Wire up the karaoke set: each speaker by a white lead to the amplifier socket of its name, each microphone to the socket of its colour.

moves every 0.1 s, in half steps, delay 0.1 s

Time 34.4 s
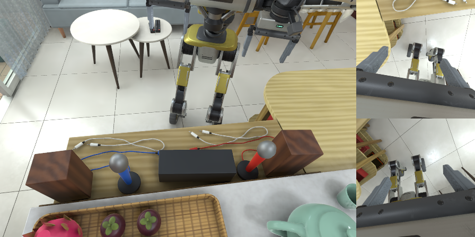C554 R496589410500600500403500522110e433546443 L573593379500600500402500522110e642550397

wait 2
R504500501502502498500
R511502504503506493500
R518502506504512489500
R524502507505516485500
R533502509506520480500
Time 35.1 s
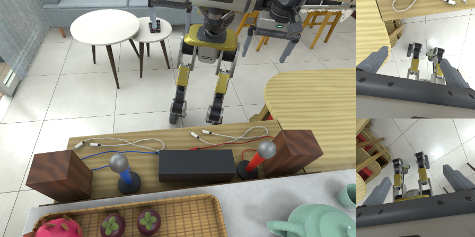C554 R499589411508600502405507530110e432547442 L573593379500600500402500522110e642550397

R540502511509526477500e495502505
R546498512515532474500e495502505
R552494513518536469500e493506506
R556488514521540466500
R561482515526546463500
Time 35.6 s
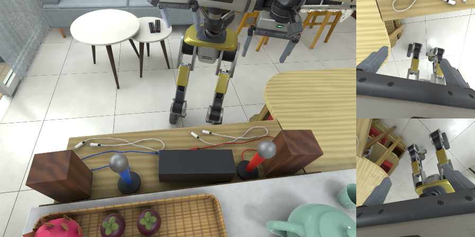C554 R512588414534594509422523559110e431548443 L573593379500600500402500522110e642550397

R565474514532550462500
R566464510538554459500
R567456505548558458500e492510508
R566450501558560456500e494508508
R563444496566560456500e493510506
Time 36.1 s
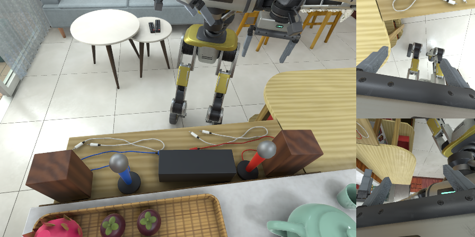C554 R530578416571569514470511595110e429551445 L573593379500600500402500522110e642550397

R559440489576560458500
R552436478587560458500
R543434463596562455500
R531436448603560456500
R518444434609558455500
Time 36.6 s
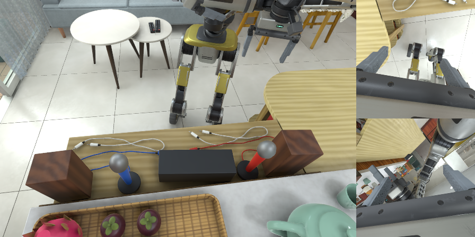C554 R542561409597525504514437576110e428555444 L573593379500600500402500522110e642550397

R506456419612558454500
R492470410618556452500
R478488403620556452500
R466508397622556449500
R452530396621556446500
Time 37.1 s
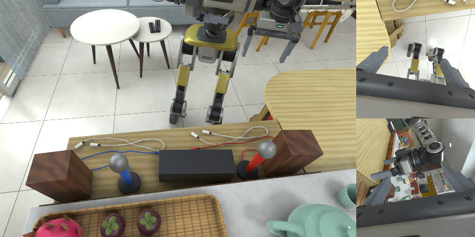C554 R539555385593499462489404474110e427558444 L573593379500600500402500522110e642550397

R435548394617562445500e496520499
R413560397607568447500e495512505
R395568407593574450500e494508510
R384578422583578452500e492508510
R378586444578578453500e494508510
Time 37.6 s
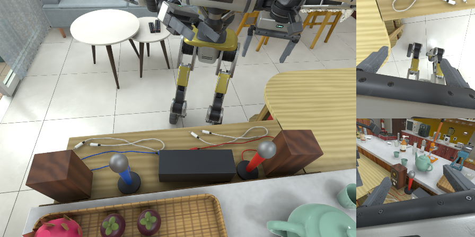C554 R515572359556519419423476441110e426562445 L573593379500600500402500522110e642550397

R378592469572578455500e494510510
R381594490566580458500e492510510
R385594510561580463500e497508505
R391592527556578467500e494506510
R399586544551576472500
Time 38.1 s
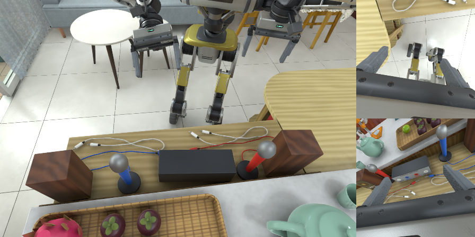C554 R485597358508558419405528511110e424564448 L573593379500600500402500522110e642550397

R408576556546574477500
R418566564541570482500
R428556570538566487500
R437548574535562492500
R445538572530558497500
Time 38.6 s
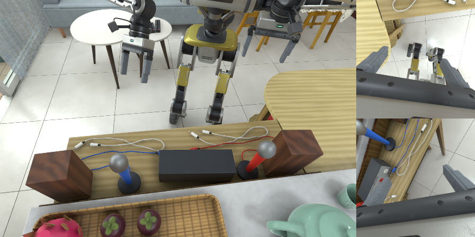C554 R463614376476584451438525574110e423566450 L573593379500600500402500522110e642550397

R452530568527552500500
R461522564523546501500
R468516559521538501500
R473510551517532504500
R477506544515528505500
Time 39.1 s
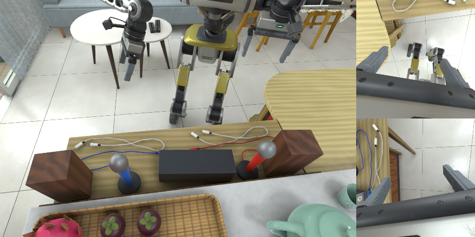C554 R453619392462591482472507596110e422567452 L573593379500600500402500522110e642550397

R483504535511522504500
R489502525509516502500
R494502518507510503500
hold
R498500502500502500500
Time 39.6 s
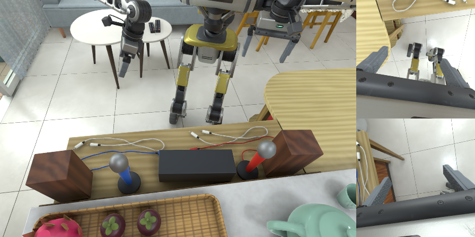C554 R451620398458591494485500599110e422568452 L573593379500600500402500522110e642550397

hold
hold
hold
B503500502
B515500507
B531500514
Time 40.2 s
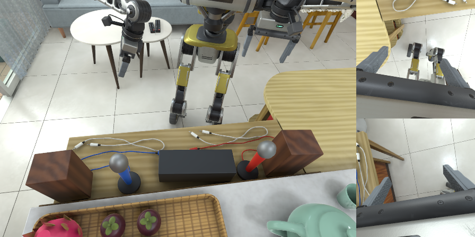C554 R451620397458591493485500599110e421568449 L573593379500600500402500522110e642550395

B545501520
B552501523
R502500498 B553501523
B546501521
B532501515
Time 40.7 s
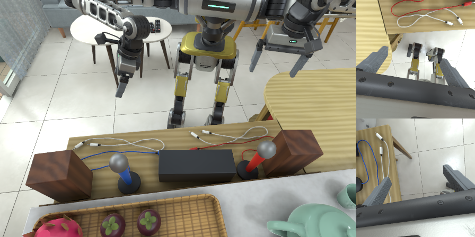C554 R452620366459591491478500597110e419568414 L576593356500600500401500514110e644550378

R501498504 B515500507
hold
hold
hold
hold
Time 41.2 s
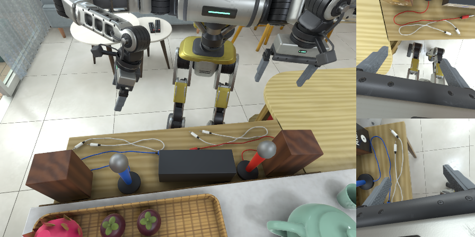C554 R453620358459591490476500597110e419568409 L577593352500600500401500512110e644550376

hold
L482526498496516501460
L465554494492532501460
L459560493490538503460
L463550493490538503460
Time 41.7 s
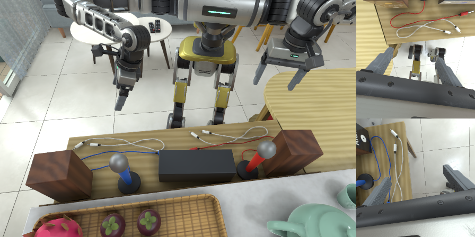C554 R453620358459591490476500597110e419568409 L572600351499600497404500527067e641553372

L469544494490538503460
L471542496491538505485
L471540496491538507500
L471538498491538507500e497516492
L473536497493538505500
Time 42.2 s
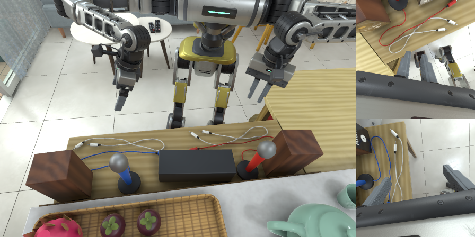C554 R453620358459591490476500597110e419568409 L564611349492599490419500558021e639558368

L473534497493538507500
L473536497493538507500
L473536497493538509500
L473534497493538509500
L473534497495538509500
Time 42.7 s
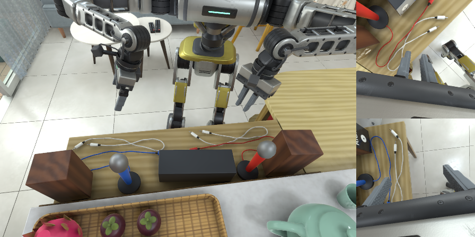C554 R453620358459591490476500597110e419568409 L557621349482598488444500583021e638564366

L474534499495538509500
L473536497495538509500
L474536499497538510500e495520495
L472536500497538510500
L470538500497538510500
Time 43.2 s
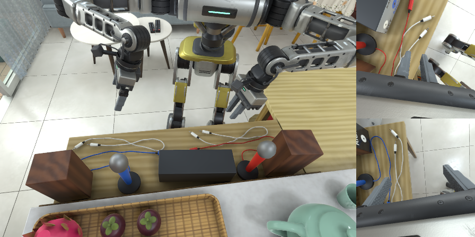C554 R453620358459591490476500597110e419567409 L550631348470595493477500597021e637571364

L470542500499538510500
L468544500499538510500
L466546500499536510500
L464550501501534508500
L466548500501530508500
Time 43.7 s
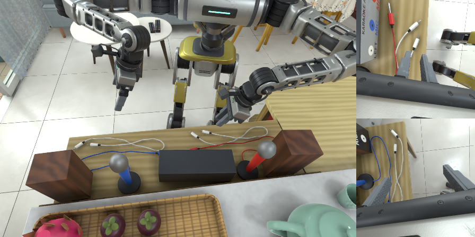C554 R453620358459591490476500597110e419567409 L541642348461592504511500599021e631580361

L478530501501518506500
hold
L500500500
hold
L500504500
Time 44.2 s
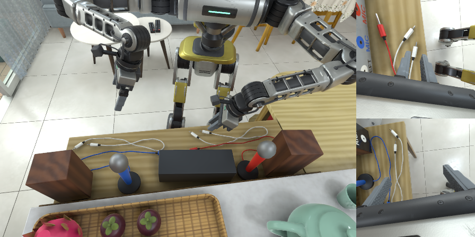C554 R453620358459591490476500597110e419567409 L537648348458590510522500598021e629583360

L496520501
L492538501
L492540501
L494532501e487508496
L496526501e492506497
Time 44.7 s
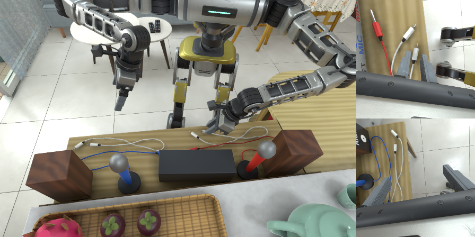C554 R453620358459591490476500597110e419568409 L536655349459590510522500598021e626587359

L496518501
L498510500
L500504500
hold
hold
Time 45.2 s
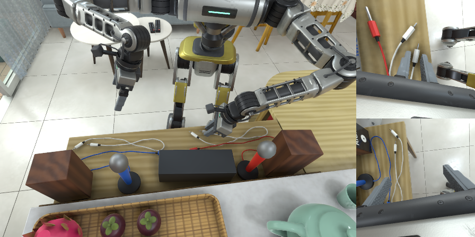C554 R453620358459591490476500597110e419568409 L535658349459590509522500598021e625588359

L500500500500500498479
hold
hold
hold
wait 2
L500484500
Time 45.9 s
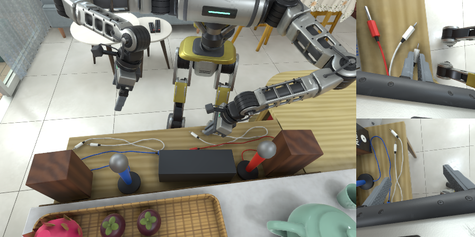C554 R453620358459591490476500597110e419568409 L535658349459591509522500598010e625588359

L502466500500498502500
L510456497498486502500
L517458494500472500500
L523466491500464500500
L529478490500462500500
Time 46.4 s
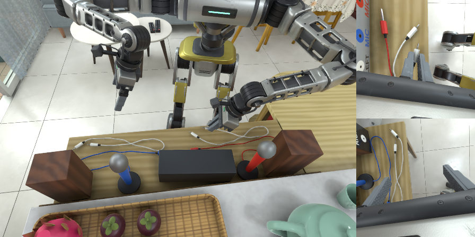C554 R453620358459591490476500597110e419568409 L538649347458591502505500600010e631583361

L531488490500462500500
L531494488500462500500
L531498488500462500500e522490513
L529500490500462500500
L527500492500462500500
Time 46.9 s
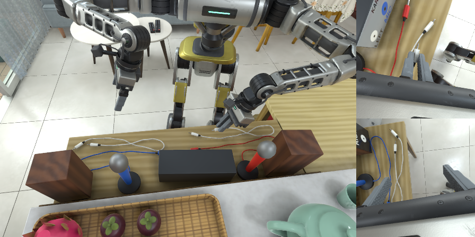C554 R453620358459591490476500597110e419568409 L546647345459590487470501595010e638581365

L529500492502460500500
L529500490500460500500
L529500490500462500500
L527500491500462500500
L527500491500462500500
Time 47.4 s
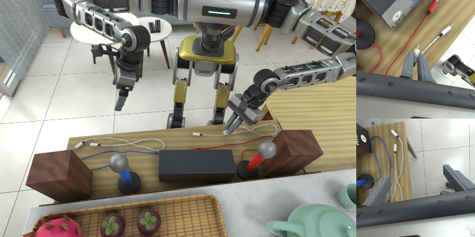C554 R453620358459591490476500597110e419568409 L554647342467591474438500579010e642582368

L527500492500462500500
L529500492500462500500
L531500492500462500500
L529500492500462500500
L529500492500462500500e506498503
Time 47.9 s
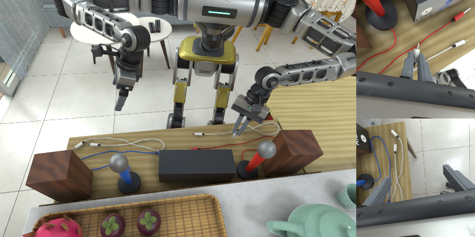C554 R453620358459591490476500597110e419568409 L562647340478590464415500552010e644584370

L531500492500462500500
L533500492500462500500
L535500493500460500500
L537500493500460500500
L539502493500462500500
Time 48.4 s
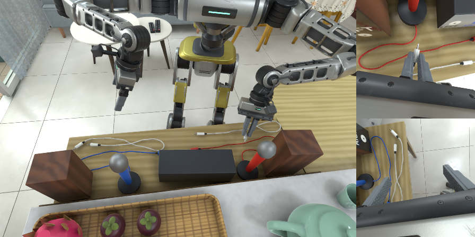C554 R453620358459591490476500597110e419568409 L571647338492590458402500519010e646585372

L545502490500464500500
L545500490500466500500
L530500494500478500500
L510500499
hold
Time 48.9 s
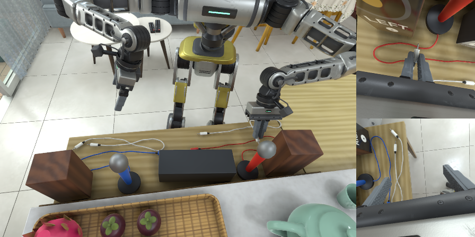C554 R453620358459591490476500597110e419568409 L579647337502590457400500496010e648585374

hold
hold
hold
hold
hold
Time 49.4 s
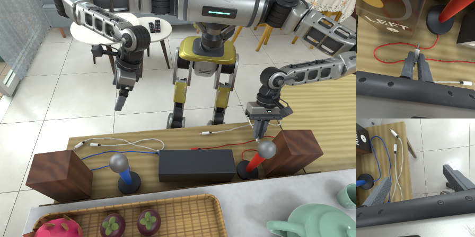C554 R453620358459591490476500597110e419568409 L579647337502590457400500496010e648585374

hold
hold
hold
hold
hold
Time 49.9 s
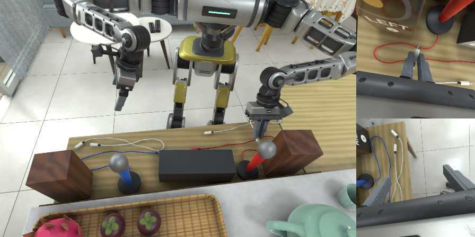C554 R453620358459591490476500597110e419568409 L579647337502590457400500496010e648585374

hold
hold
hold
hold
hold
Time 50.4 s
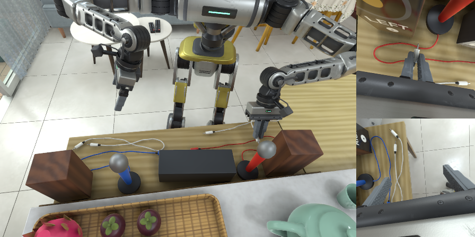C554 R453620358459591490476500597110e419568409 L579647337502590457400500496010e648585374

hold
hold
L532508498e523494523
L564516496e544486547
L568516495500498500500e545492551
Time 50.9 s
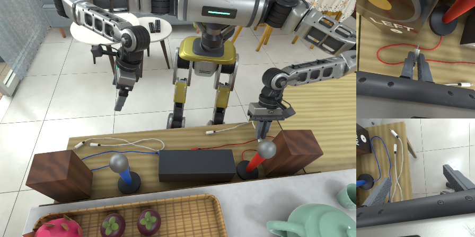C554 R453620358459591490476500597110e419568409 L586648336502590457400500496010e653584379

L554514495e536494542
L535510490
L520504485
L508502487
L503500490
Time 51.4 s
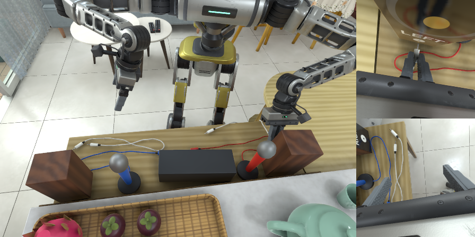C554 R453620358459591490476500597110e419568409 L594651333502590457400500495010e657583385

L501498492
L499498492
L500498488
L502500484498500500500
L502500484496500501500
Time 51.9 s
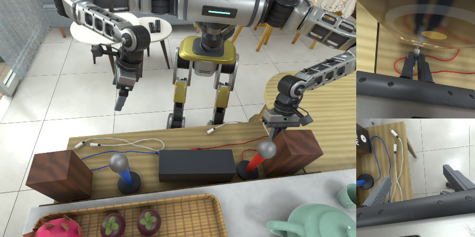C554 R453620358459591490476500597110e419568409 L594650331502590457400500495010e657583384

L502500486
L502500486496498499500
hold
hold
hold
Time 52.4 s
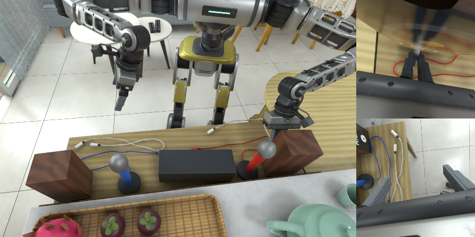C554 R453620358459591490476500597110e419568409 L594650330502590456400500495010e657583383

hold
hold
hold
hold
L501498494500500500500
hold
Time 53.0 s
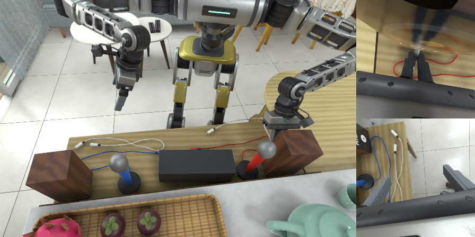C554 R453620358459591490476500597110e419568409 L594650330502590456400500495010e656583383

L500498488
L500498484496500499500
L500496484
L500498484494500501500
hold
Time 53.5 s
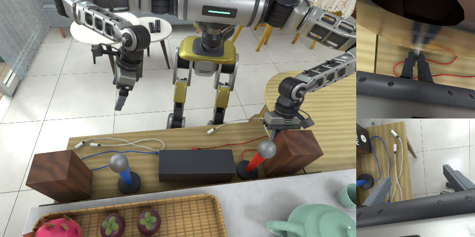C554 R453620358459591490476500597110e419568409 L594650329502590457400500495010e656583383

hold
L501498496498500500500
L500500500
L500500502
hold
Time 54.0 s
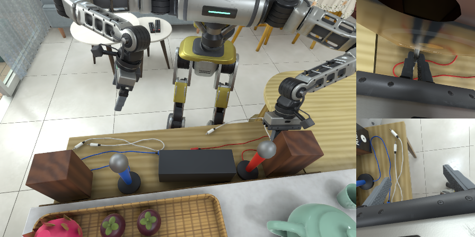C554 R453620358459591490476500597110e419568409 L594650329502590456400500495010e656583383

hold
L500500500500500500511
hold
hold
hold
L491484507500504500500
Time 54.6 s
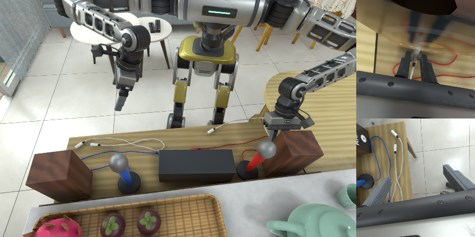C554 R453620358459591490476500597110e419568409 L594650329502590456400500495021e656583383

L474456519500514500500
L455448528500524500500
L443468527500530500500
L437490526502534500500
L438498522502536500500
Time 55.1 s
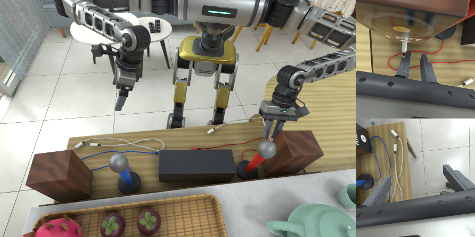C554 R453620358459591490476500597110e419568409 L584642335494590457401500514021e655581381

L440500522500536500500e479494475
L444502521500536500500e479496476
L446502519500536500500e479502478
L448500519500536500500e477502479
L448500521500536500500
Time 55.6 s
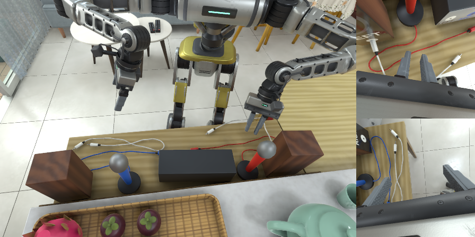C554 R453620358459591490476500597110e419568409 L569642340481590462411500546021e649581374

L448502521502536500500
L446502521502534500500
L442500521500534500500
L439502524500536500500
L435504526500536500500
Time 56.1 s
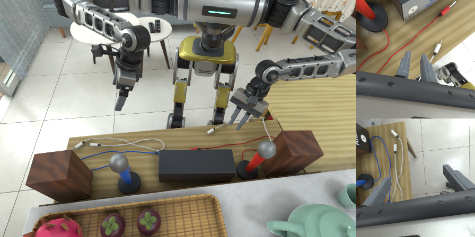C554 R453620358459591490476500597110e419568409 L554642346470591470431501572021e641582367

L439512526500530500500e456502469
L450526520500522500500
L469526512500514500500
L487514506
hold
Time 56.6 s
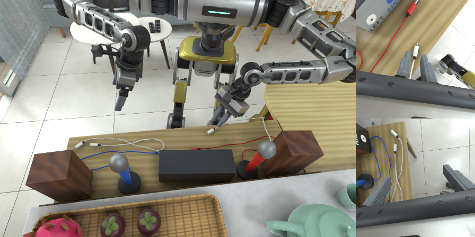C554 R453620358459591490476500597110e419568409 L542647351464591477447501585021e632584362

hold
hold
L498522498500498500500
L496542497500496500500
L493546495500496502500
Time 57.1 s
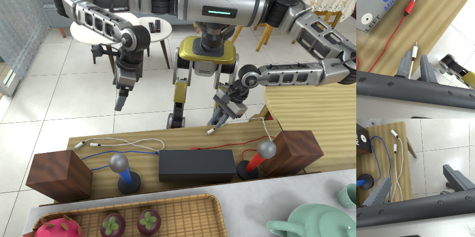C554 R453620358459591490476500597110e419568409 L541651351465591477446500584021e631587362

L495534495500496502500
L496526497
L496520499
L498512500
hold
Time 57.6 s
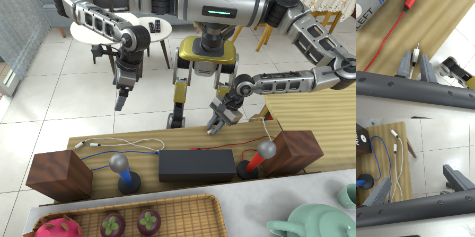C554 R453620358459591490476500597110e419568409 L540658350464590477445500583021e630591362

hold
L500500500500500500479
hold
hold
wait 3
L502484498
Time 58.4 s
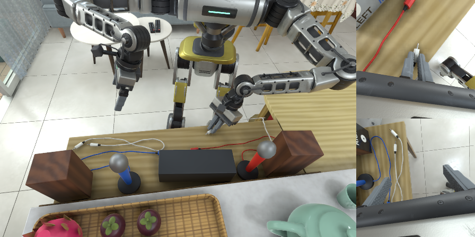C554 R453620358459591490476500597110e419568409 L540658350464590477445500583010e630591362

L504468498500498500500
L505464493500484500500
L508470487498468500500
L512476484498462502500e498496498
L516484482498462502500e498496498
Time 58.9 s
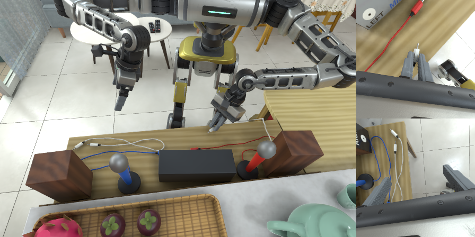C554 R453620358459591490476500597110e419568409 L542651348468590471433500574011e630589362

L518490482498462502500e496500499
L516494482498462502500
L516496482496462501500
L518498482496460501500
L518500484498460500500
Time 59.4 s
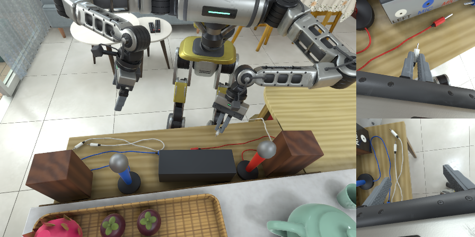C554 R453620358459591490476500597110e419568409 L546649343479589459411500546010e629590361

L518502484498462500500
L518502482498462500500
L522502479496462501500
L524502479496462501500e492504497
L524502479498464500500e492502497
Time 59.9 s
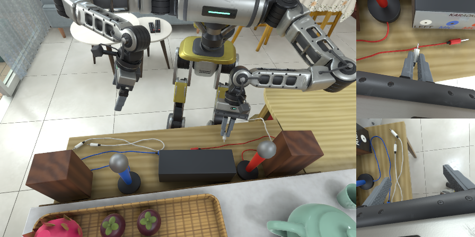C554 R453620358459591490476500597110e419568409 L551649338495588452401500512010e626593360

L516502484498478500500e496500499
L507502495500492500500
hold
hold
L476502489502500500500
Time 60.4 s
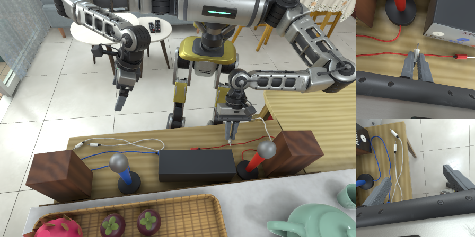C554 R453620358459591490476500597110e419568409 L554649336501587451400500498010e625593360

L457504477
L453506476504500499500
L463504480
L478502483502500502500
L490502483
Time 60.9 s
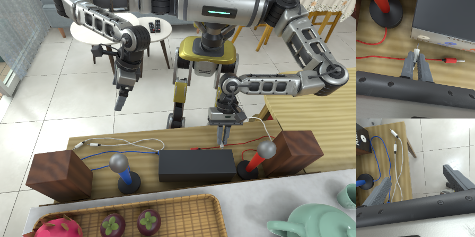C554 R453620358459591490476500597110e419568409 L545650331502589454400500498010e616594357

L496500486
L499500490
L499498492
L501498492
L501498490
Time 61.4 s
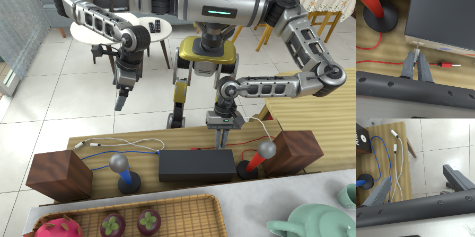C554 R453620358459591490476500597110e419568409 L544651328501589454400500498010e615594357

L500498486498498500500
L500498484496498501500
L500498484
L500498486496500501500
hold
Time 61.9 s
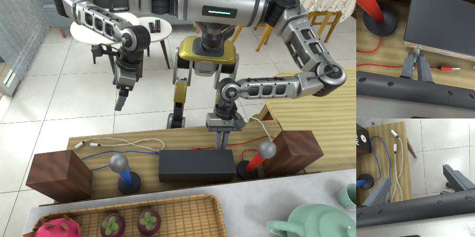C554 R453620358459591490476500597110e419568409 L544651325501589454400500497010e615594357

hold
hold
L501498492
L500496488
L500496486
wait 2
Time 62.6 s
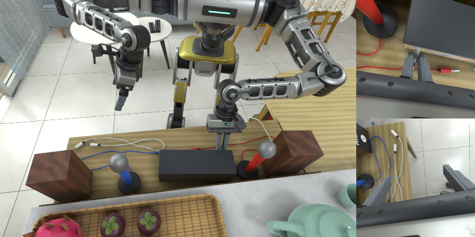C554 R453620358459591490476500597110e419568409 L545650324502589454400500497010e615594357

L497498492496500501500
hold
L499498496498504500500
L500498500500506502500
hold
hold
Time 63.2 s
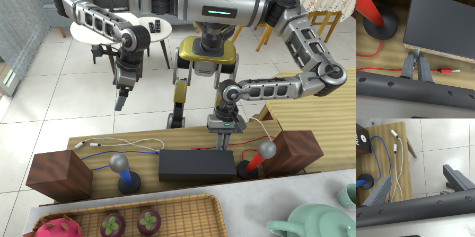C554 R453620358459591490476500597110e419568409 L545650324500589454400500499010e616594357

L498500500498500500514
hold
hold
hold
L500496502500502500500
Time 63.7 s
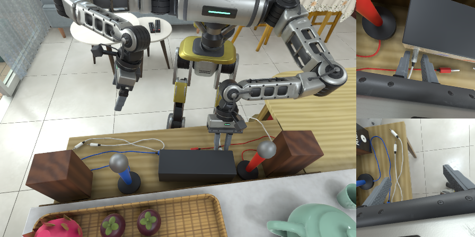C554 R453620358459591490476500597110e419568409 L545650324500588453400500499024e616594357

L499480510502508500500e506482497
L496462519504516499500
L495460521506526499500
L492468517508532499500
L490476513510536497500
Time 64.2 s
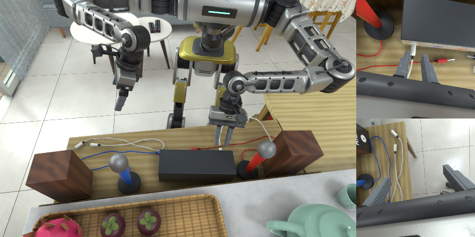C554 R453620358459591490476500597110e419568409 L543643328493590457401500517024e619589357

L485480512508536497500
L481484508508536497500
L479488507508536497500
L478494503508536497500
L478500501508536497500e489490495
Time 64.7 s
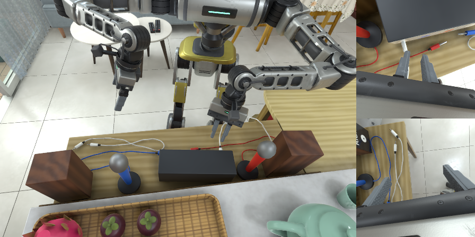C554 R453620358459591490476500597110e419568409 L539639330483593468413500549024e620586357

L478504499507536495500
L478504499507536495500
L480506499507536495500
L480508501505536493500
L482510500505534493500
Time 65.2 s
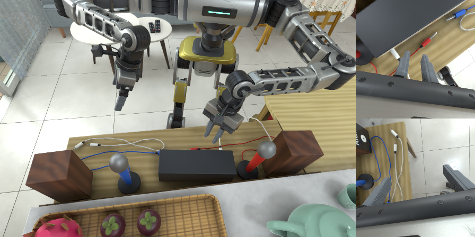C554 R453620358459591490476500597110e419568409 L533640330479596481433500575024e615585355

L482512498505534493500
L482512498505536493500
L480514499503536494500
L480516499503536492500
L480518499503536492500
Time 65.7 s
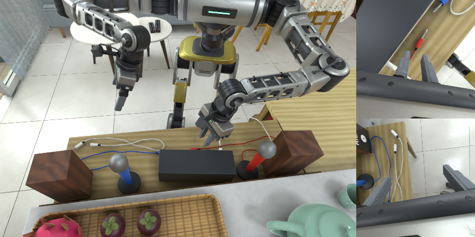C554 R453620358459591490476500597110e419568409 L528644330481598492461500592024e607586354

L477520497503536492500
L477520497501534494500e461502497
L484514498499522496500e471500498
Le492494499
L500500500500500500500
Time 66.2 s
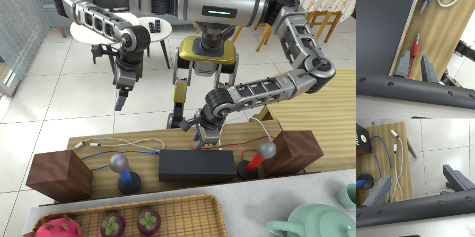C554 R453620358459591490476500597110e419568409 L523648329485599497483500599024e600586353

hold
L500504500
L500522500500498500500
L500540500
L498544500500498500500
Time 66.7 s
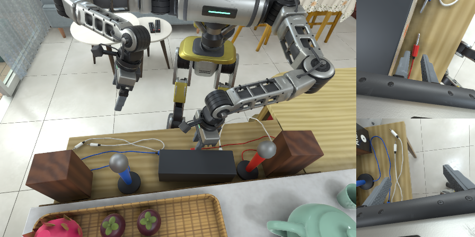C554 R453620358459591490476500597110e419568409 L523652329485599497482500598024e599588354

L498536498500498500500
L498526500
L498520500
hold
L500504500
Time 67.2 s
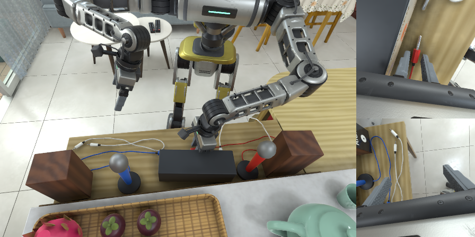C554 R453620358459591490476500597110e419568409 L523659329485599497481500598024e598592354

hold
hold
L500500500500500500476
hold
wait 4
L500486500
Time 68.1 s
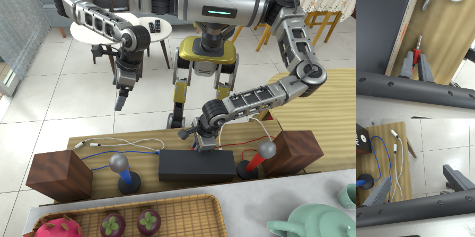C554 R453620358459591490476500597110e419568409 L523659329485599497481500598013e598592354

L500474500500498500500
L500472500500486500500
L500480500500474500500
L500486500500466500500
L502488502500462500500
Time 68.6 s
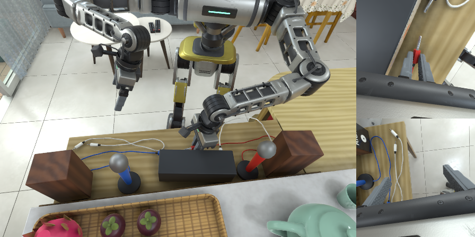C554 R453620358459591490476500597110e419568409 L523653329485599495469500595013e599590354

L502490502500462500500
L502492502500462500500
L501494504500462500500
L501494504500464500500e498492498
L502494504500464500500
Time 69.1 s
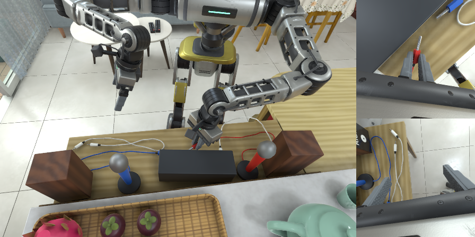C554 R453620358459591490476500597110e419568409 L523651330488599490438500578013e599589354

L502494504500462500500
L503496506500462500500
L503496506500462502500
L503498506498462500500
L505498507500462500500
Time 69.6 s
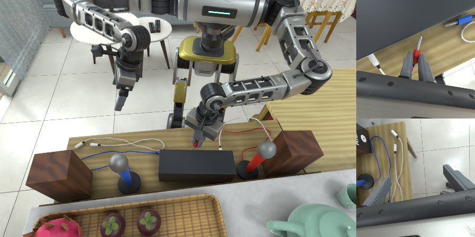C554 R453620358459591490476500597110e419568409 L524650331491599486415500552013e599589353

L503498508500462500500
L505500507500462500500e494494499
L503502508500464500500e492496499
L503500510500462500500
L504500512500462500500
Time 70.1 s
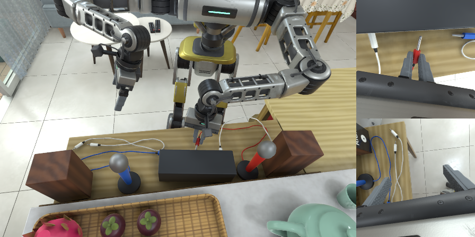C554 R453620358459591490476500597110e419568409 L525650333497599484402500520013e597589353

L504502512500466500500
L503502508500478500500
hold
hold
L473504497500500500500
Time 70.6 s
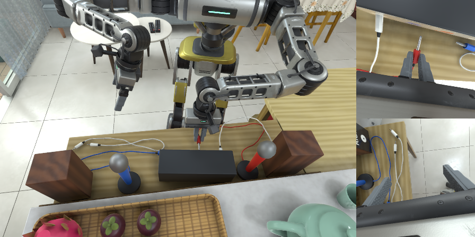C554 R453620358459591490476500597110e419568409 L526650335500599483400500500013e597590354

L449506494
L445506493
L457504491
L472502489
L484500486
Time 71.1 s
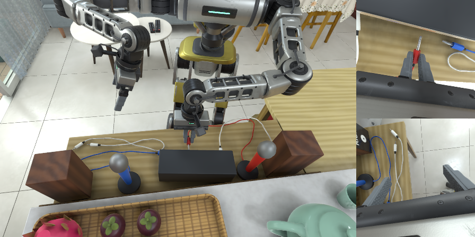C554 R453620358459591490476500597110e419568409 L515651333500599484400500500013e585591355

L492500487
L499500490
L501500492
L501498490500498500500
L500498488
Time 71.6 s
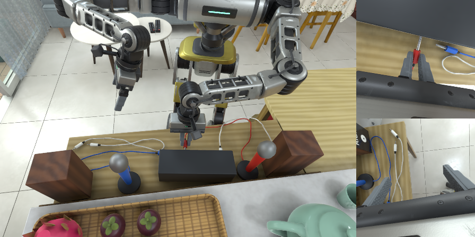C554 R453620358459591490476500597110e419568409 L514651330500599483400500500013e583591355

L500498484
L500498482498500500500
L500498482496500501500
L501498480
L502498482496500501500
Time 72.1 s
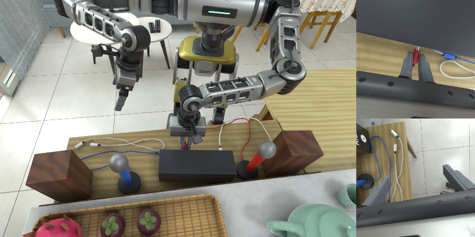C554 R453620358459591490476500597110e419568409 L513651326500599483400500499013e583591355

L500498486
hold
hold
L501498492
hold
L498498486496496501500
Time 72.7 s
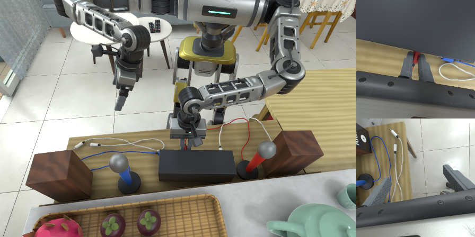C554 R453620358459591490476500597110e419568409 L513651325500599483400500499013e582591355

L497496478498492500500
L495496474498490500500
L496496472496488501500
L496496472494486501500
L498496470494486499500
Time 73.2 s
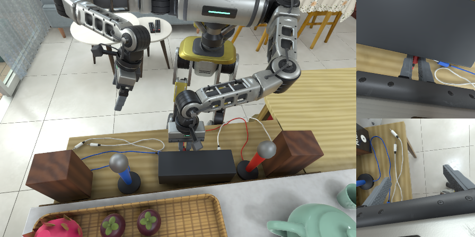C554 R453620358459591490476500597110e419568409 L512651322501599484400500491013e578590356

L500496470496488499500
L502496471496488499500
L504496469
L508498471494494499500
L514496470494500499500e506488497
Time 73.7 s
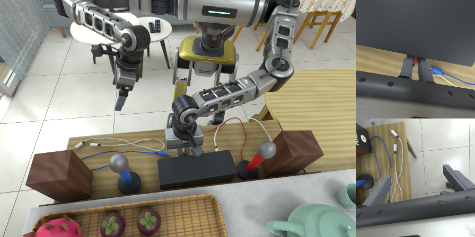C554 R453620358459591490476500597110e419568409 L511651317502599484401500483013e574590357

L519496471494506499500
L517496474494506497500
L513496476494504497500
L511496476
L509498475492500499500
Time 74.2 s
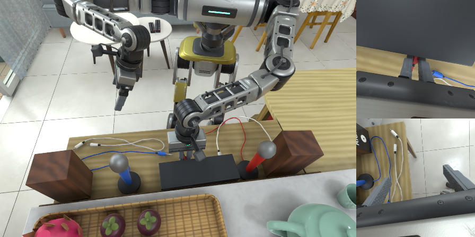C554 R453620358459591490476500597110e419568409 L513651315502599485401500487013e575589357

L507498475
hold
hold
L505498489494500501500
L502500500496500501500
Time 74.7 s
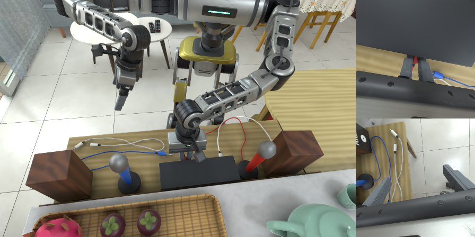C554 R453620358459591490476500597110e419568409 L513651314502599484401500488013e575589357

L500500502498500500500
hold
hold
R481522478500506500460 L500500502500500500532
R464546456500512500460 L502494504
R455558445500514500460 L514466512498500498500
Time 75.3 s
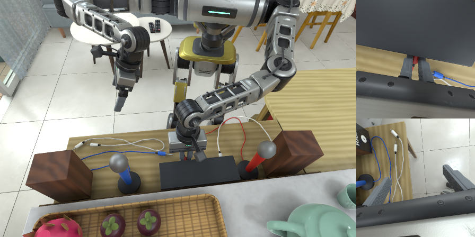C554 R451623355459591491479500598080e420569407 L513651315502599484401500488039e576589356

R457556445500516500460 L529440524496502499500
R457554447500518500460 L553444538492504499500
R457554447500520500484 L571466547490504499500e599478485
R457554447498518500500 L581480552488506500500
R459552451498516500500 L583486554488506498500
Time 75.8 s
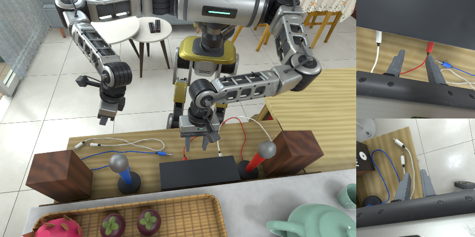C554 R439638341458591499495499600021e424575400 L525640323502597477400499491045e597583353

R466544456498512500500e520510469 L583486554488506498500
R473534465498508500500e519506473 L581486552488506498500
R485518480e510508487 L581486552488506500500
L581486554488506500500
R500500498 L581486554488506498500
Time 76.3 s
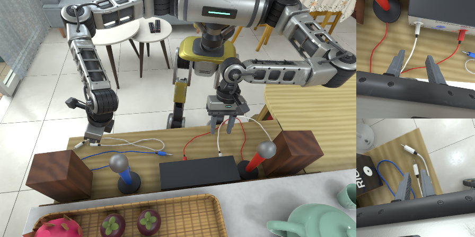C554 R432647332458591502503500600021e427578395 L547636337500594465400499497045e621581357

L577488551490504497500
L566490542494502499500
L553492534496502501500
L531496520
L511498509
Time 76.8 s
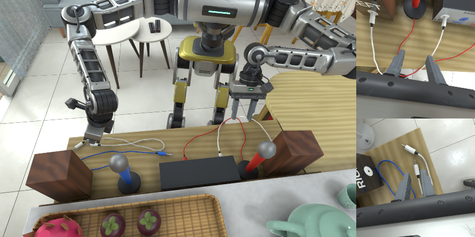C554 R432647332458591501503500600021e427578395 L564633349499591458400499500045e636580364

L500500500500500498500
hold
hold
R496522501
R492542501
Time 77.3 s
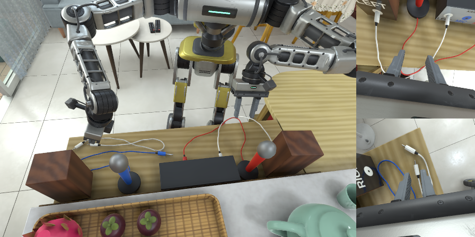C554 R432647332458591501503500600021e427578395 L565633349500590457400500500045e636580364

R490546503502500502500 L500500500
R492534501
R496526501500500500500
R496520501
R496512501
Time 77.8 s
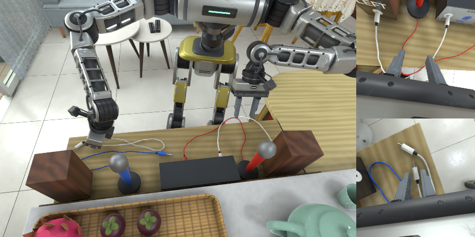C554 R430657333458591502503499600021e428583394 L565633349500590457400500500045e636580364

hold
hold
R502500500500500500479
hold
R500500500
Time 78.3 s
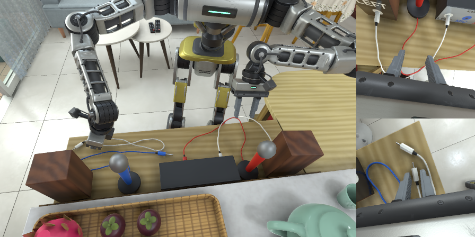C554 R430658333458591502503500600010e428583394 L565633349500590457400500500045e636580364

hold
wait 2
R500484500
R498468498500496500500
R495464493500484500500
R491470489500470500500
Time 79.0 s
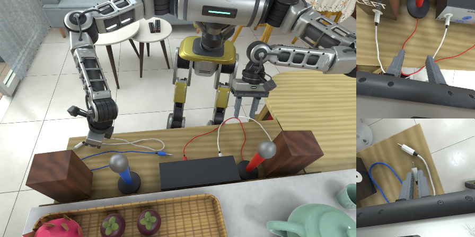C554 R429654332458591501501500600010e427581396 L565633349500590457400500500045e636580364

R488478485500462500500e484482520
R488484485500460500500e486482518
R486490486500460500500
R486492484500460500500
R486494484500462500500
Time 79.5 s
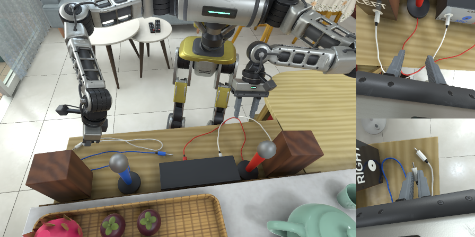C554 R426649329460591486466500594010e423578401 L565633349500590457400500500045e636580364

R488496483500462500500
R488498485500460500500
R490500485500460500500
R490500487498462500500
R490500487500462500500
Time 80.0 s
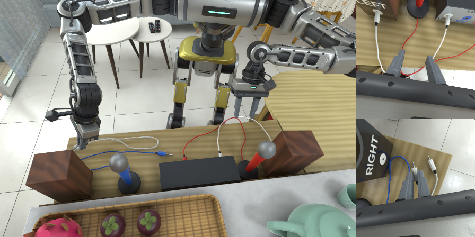C554 R423648324467591473435500576010e420578406 L565633349500590457400500500045e636580364

R488500487500460500500
R488502485500460500500
R490502487500460500500
R490500487500460500500e495494509
R490500487500460500500
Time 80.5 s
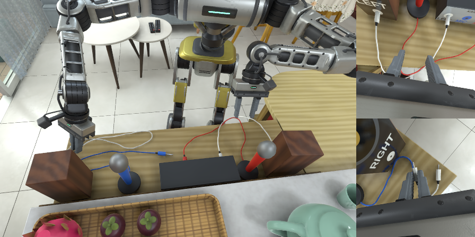C554 R420648321480591463412500548010e419578409 L565633349500591457400500500045e636580364

R488500485500462500500
R488502487500462500500
R488500487500460500500
R488500485500460500500
R486500486500460500500
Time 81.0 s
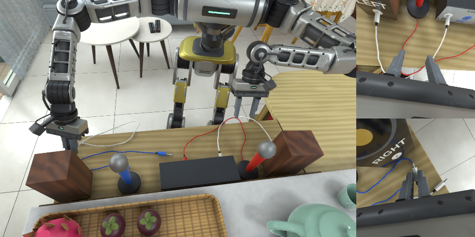C554 R417648317494591458401500514010e419579409 L565633349500590457400500500045e636580364

R484502484500460500500
R482502484500462500500
R488500487498476502500
hold
hold
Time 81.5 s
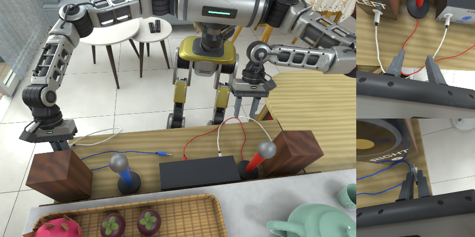C554 R414649314506590458401500485010e420582406 L565633349500590457400500500045e636580364

hold
hold
hold
hold
hold
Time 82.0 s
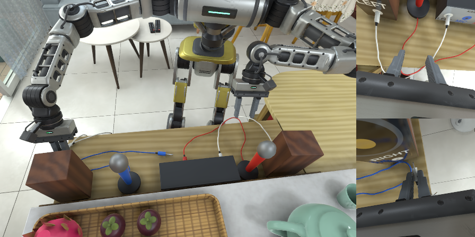C554 R414649314506590458401500485010e420582406 L565633349500590457400500500045e636580364

hold
hold
hold
hold
hold
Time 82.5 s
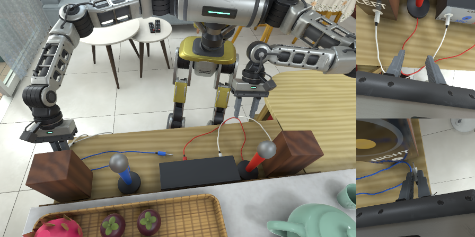C554 R414649314506590458401499485010e420582406 L565633349500590457400500500045e636580364

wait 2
R524504501502498500500
R545508502
R544508496
R527504491500498498500
R513502488
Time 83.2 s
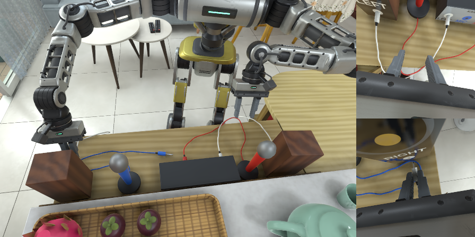C554 R421650313507591458401500484010e421582405 L565633349500590457400500500045e636580364

R505500491
R503500492
R501500492
R501500490
R502498488
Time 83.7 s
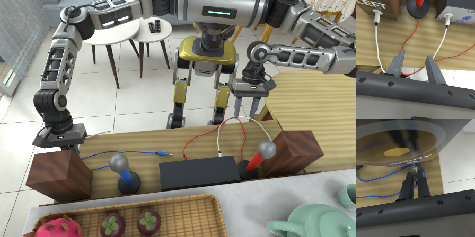C554 R422650311507591459401501484010e422582403 L565633349500590457400500500045e636580364

R502500484496500501500
R502498484e505496491
R500498488
hold
hold
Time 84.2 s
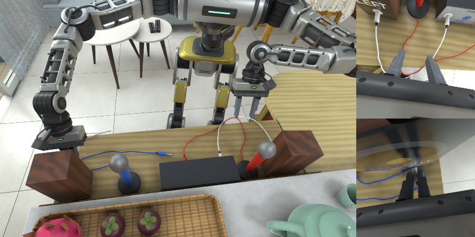C554 R422650309507591458401500483010e423582401 L565633349500590457400500500045e636580364

R501498492498502500500
hold
R502498486498502500500
R503496479
R503496475
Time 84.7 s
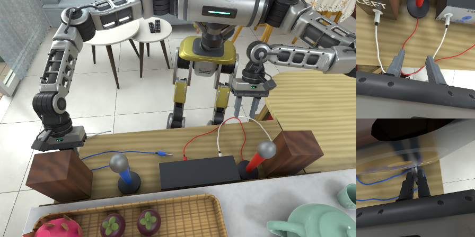C554 R423650308507591459401500484010e424582400 L565633349500590457400500500045e636580364

R503496475
R507496473
R509498473
R511498472494504499500
R513496472494506499500
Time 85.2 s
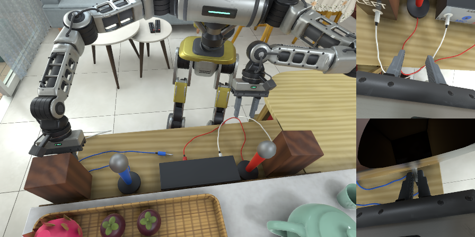C554 R423650305506591460401500486011e427583396 L564633349500590457400500500045e636580364

R513496472
R509496475494502499500
R507496477492500499500
R505494479
hold
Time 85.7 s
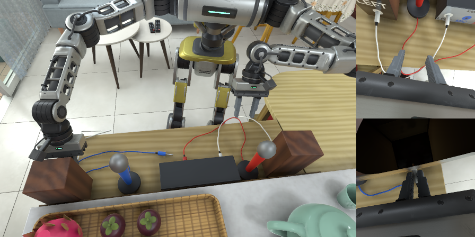C554 R424650302505591459401501488010e428583394 L565633349500590457400500500045e636580364

hold
R501498492496500501500
R500500502500500500500
R499500504
hold
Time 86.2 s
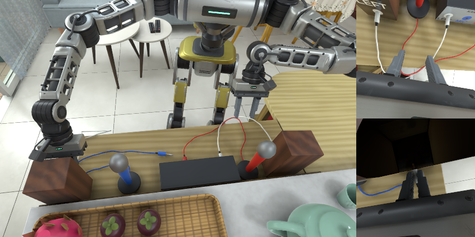C554 R424650302505591459401500488010e428583395 L565633349500591457400500500045e636580364

hold
R500500502502500502511
R499500504
R500500502500500500500
hold
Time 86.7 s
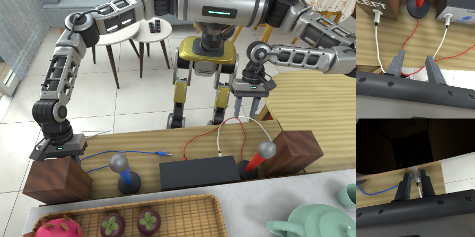C554 R424650303505591459401500488021e428583395 L565633349500590457400500500045e636580364

R499488506500504500500
R492462519500512500500
R486452530500522500500
R480466537500530500500e473468538
R480486537500534500500
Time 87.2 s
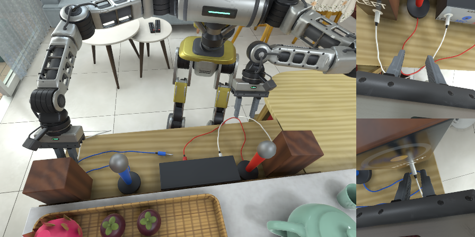C554 R421643308499591459400500503021e423578401 L565633349500590457400500500045e636580364

R480494535500536500500
R480498533500534500500
R480500531500534500500
R480502533500536500500
R480502533500536500500
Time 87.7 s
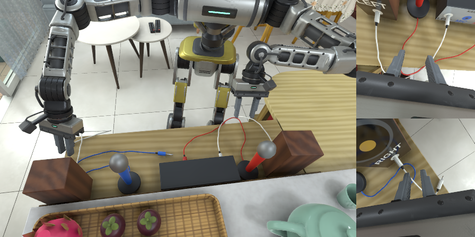C554 R416642317486591461406500534021e419575409 L565633349500591457400500500045e636580364

R480500533500534500500
R482500533500534500500
R480502537500534500500
R479504539500534500500
R479514539500532500500
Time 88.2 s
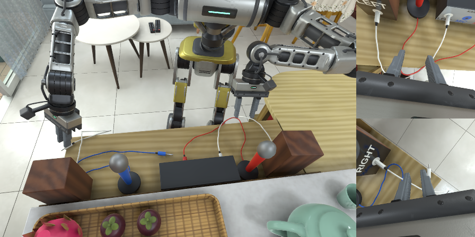C554 R411642327474591467421500562021e417575414 L565633349500591457400500500045e636580364

R482526535500526500500e494502513
R487528524500518500500e495502507
R493514511e496500502
hold
hold
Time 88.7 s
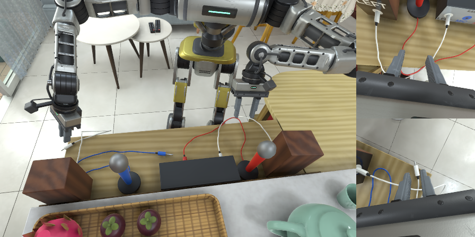C554 R408647332470591471431500572021e416576416 L565633349500591458400500500045e636580364

hold
R498522498
R496542497
R496546497
R497536494
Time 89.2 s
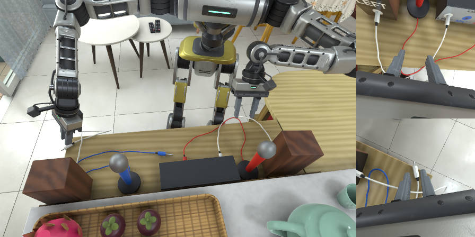C554 R407653331470591471431500572021e417578414 L565633349500591457400500500045e636580364

R496526497
R498520496
R498510498
hold
hold
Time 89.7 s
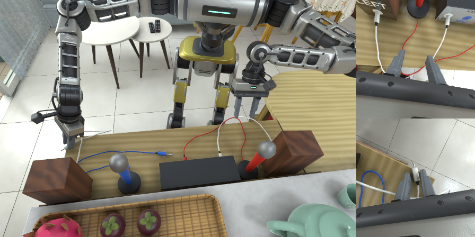C554 R407658331470591471431500572021e417579413 L565633349500590457400500500045e636580364

R500500500
R500500500500500500479
hold
hold
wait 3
R502484500
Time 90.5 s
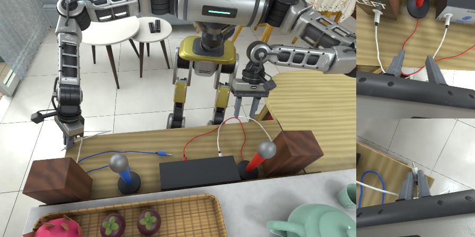C554 R407658331470591471431500572010e417579413 L565633349500590457400500500045e636580364

R506468499
R528454494500492500500
R553454491500484500500e496480502
R581468486500476500500e501484494
R599488483500470500500e506494485
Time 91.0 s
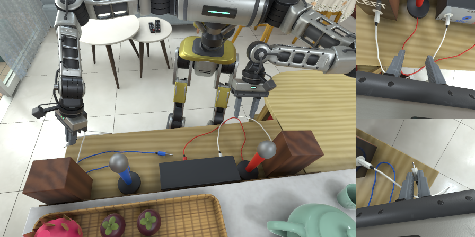C554 R417648329473591468424500564010e417576414 L565633349500591457400500500045e636580364

R607500482500464500500e509498479
R605502483500462500500e513498474
R601500485500462500500e513498472
R599500485500462498500e515498472
R599502485500462498500e516498470
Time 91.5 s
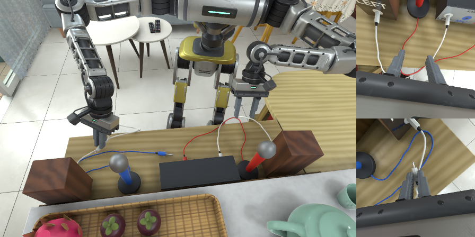C554 R444648325485591460406500535010e420575407 L565633349500590457400500500045e636580364

R599502485500462498500e520502463
R603500485500462500500e525502459
R605500485500462500500e530502454
R607502486500464500500e534502453
R603502487500470498500e538502451
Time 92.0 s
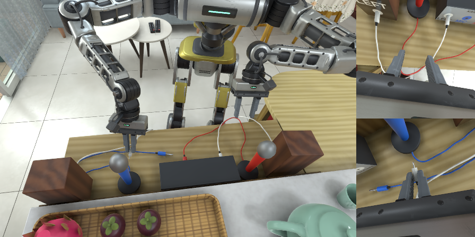C554 R472649321499591458400500501010e427576395 L565633349500591458400500500045e636580364

R589502489500476498500e537500457
R571502489500484500500
R540500495500492500500
hold
R500498500
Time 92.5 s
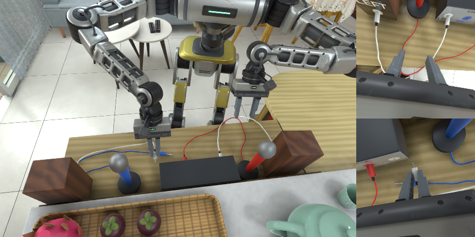C554 R487649319505591458401500488010e434576388 L565633349500590457400500500045e636580364

hold
hold
R528504500
R554508499
R554508495
R533504490
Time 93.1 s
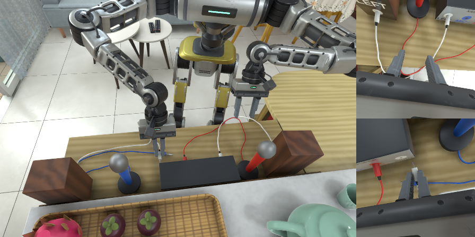C554 R494650318505591458401500488010e439577383 L565633349500591457400500500045e636580364

R513502488
R503500490
R501500492
R501500492
R503498490
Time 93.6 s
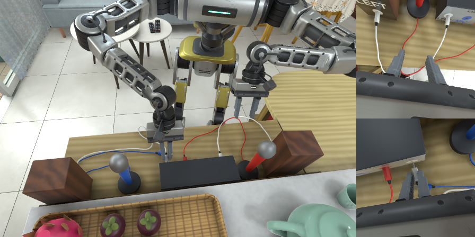C554 R497650316505591458401500488010e441578382 L565633349500590457400500500045e636580364

R502498486498500500500
R502498482496498501500
R500498482496496501500
R500498486
R499498490496500499500
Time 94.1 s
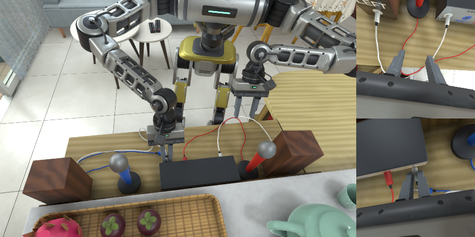C554 R497650313506590457401500486010e442578381 L565633349500590457400500500045e636580364

hold
R499498494
hold
R499498494498502500500
R501498494500504500500
R501498490498504500500
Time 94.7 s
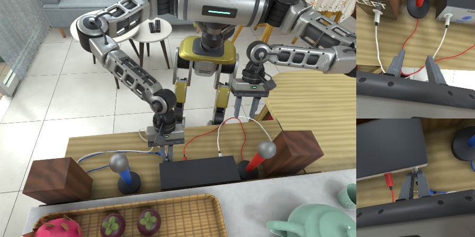C554 R498650313505590457401500488010e442578381 L565633349500590457400500500045e636580364

R502498486
R502498486494500499500
hold
hold
R501498494498500500500e500492500
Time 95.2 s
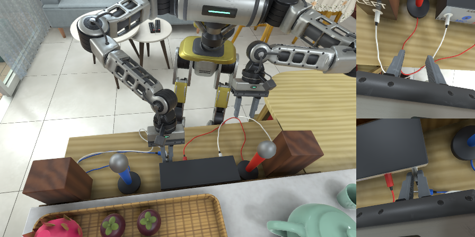C554 R498650313505590457401500488010e443578380 L564633349500590457400500500045e636580364

R500500500500500500500
hold
R500500500
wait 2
R500500500500500500513
hold
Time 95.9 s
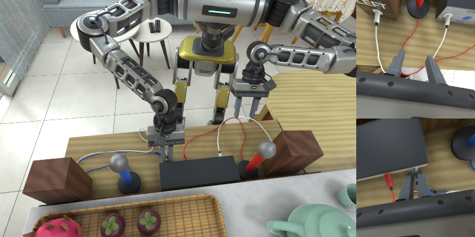C554 R498650313505590457401500488011e443578380 L565633349500591457400500500045e636580364

hold
hold
R501492504500498500500
R501476508500494502500
R499470510499484504500
R502478512499474504500
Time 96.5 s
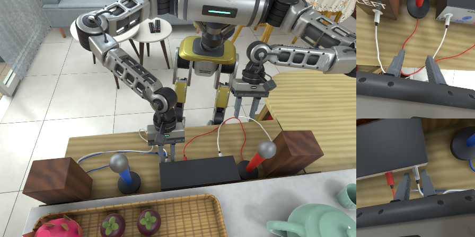C554 R498647314506590457401499485023e441575381 L565633349500590457400500500045e636580364

R502488512497468506500
R504492512497464506500
R502494512497464506500
R501496510495464507500e487490512
R501498510495464507500 Le502498500
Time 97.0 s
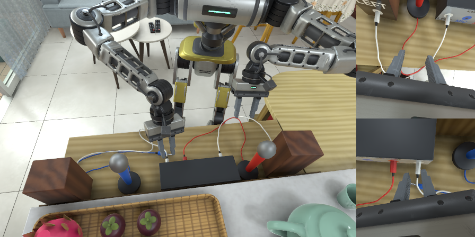C554 R498644317514590458411493456023e437574385 L565633349500591457400500500045e636580364

R504498512495464507500
R504498512495464505500
R502502512495464505500
R503500510495464505500
R504500512495466505500
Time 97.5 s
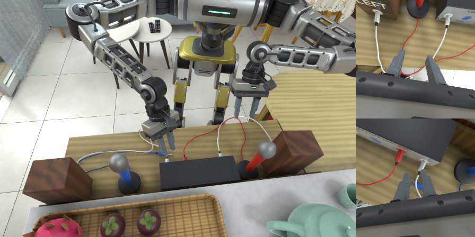C554 R499644320523588459431485429023e434573387 L565633349500590457400500500045e636580364

R504500512493466505500
R502502512492464503500
R504502512492464503500
R502502512492464503500
R504502514492464503500
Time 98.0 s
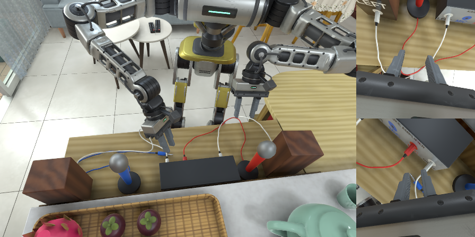C554 R500644323533587462457478412023e431574391 L565633349500591457400500500045e636580364

R502504514492464501500
R504504516492464501500
R504504518492464501500e491506509
R504504516494472501500e495502505
hold
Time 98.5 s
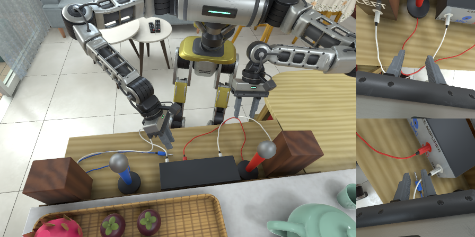C554 R501645327543585469488471405023e429576393 L565633349500591457400500500045e636580364

R500500500500496500500
hold
R500500500
hold
hold
R503514496501502506500
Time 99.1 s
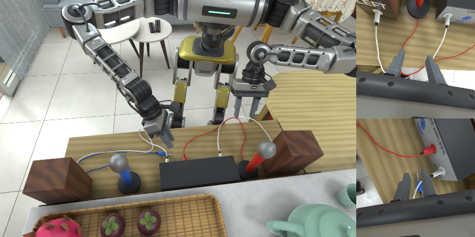C554 R501645327544585470491471405023e429576393 L565633349500590457400500500045e636580364

R509530493502504512500
R511540491502506516500
R509542489502506516500
R505538489500504514500
R499530492499504510500
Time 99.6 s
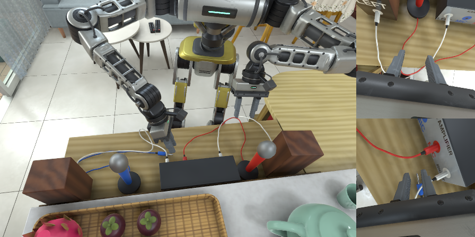C554 R503653325533589470491471405023e435577386 L565633349500590457400500500045e636580364

R487520496501502506500
R478512499501502504500
R472506504502502504500
R468504504505502505500
R462506503511502505500e495494505
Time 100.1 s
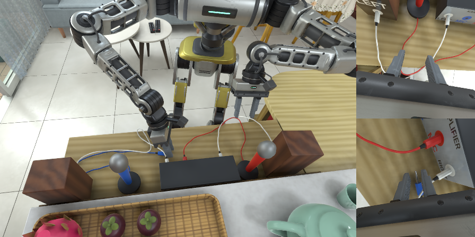C554 R500657324529591470491471405024e435578386 L565633349500590457400500500045e636580364

R460506503514504502500e495494505
R460508503516504500500e493498507
R460510503516504500500
hold
R474510503
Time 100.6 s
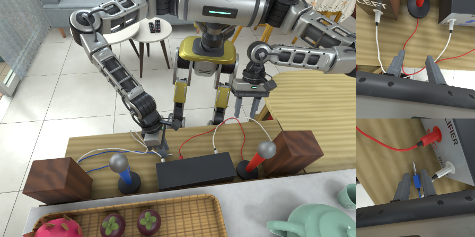C554 R495657324530593480493481402024e435578386 L565633349500590457400500500045e636580364

hold
hold
R484510502
hold
hold
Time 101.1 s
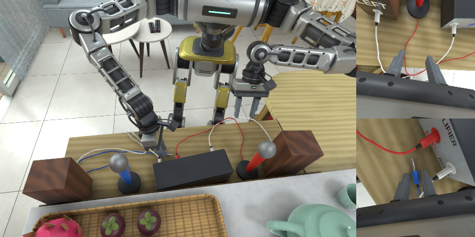C554 R493657324529594479492481402024e435578387 L565633349500590457400500500045e636580364

hold
R500508502505504507500
R510506501504506514500
R510508499505506520500
R508506499503506520500
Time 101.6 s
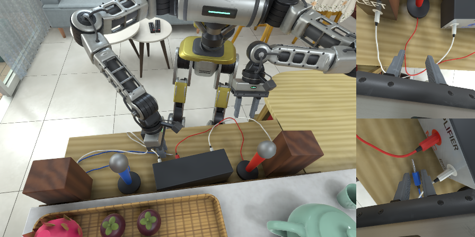C554 R495658324520596481491482402023e439576383 L564633349500590457400500500045e636580364

R506502497502504514500
hold
hold
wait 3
R500500502
hold
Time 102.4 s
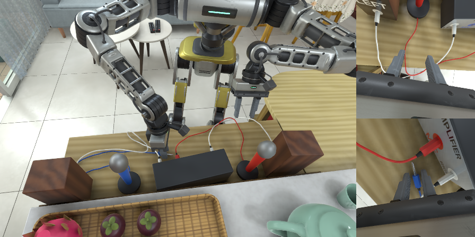C554 R496658324514597481490482402023e441575381 L565633349500590457400500500045e636580364

R500500502
hold
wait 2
R500500500500500500477
hold
hold
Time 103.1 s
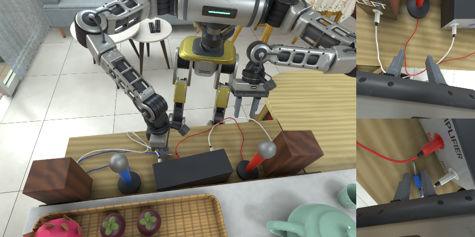C554 R496658324514597481490482402013e441575381 L565633349500590457400500500045e636580364

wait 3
R503500508
R504500516
R505498522
R505498526
R503500522
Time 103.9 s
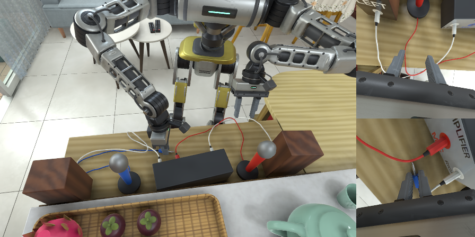C554 R496658328514597481490482402013e440575383 L565633349500590457400500500045e636580364

R500502516
R501502508
hold
hold
hold
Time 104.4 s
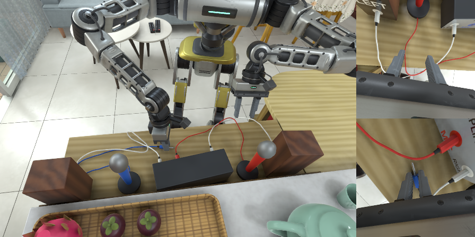C554 R497658331514597481490482402013e439574383 L565633349500590457400500500045e636580364

R500500500500500500511
hold
hold
hold
R496502501506498499500
R490502501514498498500e505498495 Le500502500
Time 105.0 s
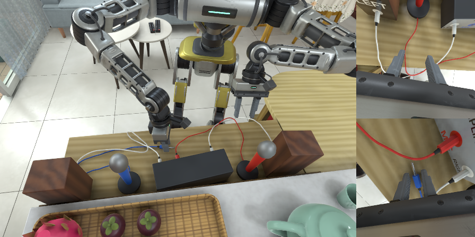C554 R497658331514597482490483402024e439575383 L565633349500590457400500500045e636580364

R484502502522498499500
R482500500524498499500
R488500502518498498500
R494500501510498499500
hold
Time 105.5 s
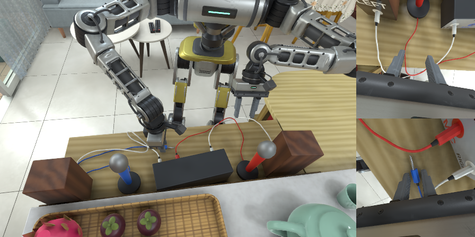C554 R493659331516599498492500400024e441576382 L565633349500591457400500500045e636580364

R500500500
hold
R500500500498500500476
hold
hold
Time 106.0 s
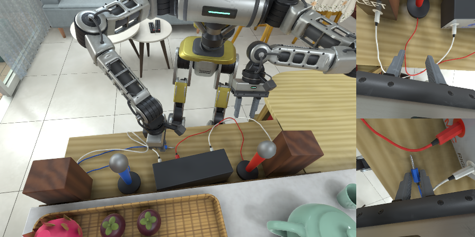C554 R493659331516599499492500400013e441576382 L565633349500590457400500500045e636580364

hold
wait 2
R498484500
R496468501500502500500
R498458498500512500500
R500458498500524500500
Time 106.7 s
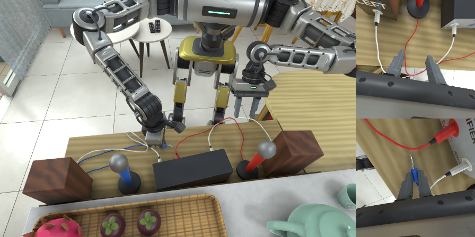C554 R493653331516599498489500401013e439573383 L565633349500590457400500500045e636580364

R504464498502532500500
R508472499502536500500e500478502
R514480496500538500500e506480497
R518486496500538500500e509482495
R518492496500538500500e509486495
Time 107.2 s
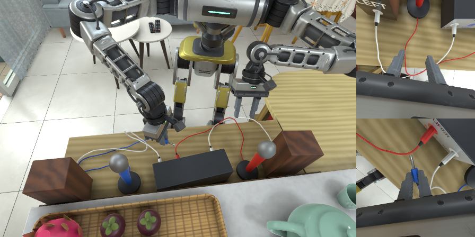C554 R495646330514599494457500409013e440568383 L565633349500590457400500500045e636580364

R518494496500538500500e511492493
R520496497500538500500e511494493
R520500497500538500500e515492490
R520502495500538500500e517490490
R520502495500540498500e517490490
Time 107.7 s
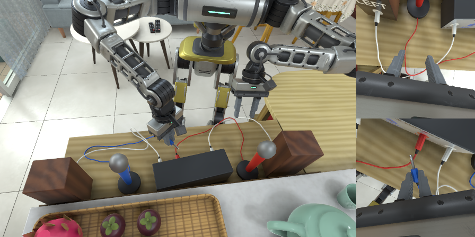C554 R500646329511599489429500430013e444566380 L565633349500590457400500500045e636580364

R520502495500540498500
R520504497500538500500
R522504497500538500500
R524504497498538500500
R528504494498538500500
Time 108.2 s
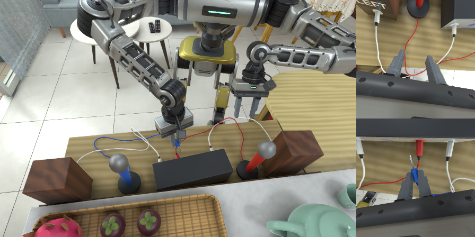C554 R506647328507599485409500459013e449564377 L565633349500591457400500500045e636580364

R530504494500536500500
R520502497500524500500
hold
hold
hold
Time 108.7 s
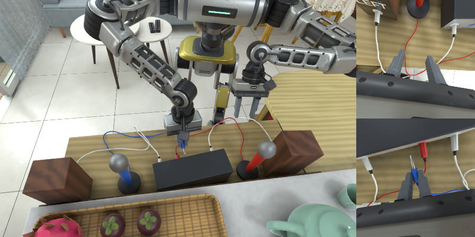C554 R510647328504599483403500476013e453564375 L565633349500590457400500500045e636580364

R529512504
R555524507502502500500e546510478
R555522501
R535512491
R517506490
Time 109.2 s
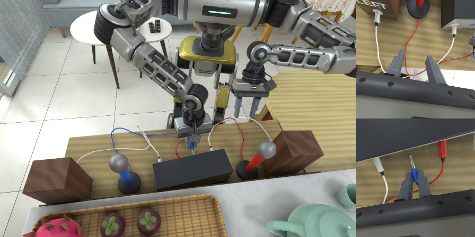C554 R520651328504599484403500477013e462567371 L565633349500590457400500500045e636580364

R507502493
R501498492
R501498492
R502500488
R504500485498500500500
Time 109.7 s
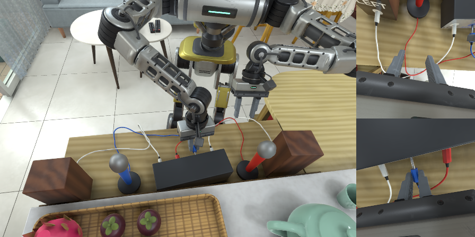C554 R521651325504599484403500477013e463568370 L565633349500590457400500500045e636580364

R504498483
R504498481498500498500
R504500481496500499500
R504500481
R502500488
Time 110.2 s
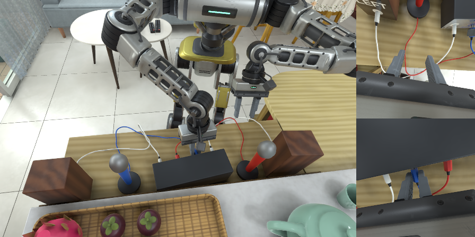C554 R522651322504598483403500477013e465569370 L565633349500590457400500500045e636580364

R503498490
hold
hold
R504498487498504498500
R508498483498508498500
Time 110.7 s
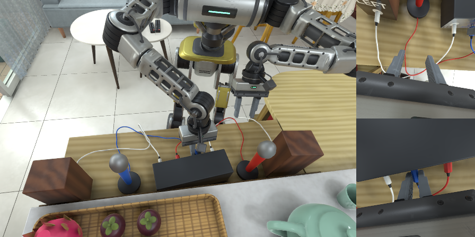C554 R522651321504599483403500478013e466569369 L565633349500590457400500500045e636580364

R511498478498510500500
R511498478498512500500
R511498476496512499500
R511498476494510497500
R509498475
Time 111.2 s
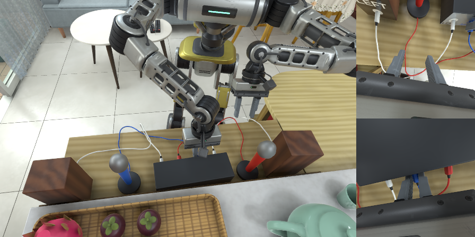C554 R524651318502599484401500486013e470571368 L565633349500590457400500500045e636580364

R505496477492504499500
R503496477
R501496480
R501498480
R501498478
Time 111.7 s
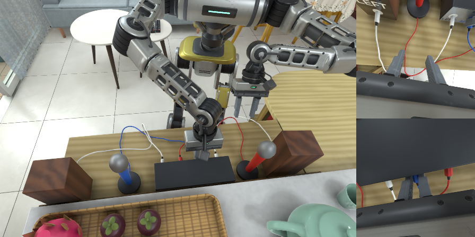C554 R525651316502599484401500488013e472572368 L564633349500590457400500500045e636580364

R501498478
hold
hold
R501500490496500499500e502492500
R500500500500498500500
R500500502
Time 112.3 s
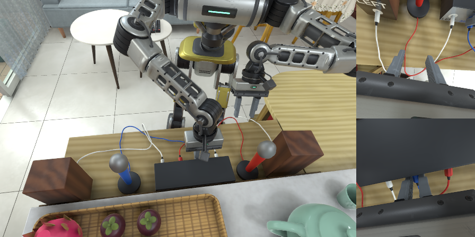C554 R525651316502599484401500487013e473571368 L565633349500590457400500500045e636580364

hold
hold
R500500502502500500532
hold
hold
hold
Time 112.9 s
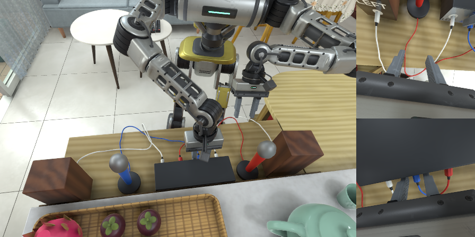C554 R525651316502599485401500487045e473571368 L565633349500590457400500500045e636580364

R496496501
R483464508
R464430519
R439428528
R420446536e418454537
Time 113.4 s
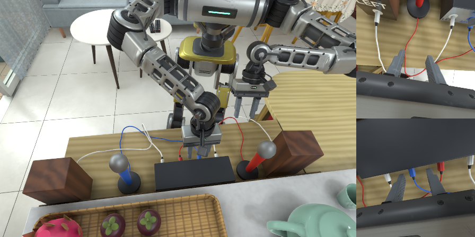C554 R520642319502599485401500487045e463564371 L565633349500590457400500500045e636580364

R408458540500500500500e413460545
R406462540e412468554
R406464540e417478557
R410466538e423484560
R421468532e437488556
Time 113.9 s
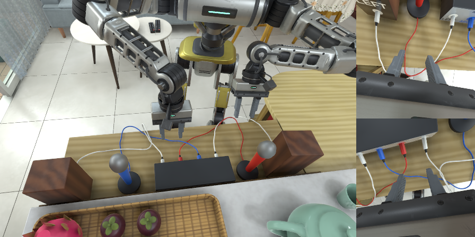C554 R496631329502599484401500487045e441556385 L565633349500591457400500500045e636580364

R439476526e453492546
R466486514
R489496505
hold
hold
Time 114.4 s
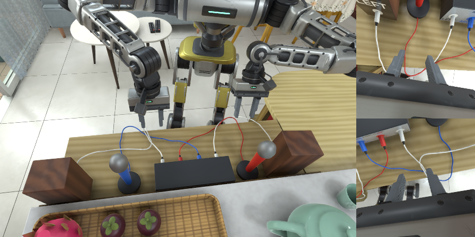C554 R485626334502599485401500487045e434555392 L565633349500591457400500500045e636580364

R514528464490500497479
R530558432477500497500
R536572419471500496500
R533570423467500496500
R524564438473500497500e526534470
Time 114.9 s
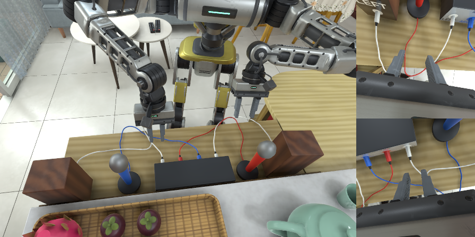C554 R491638320504595469401500487024e440563384 L565633349500590457400500500045e636580364

R517558458481500496500e523528477
R509544475490500497500e516526484
R504532487
R501518494498500500500
hold
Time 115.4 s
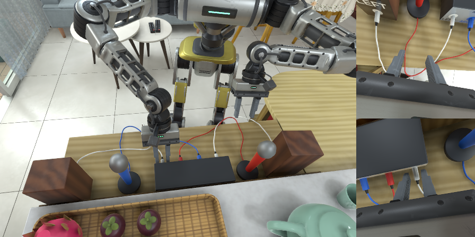C554 R494650312506591459401500487024e444569380 L565633349500590457400500500045e636580364

hold
hold
R500498500500500500476
hold
hold
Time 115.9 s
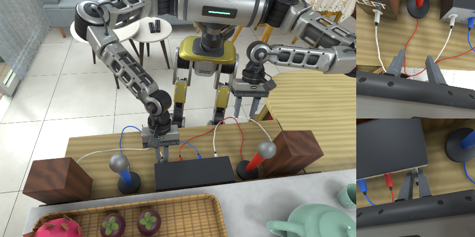C554 R494650312505591458401500487011e444569380 L565633349500590457400500500045e636580364

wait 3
R501498494496500501500
R502496488
R502496486496500499500
hold
hold
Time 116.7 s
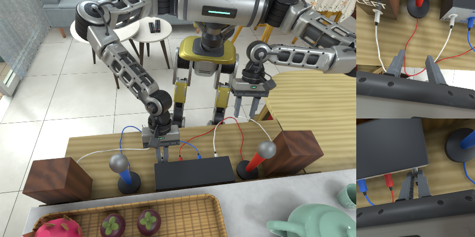C554 R494650312505591458401500487010e444569380 L564633349500590457400500500045e636580364

R501498494498500500500
R500498500500500500500
R500500502
hold
hold
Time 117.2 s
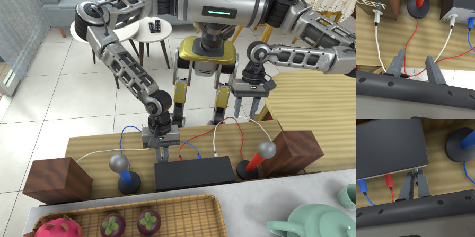C554 R494650312505591458401500487010e444569380 L565633349500591457400500500045e636580364

R500500502500500500535
hold
hold
hold
hold
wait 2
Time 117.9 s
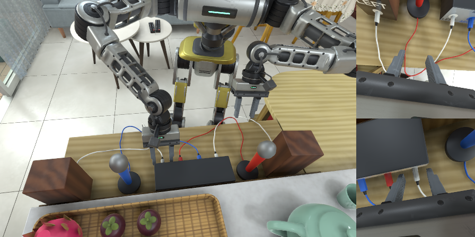C554 R494650312505591458401500487045e444569380 L565633349500590457400500500045e636580364

hold
R495480507
R487444522
R473424538e459452542
R460428549
R449440557
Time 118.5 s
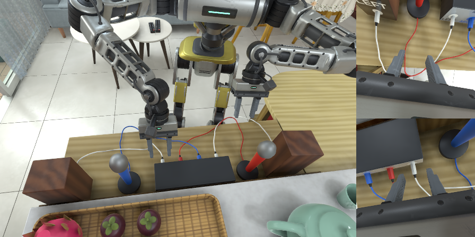C554 R490639318505591458401500487045e436561388 L565633349500590457400500500045e636580364

R445446559
R449454555
R457462546
R470474532
hold
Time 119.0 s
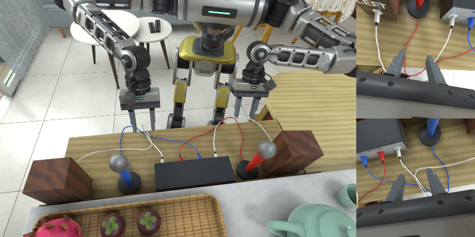C554 R477626332505591458401500487045e424558404 L565633349500591457400500500045e636580364

R498498502
hold
R500500500
hold
hold
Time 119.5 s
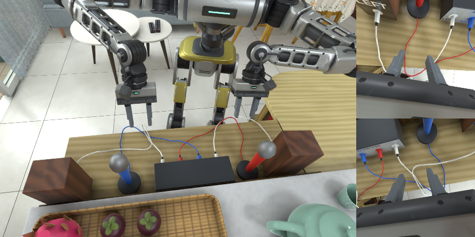C554 R476625333505591458401500487045e423558405 L565633349500590457400500500045e636580364

hold
hold
hold
hold
hold
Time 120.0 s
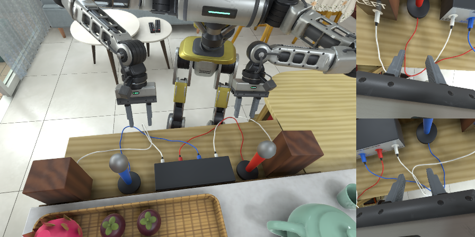C554 R476625333505591458401500487045e423558405 L565633349500590457400500500045e636580364

done
